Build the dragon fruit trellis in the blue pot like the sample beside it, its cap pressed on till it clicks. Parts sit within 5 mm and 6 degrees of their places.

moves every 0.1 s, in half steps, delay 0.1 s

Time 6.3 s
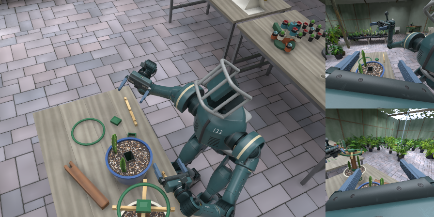C550 R476755488458507410412472539110e493822566 L520773408460507591589528537110e590826375

hold
L507496495500498500500
L516488488498496500500
L532494486497488496500
L550510488493478491500
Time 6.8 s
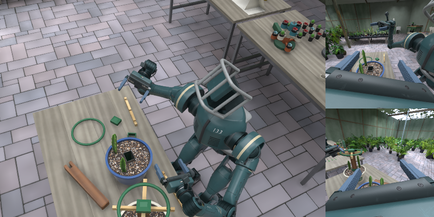C550 R476755488458507410412472539110e493822566 L522772407458508590588528538110e591826374

L562540492490468485500
L563566496488462480500
L557588499491460477500
L549604496495460473500e626540510
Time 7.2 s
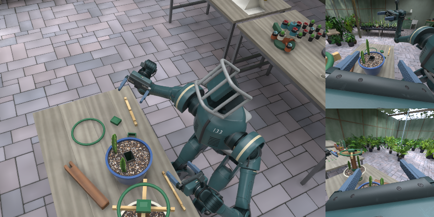C550 R476755488458507410412472539110e493822566 L535782405439520577579522558110e609831370

L541612493498462471500e620536521
L534614490500464472500e611528528
L527606491501468474500e597518531
L525596491503474474500e581512530
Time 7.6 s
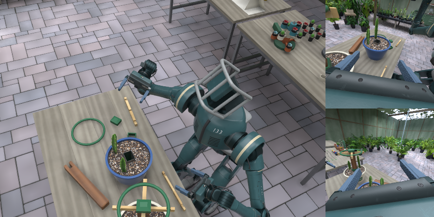C550 R476755488458507410412472539110e493822566 L543805404425534557562508578110e635839374

L519570490503478478500
L513546492502482484500
L506526497499488490500
L502510498
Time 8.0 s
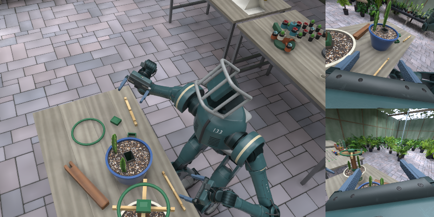C550 R476755488458507410412472539110e493822566 L546819402422544546550499587110e649840379

L500502500500498498500
hold
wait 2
B499499499
B498495496
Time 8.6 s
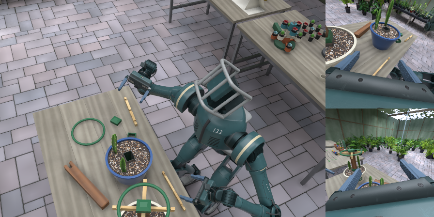C550 R476755488458507410412472539110e493822566 L546819402422545544549498587110e650839379

B496489492
B493483488
B491478485
B489474482
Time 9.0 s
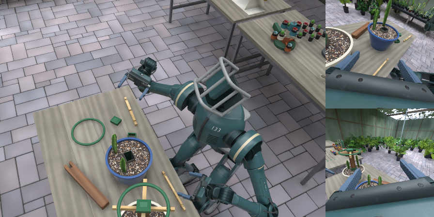C550 R474756495456507411413472541110e493822572 L543819407423545546551498586110e646839382

B487470479
B486468477
B485466475
B484464473
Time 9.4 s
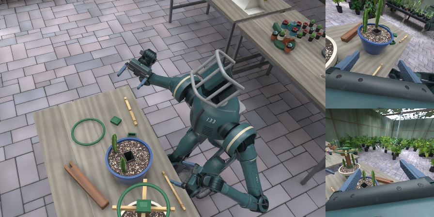C550 R472755515450507413416472546110e495822591 L535819423426545551556498583110e636839392

B484463473
B484463474
B484464474
B485466475
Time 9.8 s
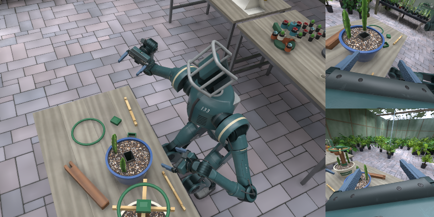C550 R470755538445507417419472552110e499822615 L527819442430545555561498579110e624839405

B487469477
B489473481
B490477484
B492481487
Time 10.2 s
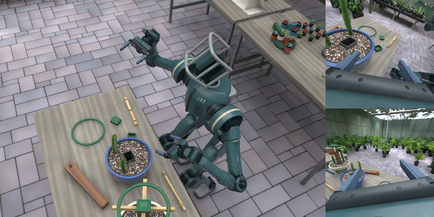C550 R470756564438507421423472558110e504822635 L519819464434545561567498574110e615839418

B494486490
B497492494
hold
hold
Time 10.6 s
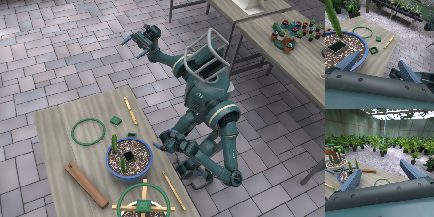C550 R470756574436507423425472560110e506822645 L516819473436545563569498572110e611839424

hold
hold
hold
L491502507497492494484
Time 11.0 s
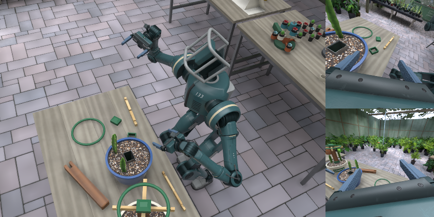C550 R470755574436507423425472560110e506822645 L516819473436545563569498572110e611839424

L480506516496486485500
L467510536494482481500
L460520557493482479500
L458528577491478477500
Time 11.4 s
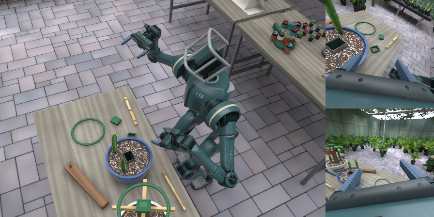C550 R470755574436507423425472560110e506822645 L511821478435553555561494579094e603837421

L457536587487472474500e358516536
L459546587485466476500
L459554582483462478500
L455564569483458478500
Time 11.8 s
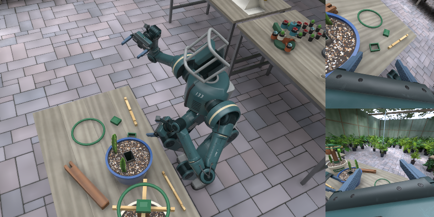C550 R470755574436507424425472560110e506821645 L502830496437569535542492591094e576839428

L449572552484458480500e408498571
L441582535488462484500e432480542
L435588518489468489500e455478524
L439586506495478491500e477496523
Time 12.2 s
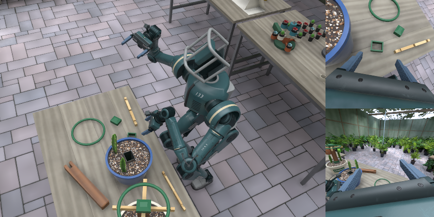C550 R470756574436507424425472560110e506821645 L491845506440580510513498599094e555839442

L449578502499486494500
L464562499
L476542499500498500500
L488522498
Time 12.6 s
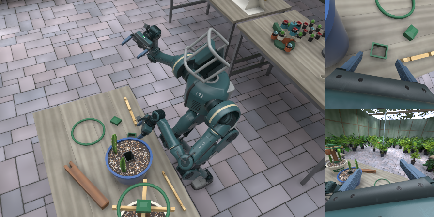C550 R470755574436507423425472560110e506822645 L481860507443582502504500600094e552839447

L496510499
L498504500
hold
hold
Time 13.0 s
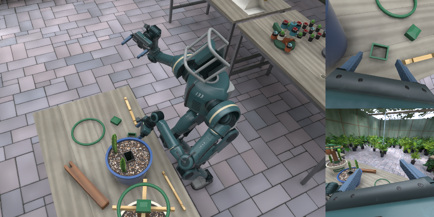C550 R470755574436507423425472560110e506822645 L480862507443582502504500600094e553840447

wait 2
L494510499
L486522500
L478534501
L472540500500500500490
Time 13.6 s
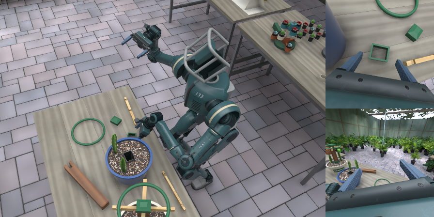C550 R470755574436507423425472560110e506822645 L478865507443582502504500600094e553841448

L474538499
L478532499
L484524502
L488518502
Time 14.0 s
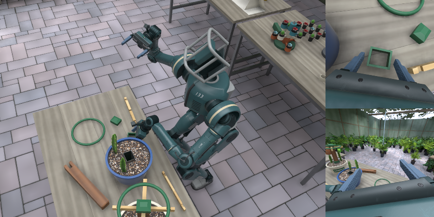C550 R470755574436507423425472560110e506822645 L472873507443582502504500600084e553842450

L492510501
L498504500
hold
L500500498500498500465
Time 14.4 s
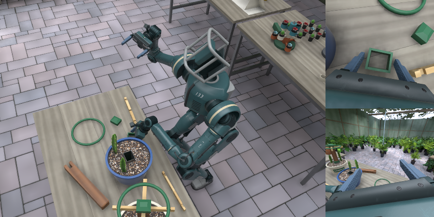C550 R470755574436507423425472560110e506822645 L471875507443582502504500600084e552843451

hold
L500500500
hold
hold
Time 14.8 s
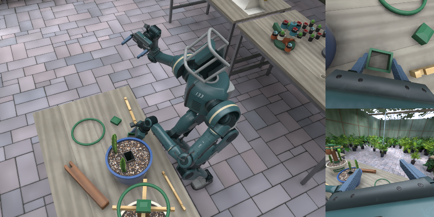C550 R470755574436507423425472560110e506822645 L471875507443582502503500600064e552843451

hold
L500498500
L500488500
L500472500
L500456500
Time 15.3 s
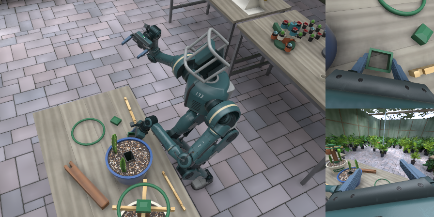C550 R470755574436507423425472560110e506822645 L471874507443582502503500600063e552842451

L498446500
L498454500
L500470500
L500484500
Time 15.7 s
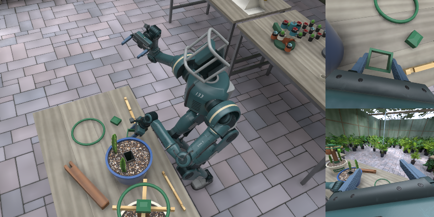C550 R470755574436507423425472560110e506822645 L471864507443582502503500600063e549839450

L500494500
hold
hold
L500484500
L500462500
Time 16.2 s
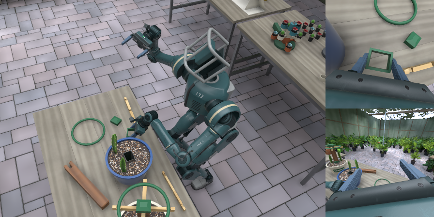C550 R470755574436507423425472560110e506822645 L471862507443582502503500600063e549838450

L499434496500496500500
L497412490500492502500
L501398474500488502500e468432480
L504394456500482500500e471406460
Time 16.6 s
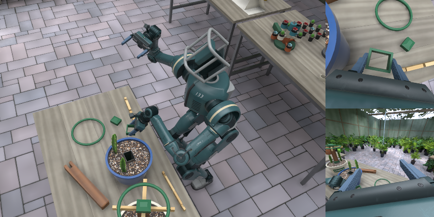C550 R470755574436507423425472560110e506822645 L471852506442582501502500600063e545833450

L507402430500478500500e490414448
L511420411502478500500e512426441
L512444393502478498500e533448434
L509460382502476498500
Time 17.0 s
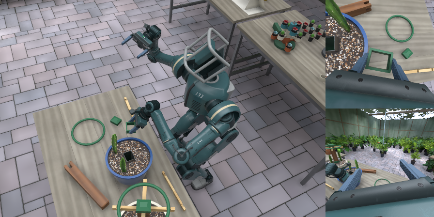C550 R470755574436507423425472560110e506822645 L472831496442581494489499599063e543816440

L504476375502476498500
L500486377500476500500
L494500386498478498500
L490510402496478498500
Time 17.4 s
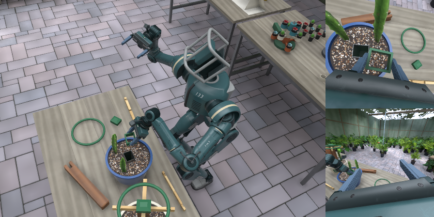C550 R470755574436507423425472560110e506822645 L474823467445582485470498595063e552811428

L490522436498484498500
L494528465498490500500
L498522488
L499510496
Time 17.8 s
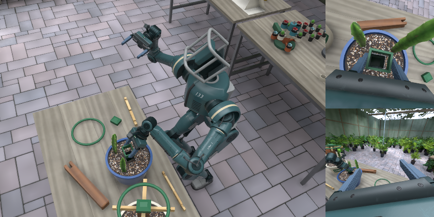C550 R470755574436507423425472560110e506822645 L472827453448582477459499591063e556812425

L500502500
hold
hold
L500500500
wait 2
L502508500
L504516502500498500500
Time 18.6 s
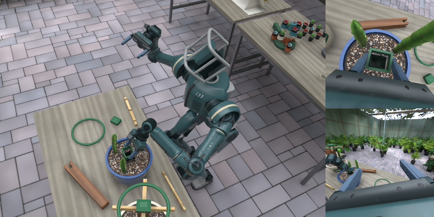C550 R470755574436507423425472560110e506822645 L472828452448582477459500591063e557812425

L504520502
L502520502
L502520500
L500518500
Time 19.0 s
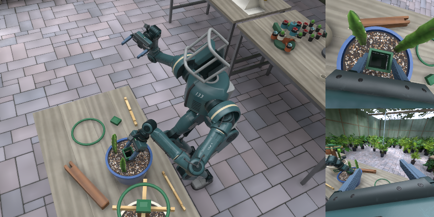C550 R470755574436507423425472560110e506822645 L472832452448582476458500591063e558814425

L500510500
hold
hold
L500500500500500500519
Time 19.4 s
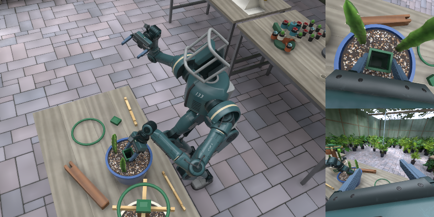C550 R470755574436507423425472560110e506822645 L473834452448582476458500591063e559815424

hold
hold
hold
hold
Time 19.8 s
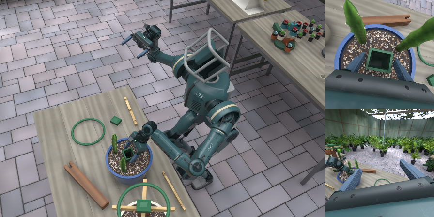C550 R470755574436507423425472560110e506822645 L473834452448582476458500591082e559815425

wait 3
L504484502
L508464503500500500460
L511440505
L517424508
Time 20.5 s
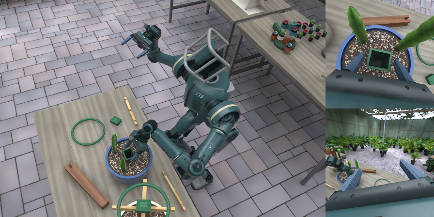C550 R470755574436507423425472560110e506822645 L473832453448582476458500591082e558814424

L520410517500504500500
L521402527500512500500e489434495
L519414543500524500500e495430491
L517440557502534498500e501442492
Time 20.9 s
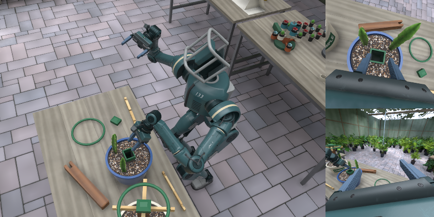C550 R470755574436507423425472560110e506822645 L477813456447582479462499592045e555804424

L511474572504544499500e498470500
L504500583506552499500e493502505
L501528589506554501500
L499544589506554501500
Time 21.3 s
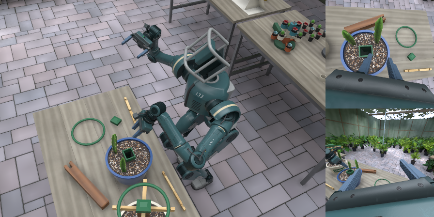C550 R470755574436507423425472560110e506821645 L480805471444583497491498600042e554797424

L499554591506554503500
L499560591508554503500
L499566591507554505500
L498572593507554507500
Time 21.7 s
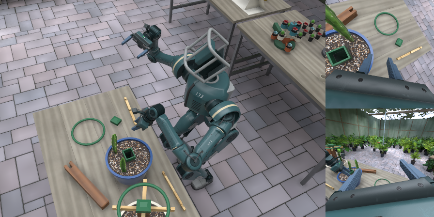C550 R470755574436507423425472560110e506822645 L480816490446581522530494595042e552806426

L499572589507554507500
L499574589507554509500
L497578590507554511500
L497580590507552511500
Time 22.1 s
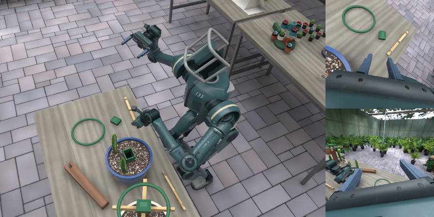C550 R470755574436507423425472560110e506821645 L479831509456577545565493576042e550817432

L497582588504548513500
L495586586504544513500
L492584578503534510500
L490574565503524506500
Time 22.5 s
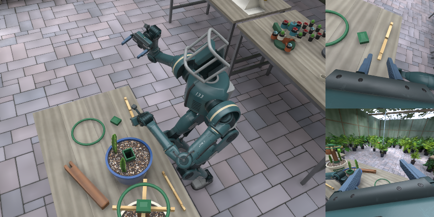C550 R470755574436507423425472560110e506821645 L478849528469572562588497547042e547828442

L490560549501514504500
L490542529500506502500
L494522513500502502500
L499508506
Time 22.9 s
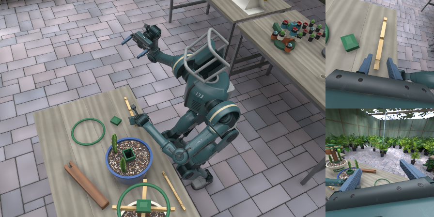C550 R470755574436507423425472560110e506821645 L476862539475571566593500536042e544833451

hold
L500500500
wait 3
L495508507
L490518517500500498500
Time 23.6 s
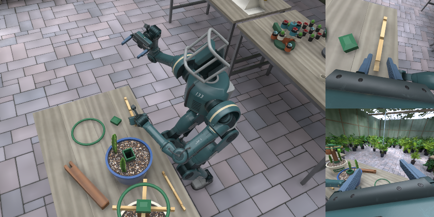C550 R470755574436507423425472560110e506822645 L476864540474571566593500536042e544834452

L487530527
L486536532500500498494
L488534531
L491528525
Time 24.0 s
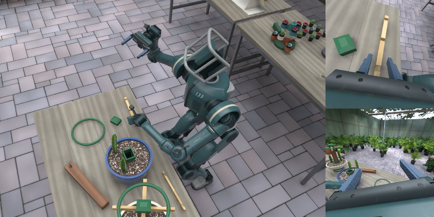C550 R470755574436507423425472560110e506822645 L473868544475571566593499536042e542836458

L494520519
L494516515
L497510508
hold
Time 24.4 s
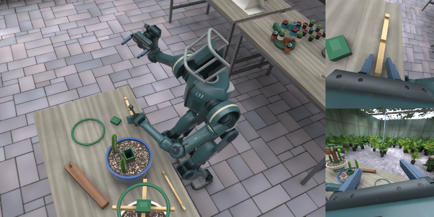C550 R470755574436507423425472560110e506821645 L471874549476571566593498536036e541837463

hold
L500500500500500500464
hold
hold
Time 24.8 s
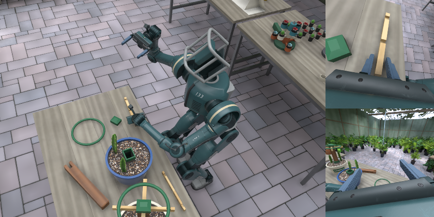C550 R470755574436507423425472560110e506822645 L471874549475571566593498536028e541837463

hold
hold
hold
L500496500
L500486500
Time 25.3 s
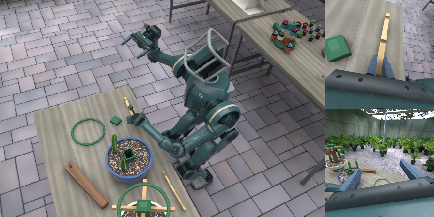C550 R470755574436507423425472560110e506822645 L471874549476571566593498536015e541837463

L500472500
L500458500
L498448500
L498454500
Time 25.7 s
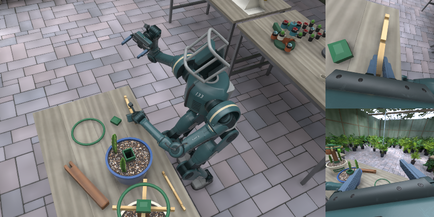C550 R470755574436507423425472560110e506822645 L471868549475571566593499536016e540835462

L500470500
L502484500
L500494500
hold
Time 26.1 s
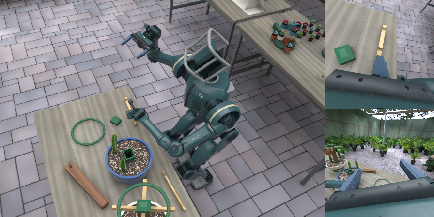C550 R470755574436507423425472560110e506822645 L472862550475571566593498536000e538832461

hold
L500500500500500500540
L500504502500500500540
L502518500500500502540
L502532498500502502528
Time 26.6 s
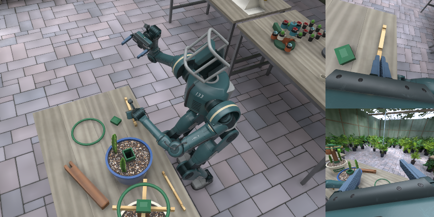C550 R470755574436507423425472560110e506822645 L471862550475571566593498536008e538832461

L501544496
L501548496500502502500
L500542498
L500530498
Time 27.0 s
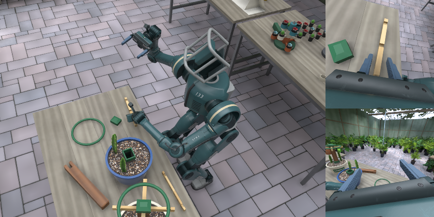C550 R470755574436507423425472560110e506822645 L472869549476571566594499535039e540835462

L500516500
L500506500
hold
L500500500500500500464
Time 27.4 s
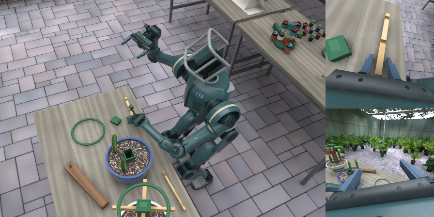C550 R470755574436507423425472560110e506822645 L471874549475571566594500535036e541837462

hold
hold
hold
hold
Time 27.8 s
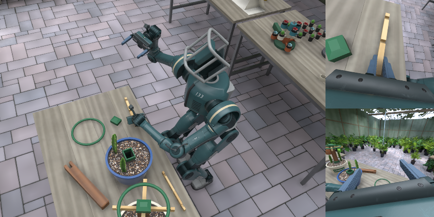C550 R470755574436507423425472560110e506822645 L471875549475571566594500535016e541837462

hold
L500498500
L500486500
L500470500
L500456500
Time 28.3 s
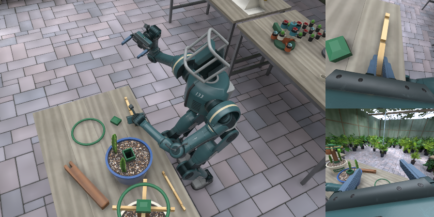C550 R470755574436507423425472560110e506822645 L472873549475571566594500535015e541837462

L500452500
L500456500
L498468500
L500482500
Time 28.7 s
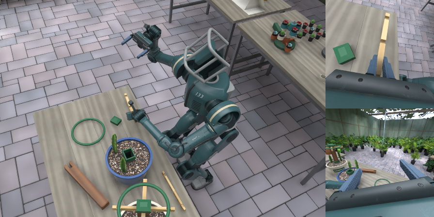C550 R470755574436507423425472560110e506822645 L472863549475571566594500535015e539833460

hold
hold
hold
R495506507507500493500 L511500489
R486512518514498488500 L525498475
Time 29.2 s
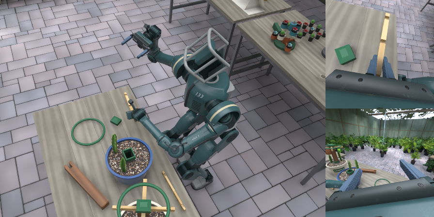C550 R470755574436507423425472560110e506822645 L472862549475571566594500535015e539832460

R474520533518498482500 L546496457
R463526550523498477500 L562494443
R455532565528498473500 L575492431
R452536577530498472500 L585490422
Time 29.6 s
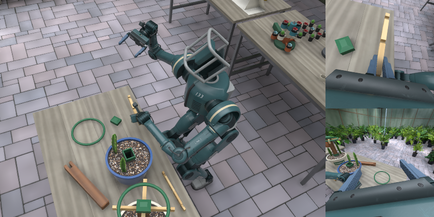C550 R465759581439524424421474555110e508816648 L480861541475571566594501535015e545833450

R456534573528498473500 L589490419
R466528562525498477500 L589490419
R476520543521498480500 L589492419
R487514527516500486500 L589492419
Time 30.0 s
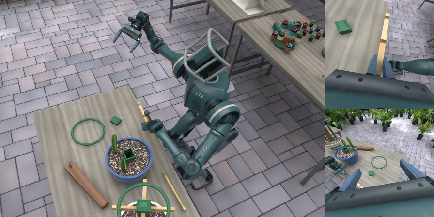C550 R457766595448550430415480549110e511807654 L498859524474571566594501535015e561833432

R495506511 L587490418
L587490420
R500500500500500498500 L578490427502500498500
R500500500 L566492438
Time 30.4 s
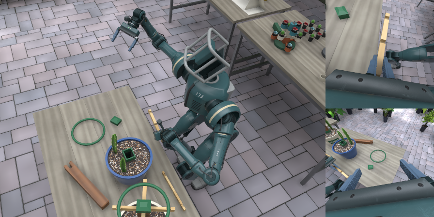C550 R455768599452557434414482547110e513802656 L514857509474571566594501535015e584828418

L548496456
L530498474
L514498486
L505498495
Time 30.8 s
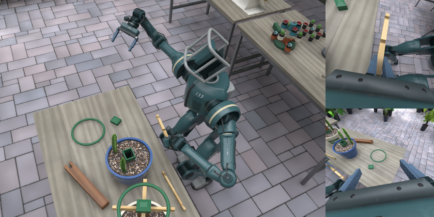C550 R455768599452558434414483547110e513801656 L527856497475570566594500535015e600821413

hold
hold
hold
B500500504
B501499512
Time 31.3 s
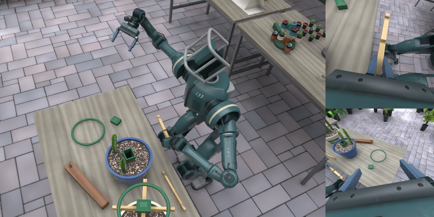C550 R455768599452558434414483547110e513801656 L528856496475570566594500535015e600820413

B502499521
B502499529
B502499537
B503498544
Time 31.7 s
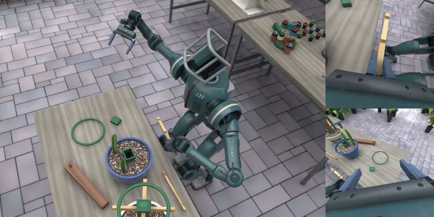C550 R451768592456558431411483542110e506801652 L530856493471570565592500540015e607820414

B504497552
B504497559
B504497565
B505497571
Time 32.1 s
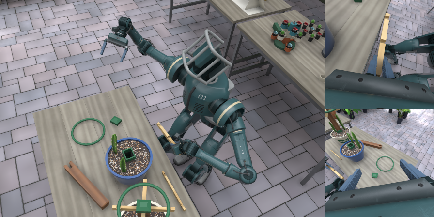C550 R444768571467558426406483529110e490801639 L536856485462570560585500553015e624820418

B505497575
B506497577
B506496581
B506496583
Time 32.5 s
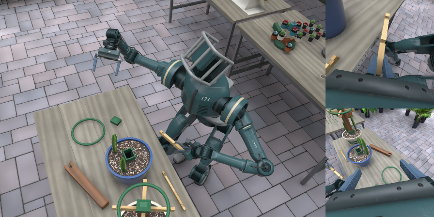C550 R438768535486558420402483505110e469801615 L549856474448570549569500572015e648820429

B506496584
B506497584
B506497584
B505497582
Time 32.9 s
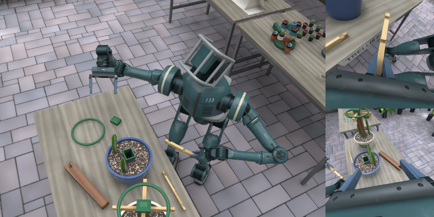C550 R441768503504558419403483483110e452801584 L562856467439570537551500586015e671820447

B505496579
B505496578
B505496575
B505497568
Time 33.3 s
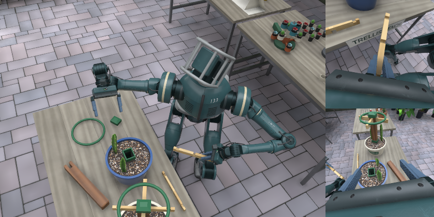C550 R452768469523558422410483461110e443801550 L578856464432570521530500595015e688820470

B505497562
B504498556
B503498549
B503498542
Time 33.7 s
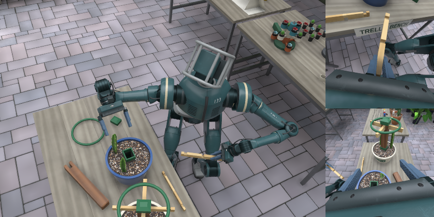C550 R468768443538558428420483443110e442801523 L592856463429570507509500600015e698820490

B503498534
B502499526
B501499518
B500500509
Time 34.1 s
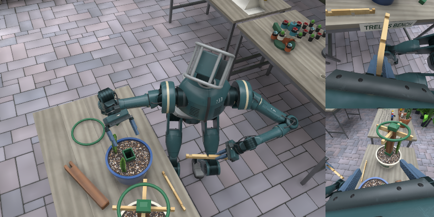C550 R477768432545558432425483436110e444801508 L599856464429570500500500600015e702820502

hold
hold
hold
hold
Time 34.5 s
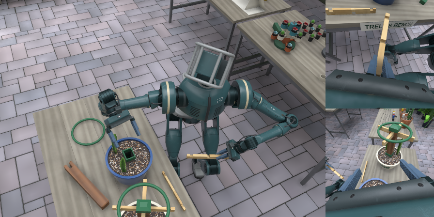C550 R477768431546558432426483435110e444801506 L599856465429570499499500600015e702820504

R500502500 L500502500
R500512500e500512500 L500512500e500512500
R500528500e500528500 L500528500e500528500
R500542500e500542500 L500542500e500542500
R500544500e500544500 L500544500e500544500
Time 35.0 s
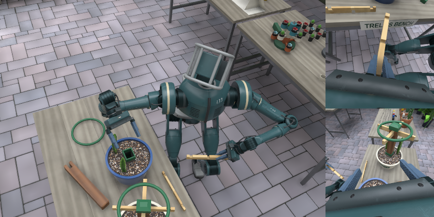C550 R477770431546558432426482435110e444804505 L599858464429570499499500600015e702823504

R500540500e500538502 L500540500e500542500
R500526500e499524504 L500526500e500528500
Le500512500
hold
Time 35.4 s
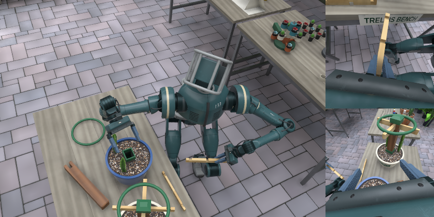C550 R477779431546558433426483435110e444812506 L599867464429570499499500600015e702832504

hold
hold
R484502498507500505470
R464504497515500512500
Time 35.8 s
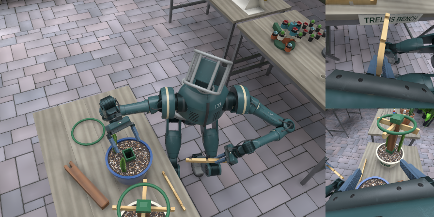C550 R477779431546558433426483435110e444812506 L599867464429570499499500600015e702832504

R436508496520500517500
R414514493522502521500
R396528493521502525500
R386542494519504527500
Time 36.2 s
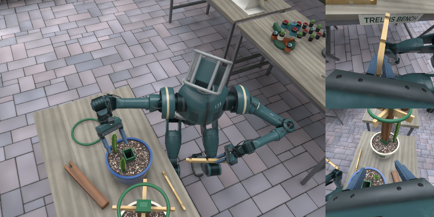C550 R465781430539571441428483433082e443799512 L599867464429570499499500600015e702832504

R385558497517504524500
R393568500514504520500
R403578504512504518500
R408584506510502513500
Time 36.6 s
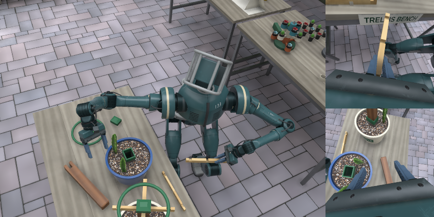C550 R440793430523584451430480432080e443794513 L599867464429570499499500600015e702832504

R416590509509502511500
R422596512509502507500
R430600515510502503500e505562480
R435600520510502501500e502540500
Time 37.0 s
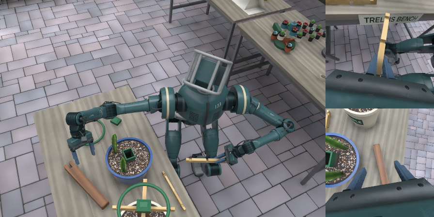C550 R424810432518588455430480431080e444809507 L599867464429570499499500600015e702832504

R437600522510500497500e504532501
R439604522511500493500e504524497
R447604523511500491500e501510496
R453604522513498492500e501496490
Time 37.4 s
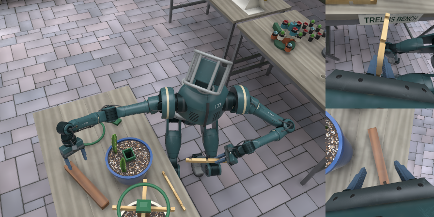C550 R411831436521590462430487430080e444816507 L599867464429570499499500600015e702832504

R463596520511498491500
R472586515509498491500
R483572508507498495500
R494554499504500497500
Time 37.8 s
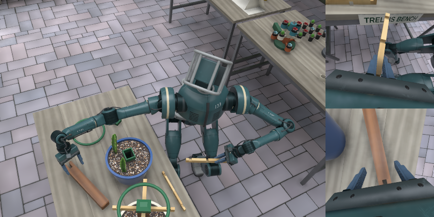C550 R402854440529591470431498428080e445816503 L599867464429570499499500600015e702832504

R500534498
R500516498502500500500
hold
hold
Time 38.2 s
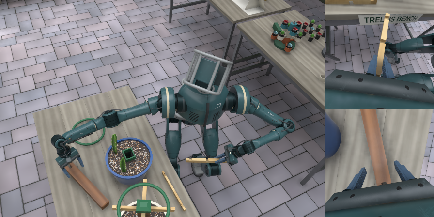C550 R402860440530591472431500428080e446818499 L599867464429570499499500600015e702832504

hold
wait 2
R504512497
R509526493
R516540488
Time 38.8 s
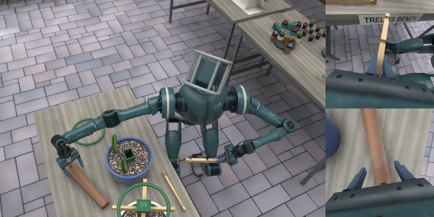C550 R402861440529591472431500428080e446818499 L599867464429570499499500600015e702832504

R518546488500500500490
R516544488
R511538489
R509528489
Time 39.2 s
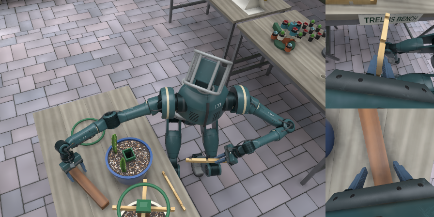C550 R405869438529591472431500428074e447823501 L599867464429570499499500600015e702832504

R507522493
R504512497
hold
R500500500
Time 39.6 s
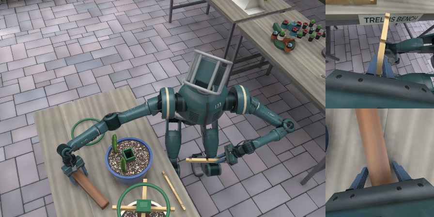C550 R407874436529591472431500428070e448825500 L599867464429570499499500600015e702832504

R500500500500500500465
hold
hold
hold
hold
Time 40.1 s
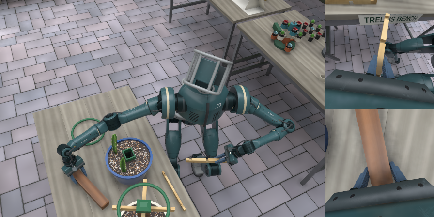C550 R407874436529591472431500428051e448825500 L599867464429570499499500600015e702832504

hold
R500498500
R500486500
R500470500
R500454500
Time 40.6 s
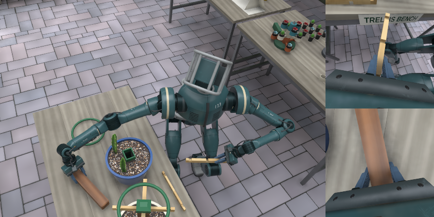C550 R407873436529592472431500428050e448825500 L599867464429571499499500600015e702832504

R500448500
R500454500
R500464500
R500478500
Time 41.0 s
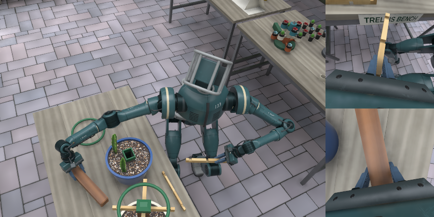C550 R407864436529592472431500428050e447821501 L599867464429570499499500600015e702832504

hold
hold
R500500500498500498500
hold
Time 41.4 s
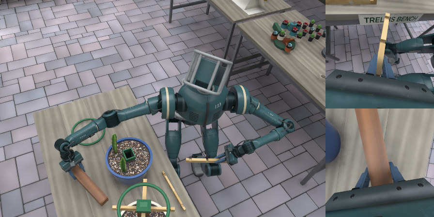C550 R407862436529592472431500428050e446820501 L599867464429570499499500600015e702832504

hold
R502480498 L503494494500488500500
R504460499498500500500 L508486487502474498500
R508432501e495482507 L522468471502462496500
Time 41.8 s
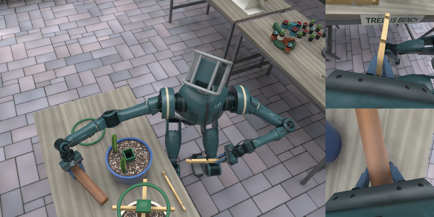C550 R407860436530591472431500428050e446820501 L599867464429571496493500600015e703832504

R514414504e495476509 L534448454502456496500
R524394503498500500500e494470515 L544430441502452496500
R535386507498500500500e492468517 L549422434502450496500
R543386508498500500500e494468519 L551418432503450494500
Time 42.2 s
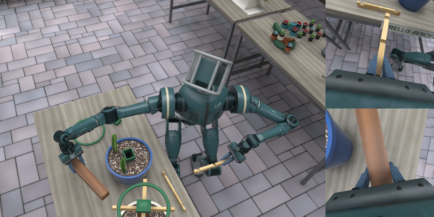C550 R411841436529591471431499428050e445815503 L607855454436573475462498592015e705825507

R551390509496500499500e494470519 L551418432503450494500
R557392509e496472518 L551416430502448496500
R563396510498500502500e496464516 L553416432504448497500
R569398509496500501500e497454520 L555416432504448497500
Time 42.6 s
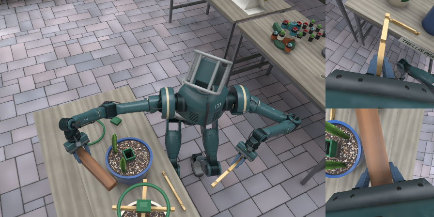C550 R422818439527591470431497428050e444808507 L618837439452575455431498572015e706819503

R573402509496502501500 L553416434504450497500
R577408510496502501500 L555416434505450495500
R583412511496500503500e504424535 L556416437505450495500
R591418512498500504500e512408548 L556416437504450497500
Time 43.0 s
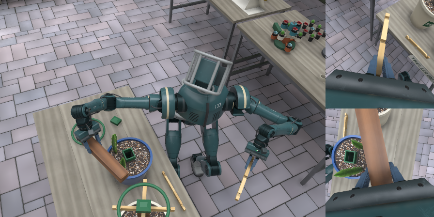C550 R438798441524592468430493429050e443798512 L629819425473579445409498542015e702813492

R595426512496500503500e521398553 L556420441504452497500
R603440513496500501500e530404552 L553428446504454497500
R609452514 L544438455502458496500
R617470517498500500500 L532458472502464496500e480456479
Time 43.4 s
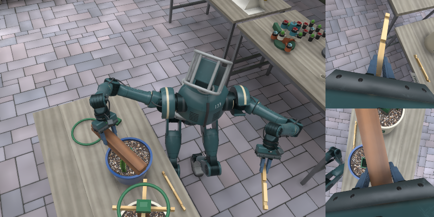C550 R458784444520592467430490429050e447778523 L641803414494581442400498508015e695803482

R617488517 L518478484502474496500e487460490
R618506521500500498500 L509492493500484498500e496474499
R616524523501498494500 Le498490500
R612542524501498490500
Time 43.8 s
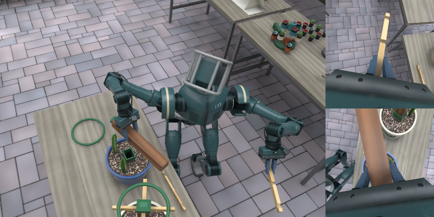C550 R483784448519593468430490429050e451770527 L644798411505582443400500491015e692796478

R606552526504498488500e493514493
R594554524504498486500e491518489
R576548522504498486500e491518491
R554538517502498488500
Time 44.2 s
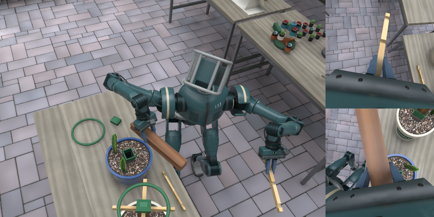C550 R504795453525592471431496428050e450772526 L644799411505582443400500492015e692796479

R533524510
R516510504499500496500
hold
hold
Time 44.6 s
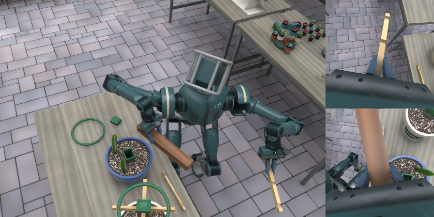C550 R510800455529591472431499428050e449774526 L644799411505582443400500492015e692796479

R500498498500500498500
hold
hold
B500500499
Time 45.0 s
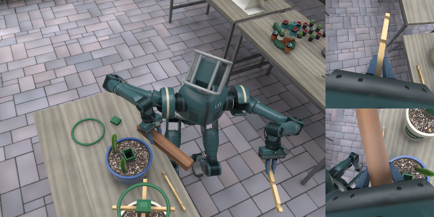C550 R510800455529591472431500428050e449774525 L644799411505582443400500492015e692796479

B497500493
B492499482
B486499468
B481498455
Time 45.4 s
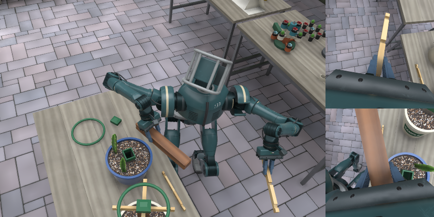C550 R507800459528591471429500430050e449774530 L640799410503582443400500495015e691796477

L500498502 B476498443
B472498434
B469498428
B468498425
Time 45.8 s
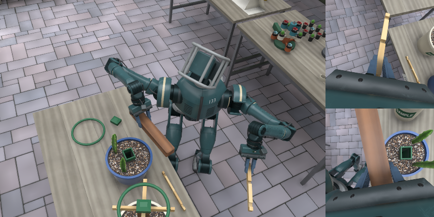C550 R493800483523591467417500444050e448774559 L615799412493582443401500513015e678796470

B468499424
B468499424
B470499428
B472498434
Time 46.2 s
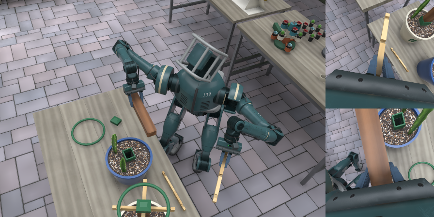C550 R482800516515591462407500463050e454774601 L585798420480582446406500534015e660796462

B476498443
B481498455
B486499466
B492499480
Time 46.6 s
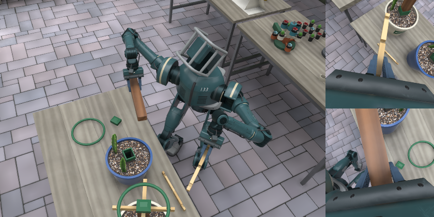C550 R478800541509591460402500478050e466774631 L565798430472582450413500549015e644796459

hold
hold
hold
hold
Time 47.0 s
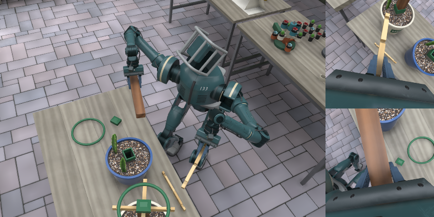C550 R478800544508591460402500481050e469774637 L563799431471582451414500551015e641796459

hold
hold
R494496503500494512500
R483494508501488524500
R466488510491486535500
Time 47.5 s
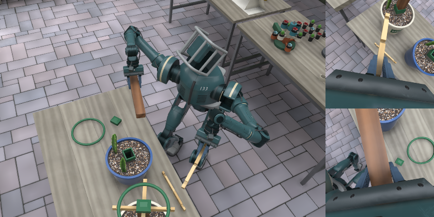C550 R478799545506592461402497479050e469773637 L563798431471582451414500551015e641796459

R450480510481486542500
R445474501470486543500
R447470491466484542500
R452468478467482540500
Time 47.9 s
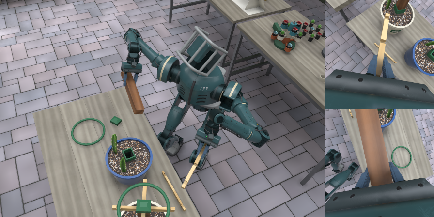C550 R468796546484585450410467472050e467782640 L563798431471582451414500551015e641796459

R458464468467478538500
R463462461469476538500
R468460454473474539500
R475460444477472539500
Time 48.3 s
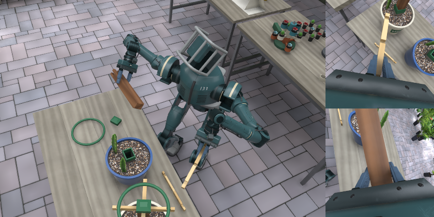C550 R459789540472565429428437470050e466793643 L563798431471582451414500551015e641796459

R480458437479470540500
R487458430483468540500
R492458422489470541500
R496458417495470540500e425564361
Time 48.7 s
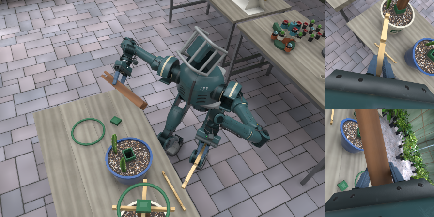C550 R454781527473546415458415468050e460797636 L563798431471582451414500551015e641796459

R501460415499472540500e442550352
R508458408503474543500e461524346
R513456401508478545500e477496346
R517458397515482544500
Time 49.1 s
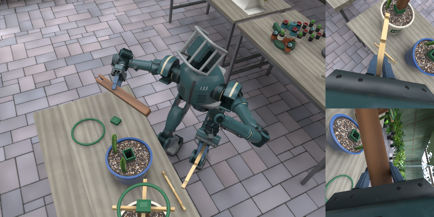C550 R454772509479539410493408462050e447807605 L563798431471582450414500551015e641796459

R521458398520484545500
R524464404524490545500e521432384
R524466408527496544500e531424399
R523468414527500544500e540428406
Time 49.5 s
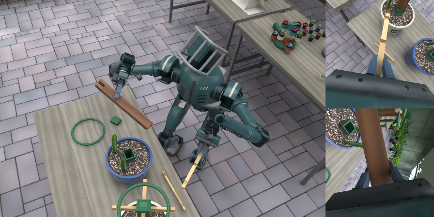C550 R458764488474546415528419448050e448798576 L563799431471582451414500551015e641796459

R525472418529504542500
R525480427529508542500
R525484433529512540500
R522490440527514540500
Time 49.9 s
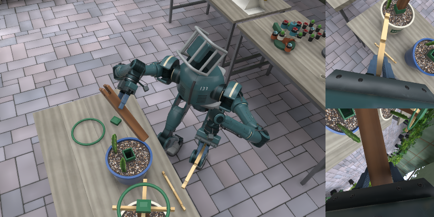C550 R463758471456552427548445432050e459782556 L563798431471582451414500551015e641796459

R523496444527518540500
R522510452527520540500
R523522459527520540500e568466454
R518544468524518535500e554474469
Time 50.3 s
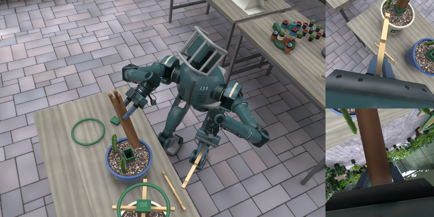C550 R467756460435550443551472418050e474772543 L563798431471582451414500551015e641796459

R515560478519516529500e537484479
R509564489510510515500e517492490
R504552497505504507500
R500528500
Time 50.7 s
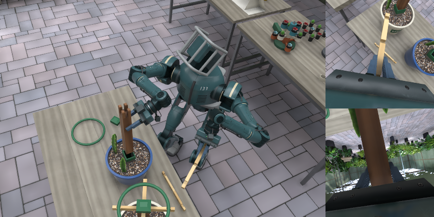C550 R471768453417540461542499409050e482768538 L563798431471582451414500551015e641796459

R500512500
hold
hold
hold
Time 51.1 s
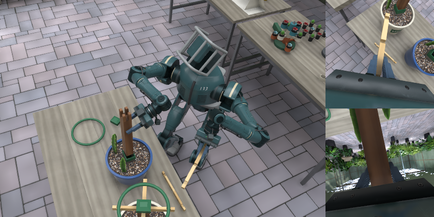C550 R471772453417540461542499409050e481769538 L563798431471582451414500551015e641796459

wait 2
R500500500
R502506500500502502500
R504510502
R504510501500502502500
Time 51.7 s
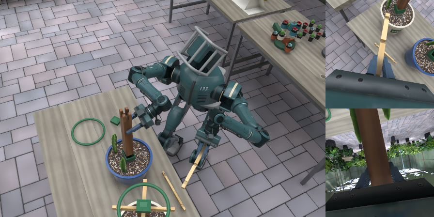C550 R471773453417540462542500409050e481769538 L563798431471582451414500551015e641796459

R502510500
R502510500
R502510502
R500510502500502500500
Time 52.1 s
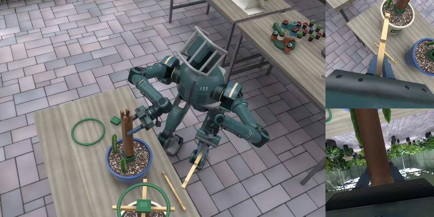C550 R472775453416539462541500409050e481770537 L563798431471582451414500551015e641796459

R500512500
R502510500
R502510502
R500510502
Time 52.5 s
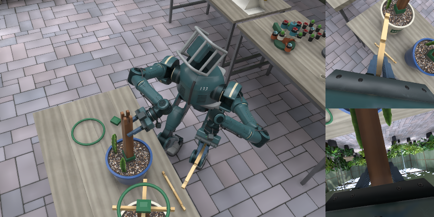C550 R472778453416539463540500408050e481771537 L563798431471582451414500551015e641796459

R500510500
R500510500
R500510500
R500512500
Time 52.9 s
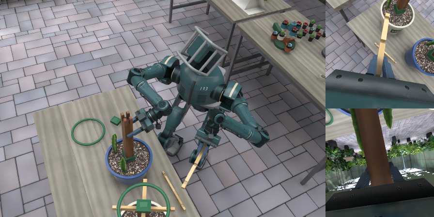C550 R472780453416539463540500408050e480772537 L563798431471582451414500551015e641796459

R500510500e499496504
R500510502e499492504
R502508502e499494504
R502512500e500498502
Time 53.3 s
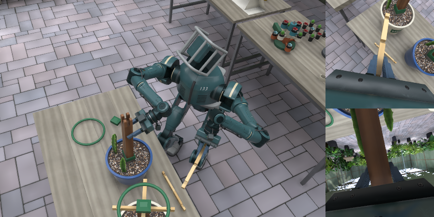C550 R472783453416539463540500408050e480772537 L563798431471582451414500551015e641796459

R500510500
hold
R500500502502500500500
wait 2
R500512502
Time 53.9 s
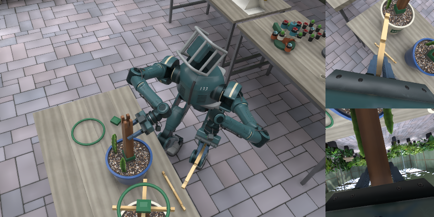C550 R472784453416539463541500409050e480772538 L563798431471582451414500551015e641796459

R500528502
R500544502
R500550502
R500552502
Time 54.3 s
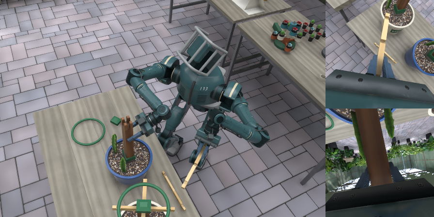C550 R472790453416539463541500409050e478774537 L563798431471582451414500551015e641796459

R500554502
R500552502
R500550502
R500540502
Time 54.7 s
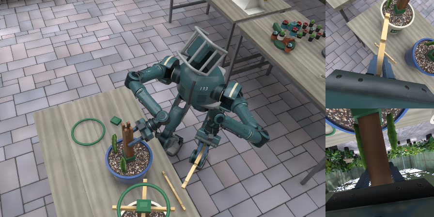C550 R472801453416539462541500409050e477779536 L563798431471582451414500551015e641796459

R500530502
R500514502
hold
hold
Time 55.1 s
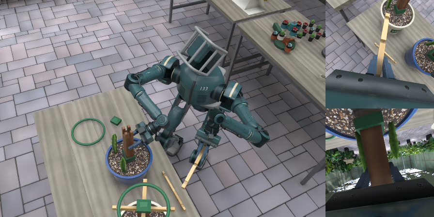C550 R472807453416539462541499409050e476781536 L563798431471582451414500551015e641796459

R500500500502500500500
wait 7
R500498500500500500518
R500500500
hold
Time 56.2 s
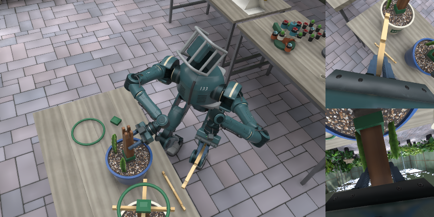C550 R472807453416539462541500409051e476781536 L563798431471582451414500551015e641796459

hold
hold
hold
hold
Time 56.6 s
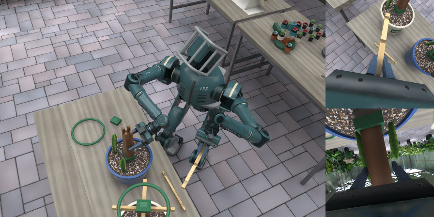C550 R472807453416539462541500409068e476781536 L563798431471582451414500551015e641796459

hold
hold
R513492508
R527484513502500498500e512476502 L498498502
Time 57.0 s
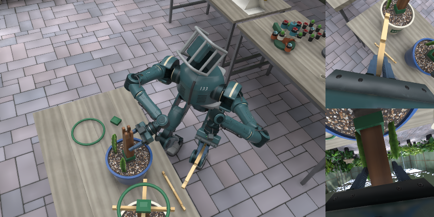C550 R472807453416539462541500409068e476781536 L563798431471582451414500551015e641796459

R544468520e522458501 L485492504498506502500
R555458527e528448504 L469484508496514503500
R558456534497500496500e527440513 L446470515496518503500
R551462539495498489500e521438525 L424458525496518503500
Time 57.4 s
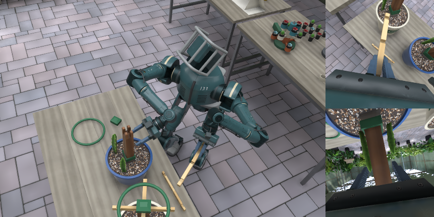C550 R482800458416540462541500409068e480774536 L558796432467581451417500556015e639795459

R530482546490498481500e497450538 L403448530494518503500
R506508551488500470500e467472550 L395444533493518505500
R475536557487504462500e436502560 L391442534493520505500
R452554562487508456500e417528568 L393442535493522505500
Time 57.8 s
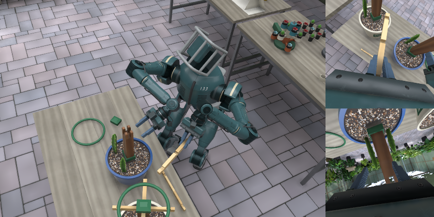C550 R487797467422547458541488410068e479764544 L541787438459578453424500565015e623788458

R437568567490516454500 L393442535495522505500
R429574568491524457500 L392442537495522505500
R425574567495528461500 L394446537495524505500
R423572567498532466500 L394446537495526507500
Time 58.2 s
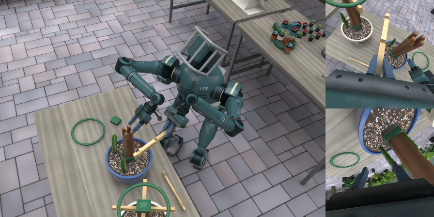C550 R473812482438568462521468408068e462772559 L515773447449575459437500578015e604779463

R421572567502536468500 L392450539495526507500
R419568562502538470500 L396460537495524507500
R424562557501538474500 L409482533497522506500
R434552546501534478500 L430504525499518504500
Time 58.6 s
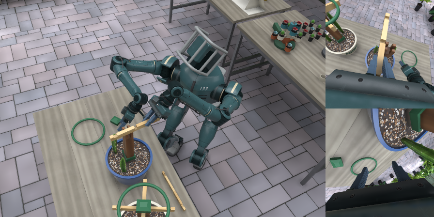C550 R458826494446581475493466406068e452782573 L496765454440572466451500587015e587772473

R454536528498526482500 L458524515499510504500
R472522515496520483500 L481532508499504504500
R489508505 L494524503500502502500
R496502501 L500512500
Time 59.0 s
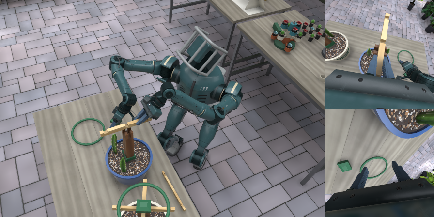C550 R448834501455588484470468410068e449788581 L485768458435571471459500591015e581774476

R500500500500500500500
hold
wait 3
L502508502
L503518506500498502500
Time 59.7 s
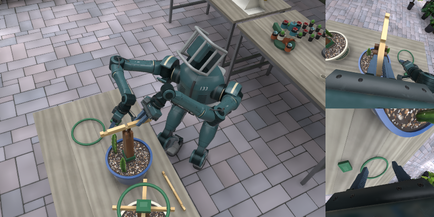C550 R447834501456588484468468411068e449788581 L485770458435571471459500591015e582775475

L503526506
L504528502
L502530502
L500532500
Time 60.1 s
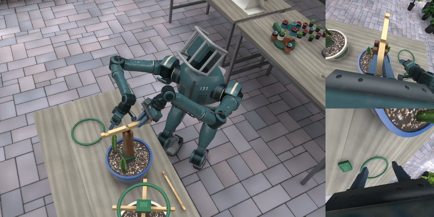C550 R447834501456588484468468411068e449788581 L486774459435570470458500591015e584778472

L500530500
L500530500
L500528500
L500524500
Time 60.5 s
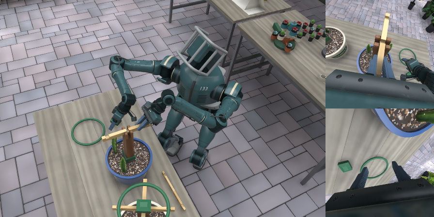C550 R447834501456588484468468411068e449788581 L486781459435570470458500591015e585782470

L500514502
L500506502
hold
L500500500500498500500
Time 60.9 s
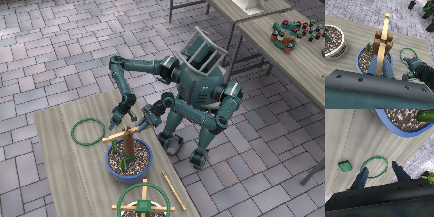C550 R447834501456588484468468411068e449788581 L486784459435570470458500591015e586784469

hold
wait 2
L500500498
hold
hold
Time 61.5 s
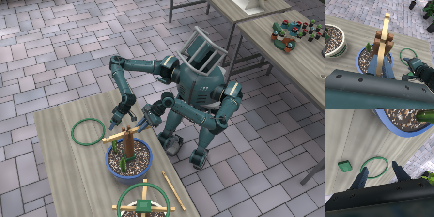C550 R447834501456588484468468411068e449788581 L486784459435570470458500591015e586784469

hold
L500500500500500502519
hold
hold
hold
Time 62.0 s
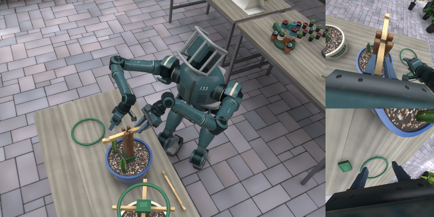C550 R447834501456588484468468411068e449788581 L486784459435569470458499591028e586785469

hold
hold
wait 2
R513498496497506492474 L502488500
R530498488496510485500e504494486 L506474503
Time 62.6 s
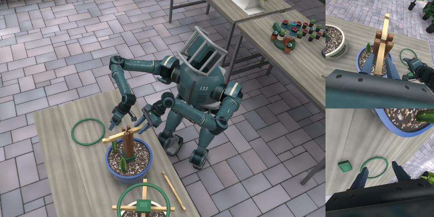C550 R448834501456588484468468411068e449788581 L486784459435569470458499591034e586785469

R555498477492512483500e508490473 L511458507
R577496467490512485500e511488461 L515452508
R598494462488512486500e517486448 L511458505
R610494458487512488500 L508470503
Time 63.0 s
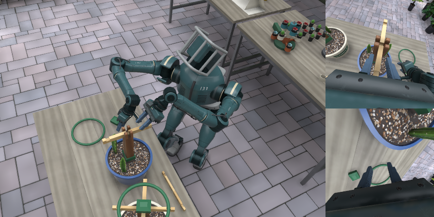C550 R458834497464592482458467416042e450787576 L488777460435569470458499591034e586780470

R614496456485512490500 L504486502
R612498456483512490500
R612500456481512488500 L500500500
R613500452480514485500
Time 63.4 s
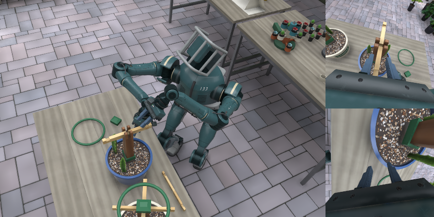C550 R484833486470592474447461425042e455784562 L489773460435569470458499591034e586778471

R612504448480514483500e541494433
R608508443482516480500
R603514437483518476500
R594522427486518470500
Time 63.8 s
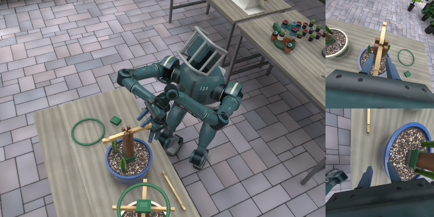C550 R507834475478591465434460437042e464784548 L489773460435569470458499591034e586778471

R581534416490518465500
R564542409495518459500
R546556407500516456500
R528564411501512458500
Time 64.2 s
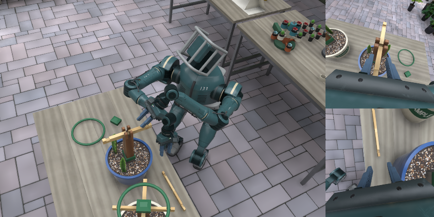C550 R522840459495592461419473448042e474792535 L489773460435569470458499591034e586778471

R514572421502506466500
R506572438503504474500
R501562458504502484500
R499544476501500492500
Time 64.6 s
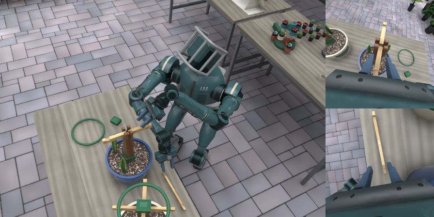C550 R527856442517592464412498453042e481806528 L489773460435569470458499591034e586778471

R500524488
R499510496
hold
hold
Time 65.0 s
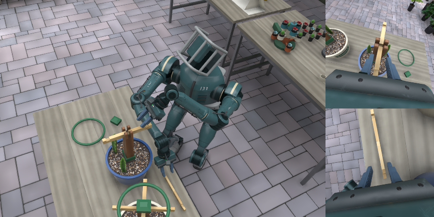C550 R527861439519591464412500453042e483810526 L489773460435569470458499591034e586778471

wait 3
R501512494500502500500
R500524486
R503540480
R505546478500502498489
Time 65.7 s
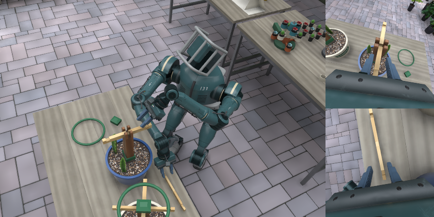C550 R527863438519591464411500453042e485811526 L489773460435569470458499591034e586778471

R506546483
R506536485
R505528489
R505520493
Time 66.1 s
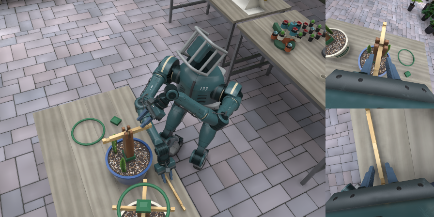C550 R528872434520591464411501454031e490816523 L489773460435569470458499591034e586778471

R502512496
hold
hold
R500500500500500500469
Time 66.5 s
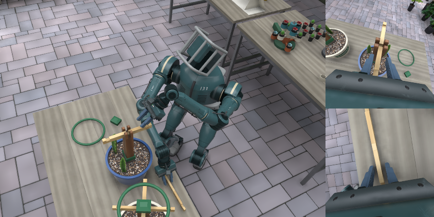C550 R529875433520591464411501454031e492818523 L489773460435569470458499591034e586778471

hold
hold
hold
hold
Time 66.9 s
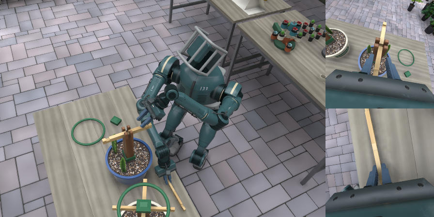C550 R529875433519591464411501454011e492818523 L489773460435569470458499591034e586778471

hold
R500496500
R500486500
R500472498
R500456498
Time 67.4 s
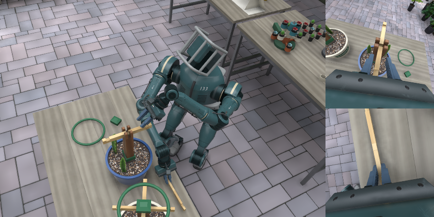C550 R529874433519591464411501454010e492817523 L489773460435569470458499591034e586778471

R500450500
R498454500
R500468500
R500482500
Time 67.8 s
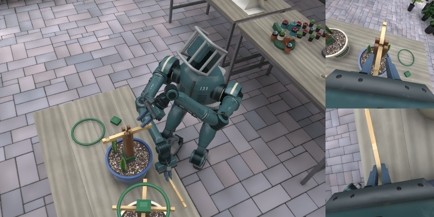C550 R529864433519591464411501454010e491812522 L489773460435569470458499591034e586778471

hold
hold
hold
R503488504
R510472515
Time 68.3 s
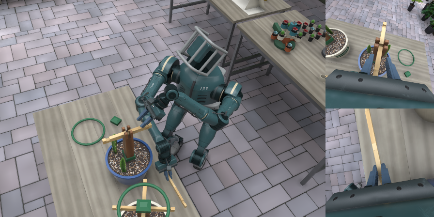C550 R529862433520591464411501454010e491811522 L489773460435569470458499591034e586778471

R519462541
R526466568502500500500
R516474595
R502482613502498498500
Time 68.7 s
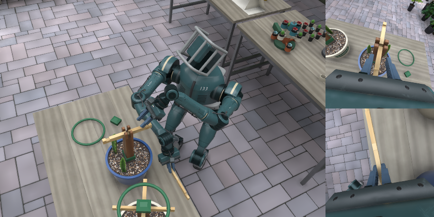C550 R533855443519591464411501454010e484807525 L489773460435569470458499591034e586778471

R485490621
R471494617e422488575
R461496616502500498500e425488581
R455496613
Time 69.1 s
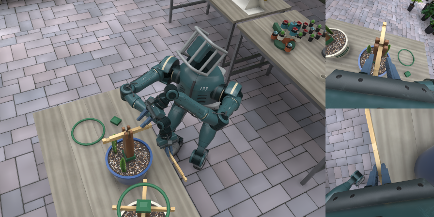C550 R529853468520591464411501454010e468805539 L489773460435569470458499591034e586778471

R454496611
R454494609
R457494599
R465494584
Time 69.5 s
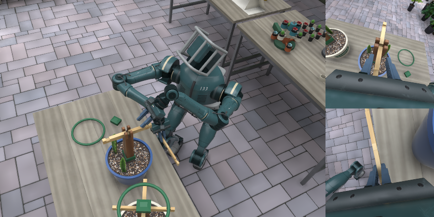C550 R521852488520591464411502454010e454804558 L489773460435569470458499591034e586778471

R476496561500500502500
R485496540
R494498519
hold
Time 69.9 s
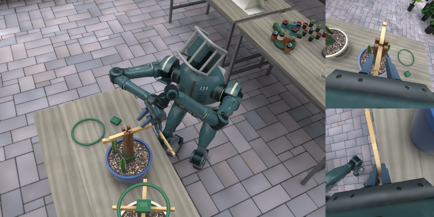C550 R515851502519591464411501454010e449804572 L489773460435569470458499591034e586778471

hold
hold
R500498500 L500498500
R500492500e500486500 L500492500e496494501
R500482500e500476500 L500482500e496484501
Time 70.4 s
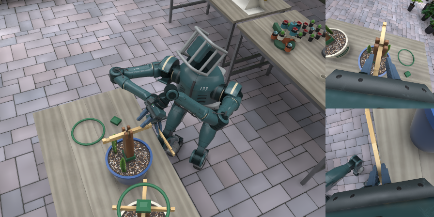C550 R515851503519591464411501454010e449803573 L489772460435569470458499591034e586778471

R500472500e500470500 L500472500e498472500
R500464500e500464500 L500464500e500462500
R500456500e500460500 L500456502e498458502
R500450500e500456500 L500450500e498454504
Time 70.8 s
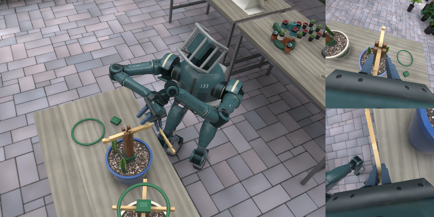C550 R515846503519591464411501454010e449797573 L489767460435569470458499591034e586773471

R500454500e500456500 L500454500e498456502
R500458500e500458500 L500458500e500458500
R500458500e500460500 L500458500e500458500
R500456500e500458500 L500456500e500456502
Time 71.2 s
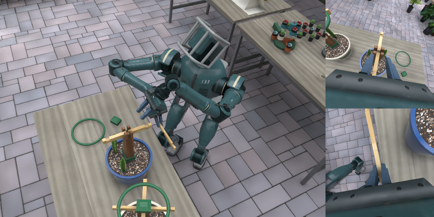C550 R515835503519591464411501454010e449788573 L489756460435570470458499591034e585763472

R500462500e500462500 L500462500e500462500
R500466500e500464500 L500466500e500466498
R500462500e500462500 L500462500e500462500
R500462500e500462500 L502462500e500462500
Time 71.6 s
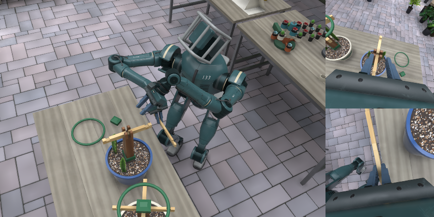C550 R515827503519591464411501454010e449780573 L489749460435569470458499591034e585755472

R500464500e500464500 L500464500e500464500
R500462500e500462498 L500462498e498462500
R500462500e500462498 L500462500e498460500
R500460500e500460500 L500460500e500460500
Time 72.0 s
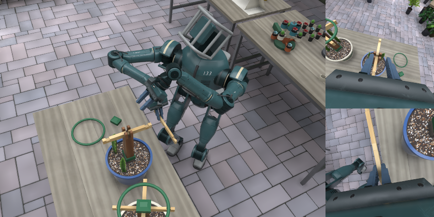C550 R515818503519591464411501454010e449772573 L489739460435569470458499591034e585747472

R500462500e500462500 L500462500e500460500
R500462500e500462500 L500462500e500460500
R500462500e500462500 L500464500e500462500
R500462500e500464500 L500462500e498464500
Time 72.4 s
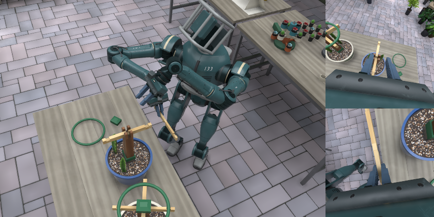C550 R515810503519591464411501454010e449763573 L489731460435570470458499591034e585739472

R500462500e500462500 L500460500e498462500
R500460500e500458500 L500460500e500458500
R500464500e500460500 L500464500e500462500
R500464500e500464500 L500464500e500464500
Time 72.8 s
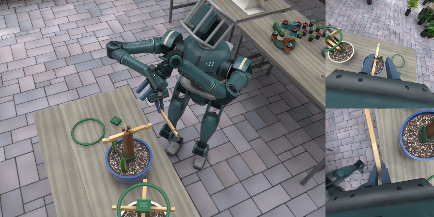C550 R515802503519591464411501454010e449755573 L489723460435570470458499591034e585730472

R500464500e500466500 L500464500e498464500
R500462500e500464500 L500464500e500462500
R500464500e500464500 L500466500e500464500
R500466500e500466500 L500466500e500466500
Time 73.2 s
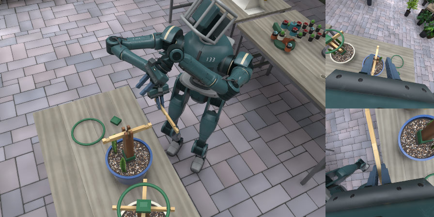C550 R515794503519591464411501454010e449747573 L489716460435570470458499591034e585723472

R500466500e500466500 L500466500e498466500
R500470500e500466500 L500468500e500466498
R500478500e500470500 L500476500e503472494
R500488500 L500488500e503484494
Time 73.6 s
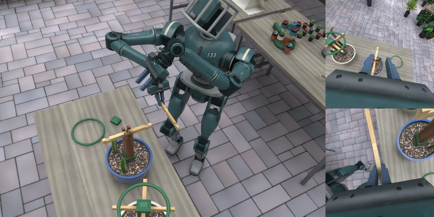C550 R515788503519591464411501454010e449740573 L489709460435569470458499591034e585715472

hold
hold
R500498500
hold
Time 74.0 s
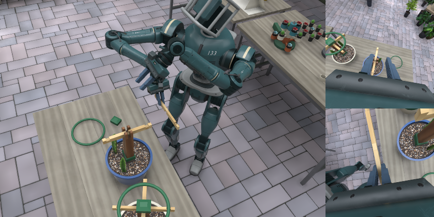C550 R515787503519591464411501454010e449738573 L489708460435569470458499591034e586714471

hold
R489488491
R475476479500502500500
R454460462
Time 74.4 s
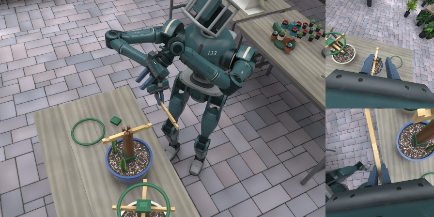C550 R514785502519591464411501454010e449738573 L489708460435569470458499591034e586714471

R440448448
R425442436498502500500
R416442429
R410446428498502502500
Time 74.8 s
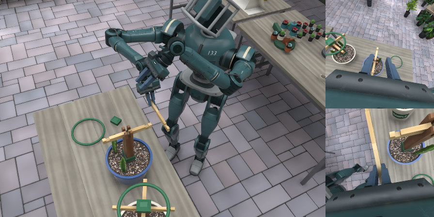C550 R500774491519591464411501455010e449735573 L489708460435569470458499591034e586714471

R407450426
R405460423500504502500
R407476426500504502500e517484458
R417500437
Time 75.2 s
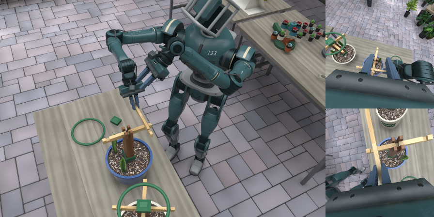C550 R481765475519591464410501457010e451732567 L489708460435569470458499591034e586713471

R432520451498504502500
R457536470
R480540485500502502500
R493528495
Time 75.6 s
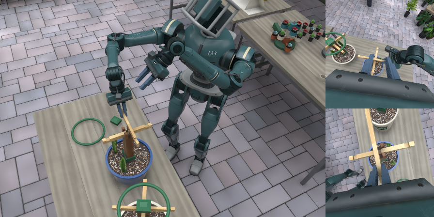C550 R469769466518591463409501458010e454733560 L489708460435569470458499591034e586714471

R498512500
hold
hold
R500500500
hold
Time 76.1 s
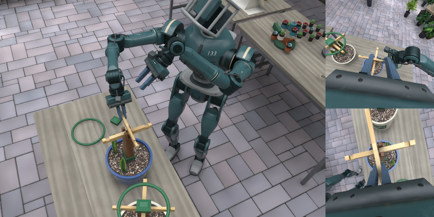C550 R468772466517591463409500458010e454734560 L489708460435569470458499591034e586714471

hold
R500510500
R500522500498500500500
R498530500
R498532500
R500530500
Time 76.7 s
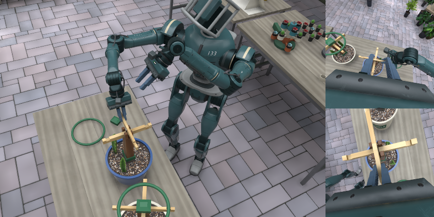C550 R468775466517591463409500458010e453736561 L489708460435569470458499591034e586714471

R502526500
R502516500
R500506500
hold
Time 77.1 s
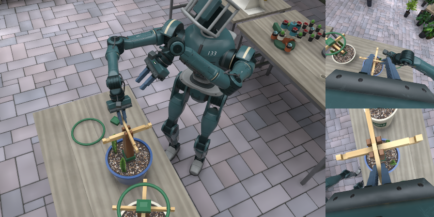C550 R468781466517591462409500458010e453739561 L489708460435569470458499591034e586714471

hold
hold
R500500500
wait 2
R500502500
R500506498
R500508498
R500510500
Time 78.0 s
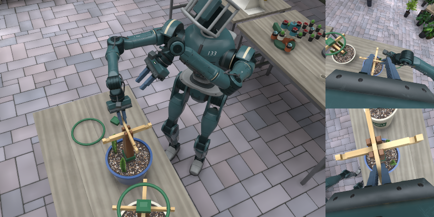C550 R468782466517591462409500458010e453739561 L489708460435569470458499591034e586714471

R500510500
R500510500
R500510500
R500510500
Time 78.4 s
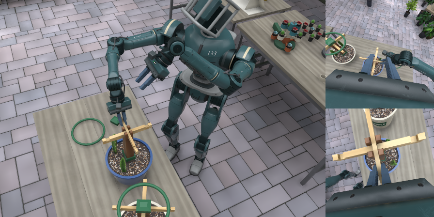C550 R468784466517591462409500458010e453740561 L489708460435569470458499591034e586714471

R500508500
hold
hold
hold
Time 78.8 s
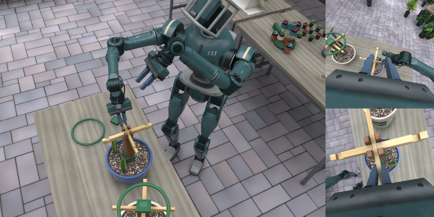C550 R468785466517591462409500458010e453740561 L489708460435569470458499591034e586714471

R500500500500502502519
hold
R500500500500500500500
hold
hold
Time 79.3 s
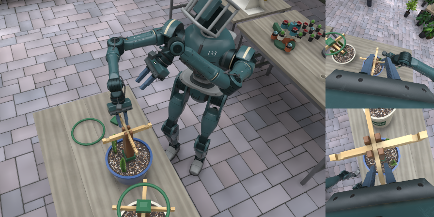C550 R468785466516591462409499459025e453740561 L489708460435569470458499591034e586714471

hold
R500484502
R497464506500500500513
R495442509
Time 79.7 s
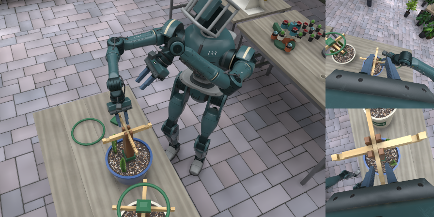C550 R468783466517591462409499459029e453740561 L489708460435569470458499591034e586714471

R495426511
R490416519500502500500
R485418526500506500500
R479442538498510498500
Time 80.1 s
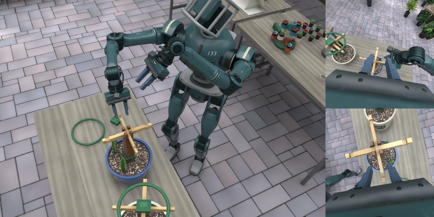C550 R467770468516591462409499459042e452734563 L489708460435569470458499591034e586714471

R474476547497514496500
R464516558497520496500 L500500500
R458548563495524493500
R457576565493526493500e482528594
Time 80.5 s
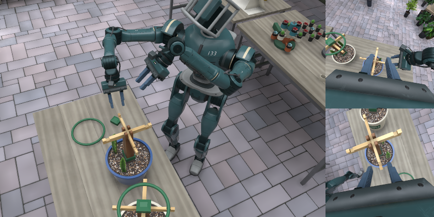C550 R460765480513590458404501471042e449733574 L489708460435569470458499591034e586714471

R458590561493528495500
R461596555495528495500
R461604551496528498500
R463606550494530497500
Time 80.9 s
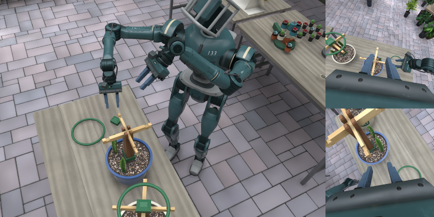C550 R451784492508587451400504491042e446740592 L489708460435569470458499591034e586714471

R466606548494530499500
R466606546496530499500
R466606542496530501500
R466610542496532501500
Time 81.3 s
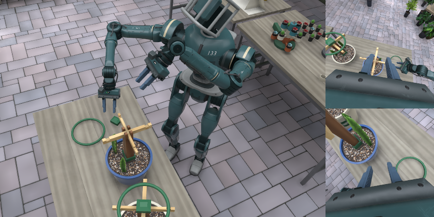C550 R444806502497585447401504513042e447745604 L489708460435569470458499591034e586714471

R469610540498532502500
R469612538498534504500e502522496
R472612533498532504500e502530484
R472614527499532504500
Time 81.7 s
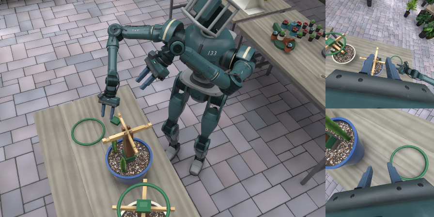C550 R437830510482583448407503536042e448751606 L489708460435569470458499591034e586713471

R471616523499530504500
R472608511499524504500
R476596501499518504500
R483572492500512502500
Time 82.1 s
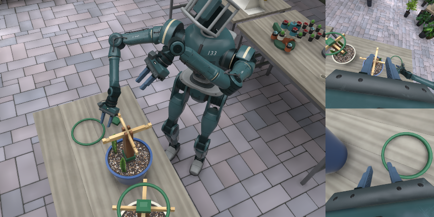C550 R431854513470583452415501553042e450761601 L489708460435569470458499591034e586714471

R487548490500506502500
R491524493
R497508496
hold
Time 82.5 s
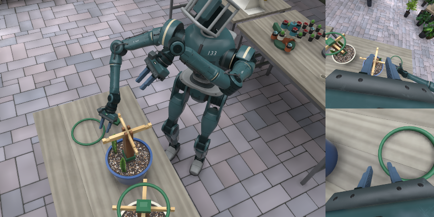C550 R428863512468582453417500556042e452770595 L489708460435569470458499591034e586713471

R500500500
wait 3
R495510495
R487520488
R482534480e509518463
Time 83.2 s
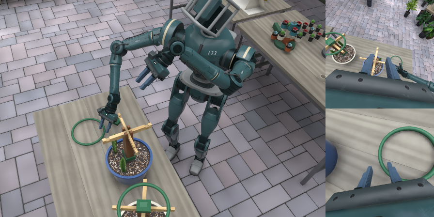C550 R428863511467582453418500557042e453770594 L489708460435569470458499591034e586714471

R481540475500500502492e512522453
R483536476e514522457
R486530480
R490524485
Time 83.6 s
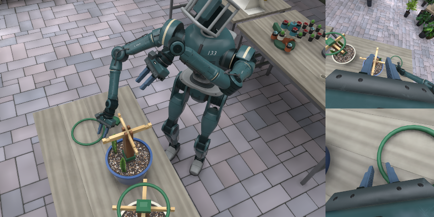C550 R424871507467582453418499557034e455774586 L489708460435569470458499591034e586713471

R491520489
hold
R498502498
R500500500
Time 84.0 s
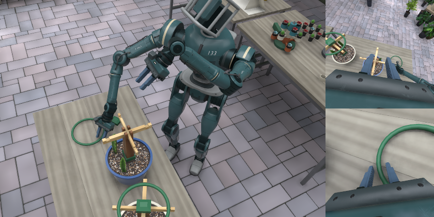C550 R422875504467582453418499557034e457777581 L489708460435569470458499591034e586713471

R500500500500500500466
hold
hold
hold
hold
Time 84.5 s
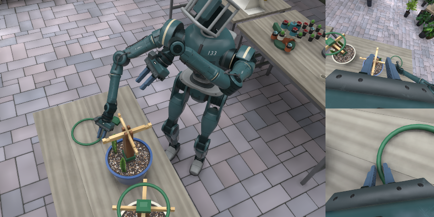C550 R422875504467582453418499557016e457777581 L489708460435569470458499591034e586713471

hold
R500492500
R500480500
R498464500
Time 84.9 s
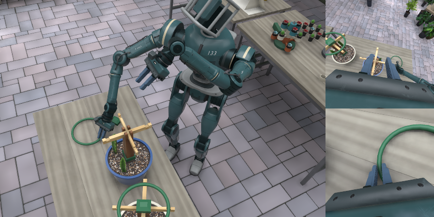C550 R422874504467582453418499557013e457777581 L489708460435569470458499591034e586714471

R500452500
R500450500
R500460500
R500476500
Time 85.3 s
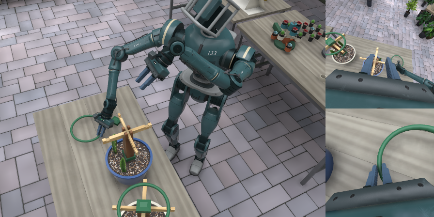C550 R422867504467582453418499557013e453772586 L489708460435569470458499591034e586713471

hold
R500498500
hold
hold
R502484498500498502500
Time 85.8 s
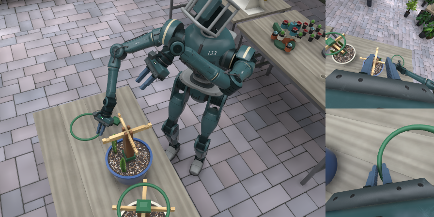C550 R423862504467582453418500557013e453770587 L489708460435569470458499591034e586714471

R508464499499494504500
R515438496499494506500e485464522
R521418495499496506500
R525400493499496508500
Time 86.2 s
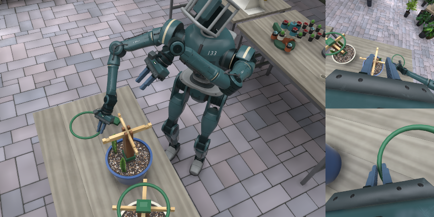C550 R424855504466581452416498554013e451766590 L489708460435569470458499591034e586714471

R527390491499496508500
R530386490499496508500
R532384488497496508500
R532384486497496506500e494458517
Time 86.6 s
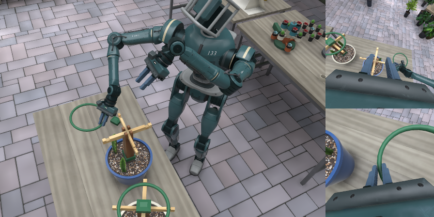C550 R430833503463579450415493552013e448757597 L489708460435569470458499591034e586714471

R534388484499496506500
R537390480499496504500
R539390477499494504500
R544390471500492502500
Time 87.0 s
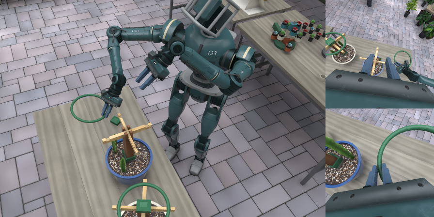C550 R437809500461576448414490550013e447749600 L489708460435569470458499591034e586714471

R548394468500492502500
R553400462500490500500e497472461
R558406457500488500500e496468455
R565412448500486498500e498466439
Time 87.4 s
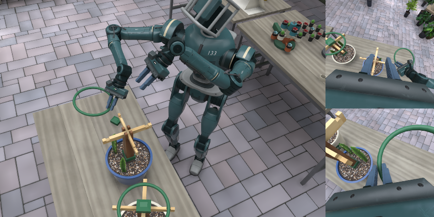C550 R448787493464576446411490545013e447744595 L489708460435569470458499591034e586713471

R572426443501484496500
R579436435501482494500
R586450430503480494500
R588464425503480492500
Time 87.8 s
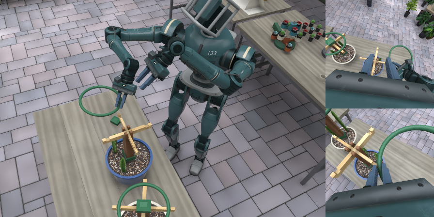C550 R463770482473577442406492534013e447738581 L489708460435569470458499591034e586713471

R590480423503480492500
R593496419503480492500e534492410
R591510421503480492500e539498412
R582522430503482494500e540504424
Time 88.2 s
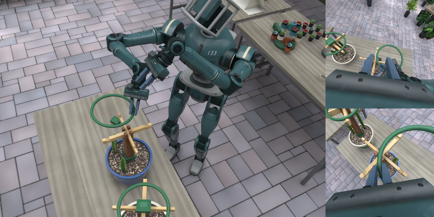C550 R482765465486580442402497519013e453736561 L489708460435569470458499591034e586713471

R570532440503484494500
R547536460501490496500
R527534477500494498500
R513522490
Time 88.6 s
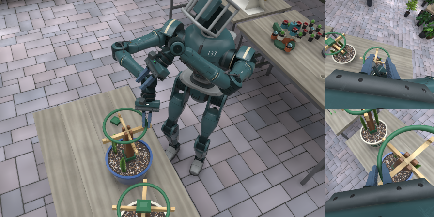C550 R497771452496582443400500508013e461738547 L489708460435569470458499591034e586714471

R502508496
hold
hold
hold
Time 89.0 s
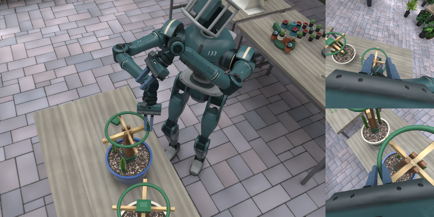C550 R498774451497582443400501507013e462739546 L489708460435569470458499591034e586714471

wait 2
R500508500500500502500
R500516500
R502522500502500502500
R500522500
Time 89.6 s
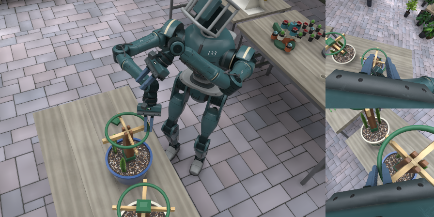C550 R498776451496582443400500507013e461740546 L489708460435569470458499591034e586714471

R500520500500500502500
R500518502
R500512502
R500506500
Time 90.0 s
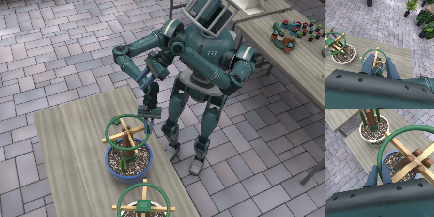C550 R498781451495582443400499507013e462742546 L489708460435569470458499591034e586714471

hold
hold
hold
R500502500500500500523
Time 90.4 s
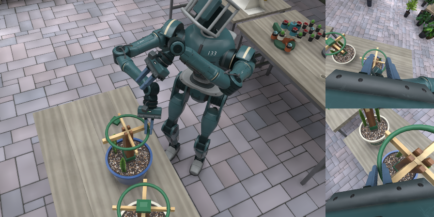C550 R498781451495582443400499507013e462742546 L489708460435569470458499591034e586714471

hold
R500500500
hold
hold
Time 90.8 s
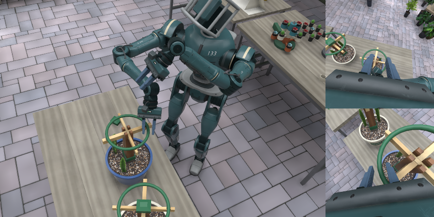C550 R498781451495582443400499507036e462742546 L489708460435569470458499591034e586714471

hold
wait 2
L516502502501504496500
L533506506501510492500
L559510510503514490500
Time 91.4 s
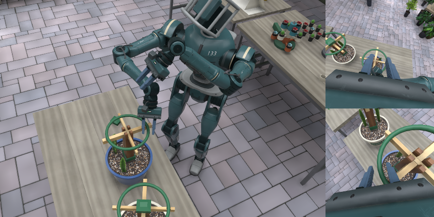C550 R498781451495582443400499507036e462742546 L490708461435570471459500591034e586714471

R500498500 L581514510503514490500
R501482504 L599516511504514488500
R501462508500500500540 L611518514504514488500
R500438514500500500540 L619518515504516488500
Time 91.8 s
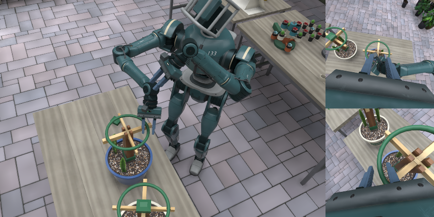C550 R498781451495582443400499507036e461742546 L503710462437574477466501594034e598717464

R499422520500500500540 L617518515504516488500
R494414533500502498540 L603516513503512490500
R488420549502502496500 L587516511503510492500
R476446565503504494500 L563512510503510492500e551508494
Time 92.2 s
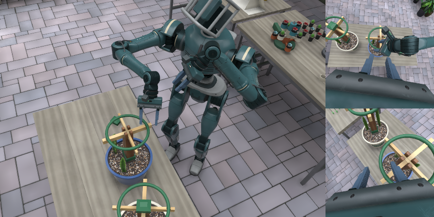C550 R498767455495582442400499507060e460735549 L527714465441579485477501597034e615722459

R466482578503508492500 L541506507503508492500e540494499
R456522591505510491500 L520504503e524490501
R451552597505512491500 L504502501500502498500
R450572594507512493500
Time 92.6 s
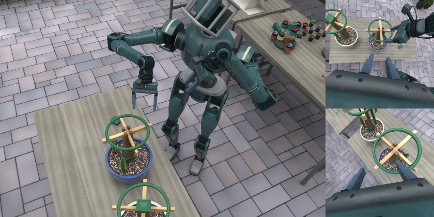C550 R492759472497583444401504512087e452733563 L539716467444582490483501598034e623722458

R452580589507512495500
R455584585507512495500
R453588585507512495500
R453590583506512497500
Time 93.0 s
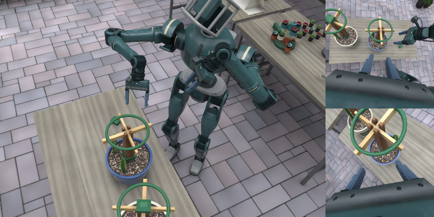C550 R481775491496585448403508521087e447741584 L539716467444582490483501599034e623722458

R455590581506512499500
R458592579508514501500
R456594579508514501500
R458594579506512501500
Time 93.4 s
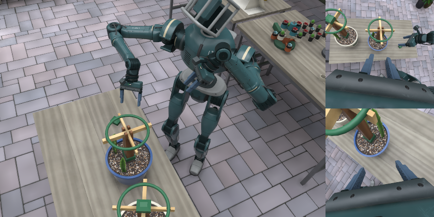C550 R473792506493587452405509530087e448746604 L539716467444582490483501599034e623722458

R458596579506512501500
R458596577508512501500
R458598575508512503500
R458598573506510503500 L500500500
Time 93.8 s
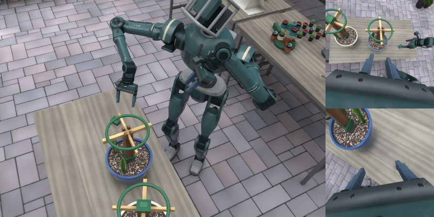C550 R463815525488590458408506540087e451746618 L539716467444582490483501599034e623722458

R461602572506510503500
R461602566506510503500
R462608560506510503500
R468604542504508502500e493524479
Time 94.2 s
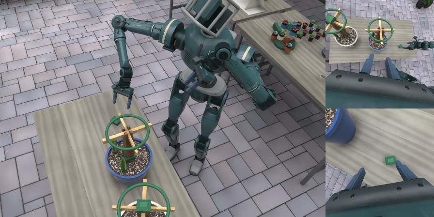C550 R454837540483591463412502547087e453747623 L539716467444582490483501599034e623722458

R472600529
R478578511502502502500
R490554503502502500500
R497528496
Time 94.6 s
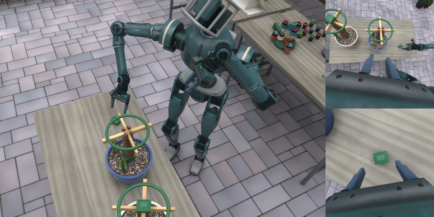C550 R448857546480591465413500550087e452753617 L539716467444582490483501599034e623722458

R496510498
hold
hold
R500500500
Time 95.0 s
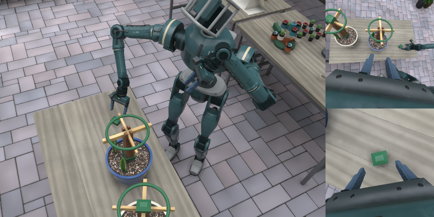C550 R447861546480592465414500551087e452756615 L539716467444582490483501599034e623722458

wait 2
R497510494
R494524487500502500500
R488540480
R486548480500502502490
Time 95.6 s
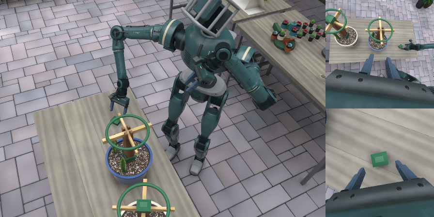C550 R446863545480592465414500551087e451757613 L539716467444582490483501599034e623722458

R488546482
R492536485
R493528489
R495522491
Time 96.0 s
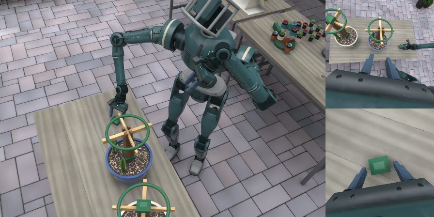C550 R444873541479591465414500552077e452764607 L539716467444582490483501599034e623722458

R497512496
hold
hold
R500500500500500500465
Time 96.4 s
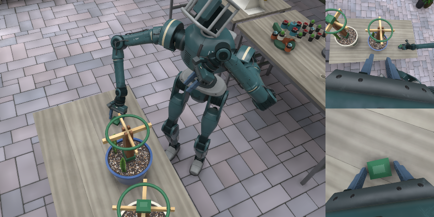C550 R443876539479591465414500552077e452767605 L539716467444582490483501599034e623722458

hold
hold
hold
hold
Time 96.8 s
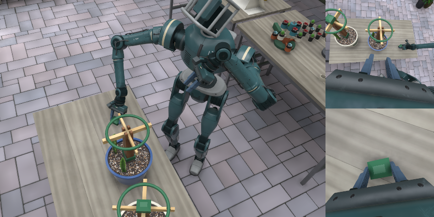C550 R443876539479591465414500552057e452767605 L539716467444582490483501599034e623722458

hold
R500498500
R500486500e496486501
R500472500e493476505
R500456500
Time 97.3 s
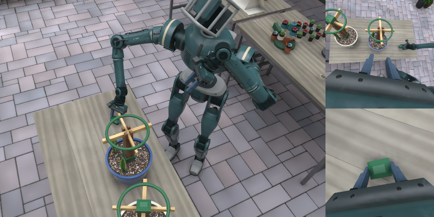C550 R443874539479591465414500552056e452766605 L539716467444582490483501599034e623722458

R500448500
R498456500
R500470500
R500484500
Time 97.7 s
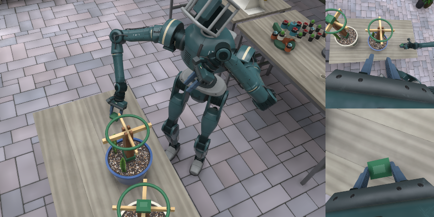C550 R443865540479591465414500552056e451759609 L539716467444582490483501599034e623722458

hold
hold
hold
R500484498
R501462496
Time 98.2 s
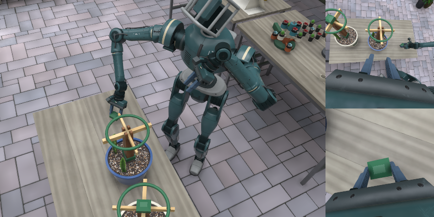C550 R443863540479591465414500552056e451758610 L539716467444582490483501599034e623722458

R503432492500502502500
R506410487500504502500
R509392477499506504500
R514384470499508506500
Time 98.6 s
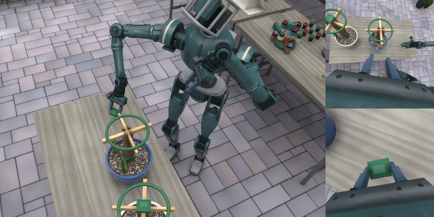C550 R444850538477591466415499553056e451752615 L539716467444582490483501599034e623722458

R517384462499510506500
R520386456499512506500
R521388448497512506500
R521388442497514508500e485486460
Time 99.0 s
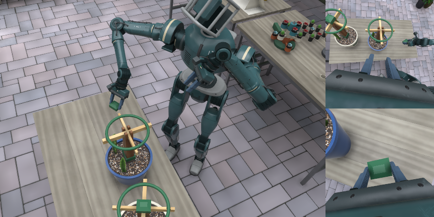C550 R447828532472590466419496558056e451747617 L539716467444582490483501599034e623722458

R522394440497516506500
R522394434497516506500
R525402433499516504500
R524404426498518504500
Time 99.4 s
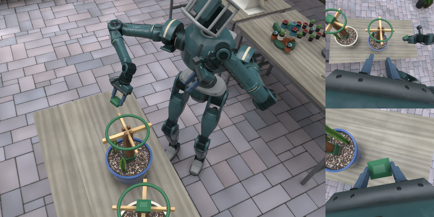C550 R452802518464588468426494567056e448745606 L539716467444582490483501599034e623722458

R524408420498518504500
R525414416498518502500
R528420411498520500500
R528428405498520498500
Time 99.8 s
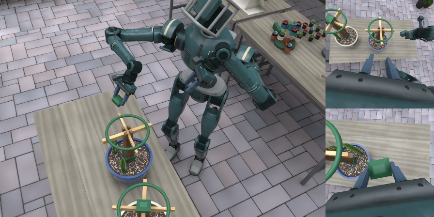C550 R458782502458586472436494577056e447742584 L539716467444582490483501599034e623722458

R529438397499518496500e535468383
R530448393499518494500e547466385
R532462389499518494500
R535476383499518492500
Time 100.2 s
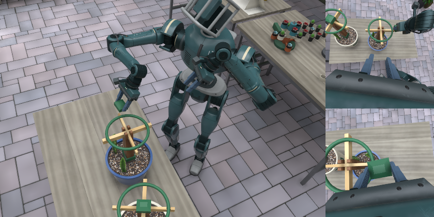C550 R464769481458588478447496585056e454735559 L539716467444582490483501599034e623722458

R532500391499514490500
R529516403499512492500
R519530432499508494500
R511534461
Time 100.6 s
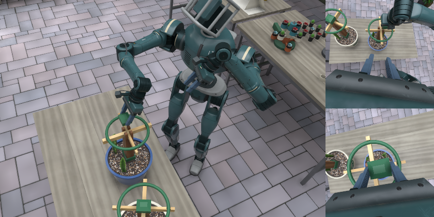C550 R470766461461591483456499590056e469733538 L539716467444582490483501599034e623722458

R502528484498500498500
hold
hold
R500500500
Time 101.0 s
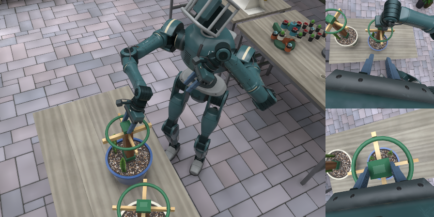C550 R472772453463592483459500591056e473735534 L539716467444582490483501599034e623722458

hold
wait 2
R502508500
R504516502502500502500
R502520502
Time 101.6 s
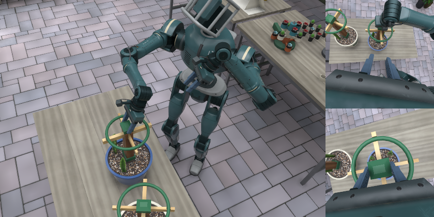C550 R473772453463591483459500591056e473735534 L539716467444582490483501599034e623722458

R502520500
R500520500
R500518500
hold
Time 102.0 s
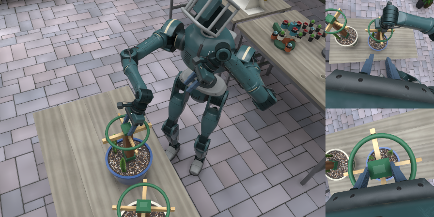C550 R473777453462591484459499591056e473737534 L539716467444582490483501599034e623722458

hold
hold
R500508500
R498516500
R498522498
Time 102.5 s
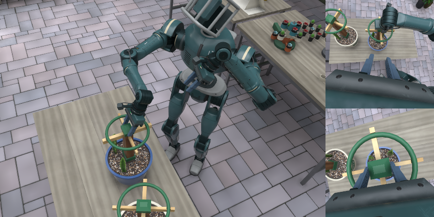C550 R473778453462591483459500591056e473738534 L539716467444582490483501599034e623722458

R496526498
hold
R498526500
hold
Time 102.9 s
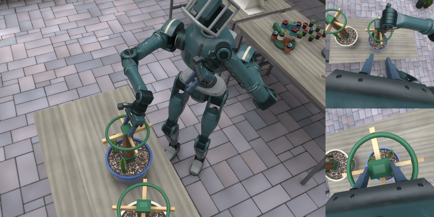C550 R473778453462591483459500591056e473738534 L539716467444582490483501599034e623722458

hold
R498518500
R498510500
R498502500
R500498500
R500496502
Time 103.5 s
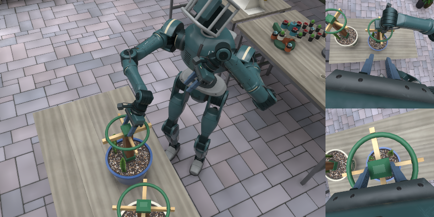C550 R473778453462591483459500591056e473738534 L539716467444582490483501599034e623722458

hold
hold
hold
R502498500
R502498500502502500519
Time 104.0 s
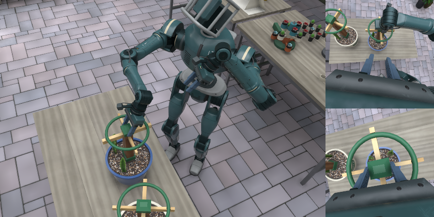C550 R473778453462591483459500591056e473738534 L539716467444582490483501599034e623722458

hold
R502500502500500500500
hold
R500500500
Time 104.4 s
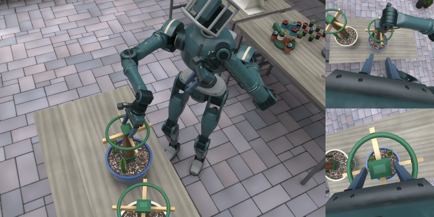C550 R473778453462591484459499591075e473738534 L539716467444582490483501599034e623722458

R502490500
R504474501
R506454503
R509440505
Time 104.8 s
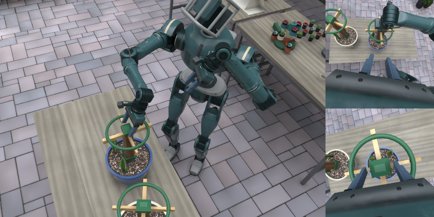C550 R473774454462591484459500591075e473736534 L539716467444582490483501599034e623722458

R513434510
R516432516
R518440533
R518454545e481468524
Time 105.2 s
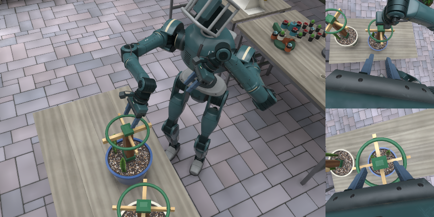C550 R476762456462591483459500591075e474730534 L539716467444582490483501599034e623722458

R517468544e481464526
R514478534e487466521
R507490521e492476515
R503496508e497484508
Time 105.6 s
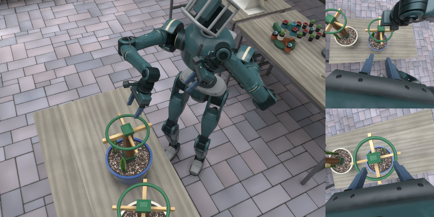C550 R480754465462591483459500591075e470723539 L539716467444582490483501599034e623722458

R500500502e500492502
hold
hold
hold
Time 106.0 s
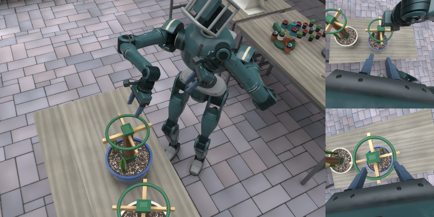C550 R480754465462591483459500591075e469721540 L539716467444582490483501599034e623722458

hold
hold
hold
hold
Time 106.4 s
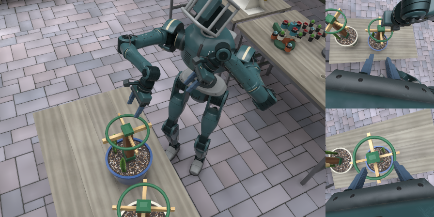C550 R480754465462591483459500591075e469721540 L539716467444582490483501599034e623722458

hold
hold
hold
hold
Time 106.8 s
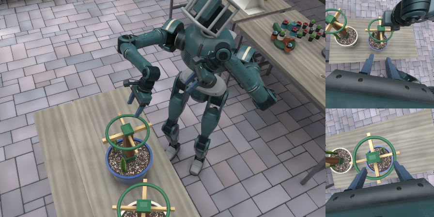C550 R480754465462591483459500591075e469721540 L539716467444582490483501599034e623722458

done
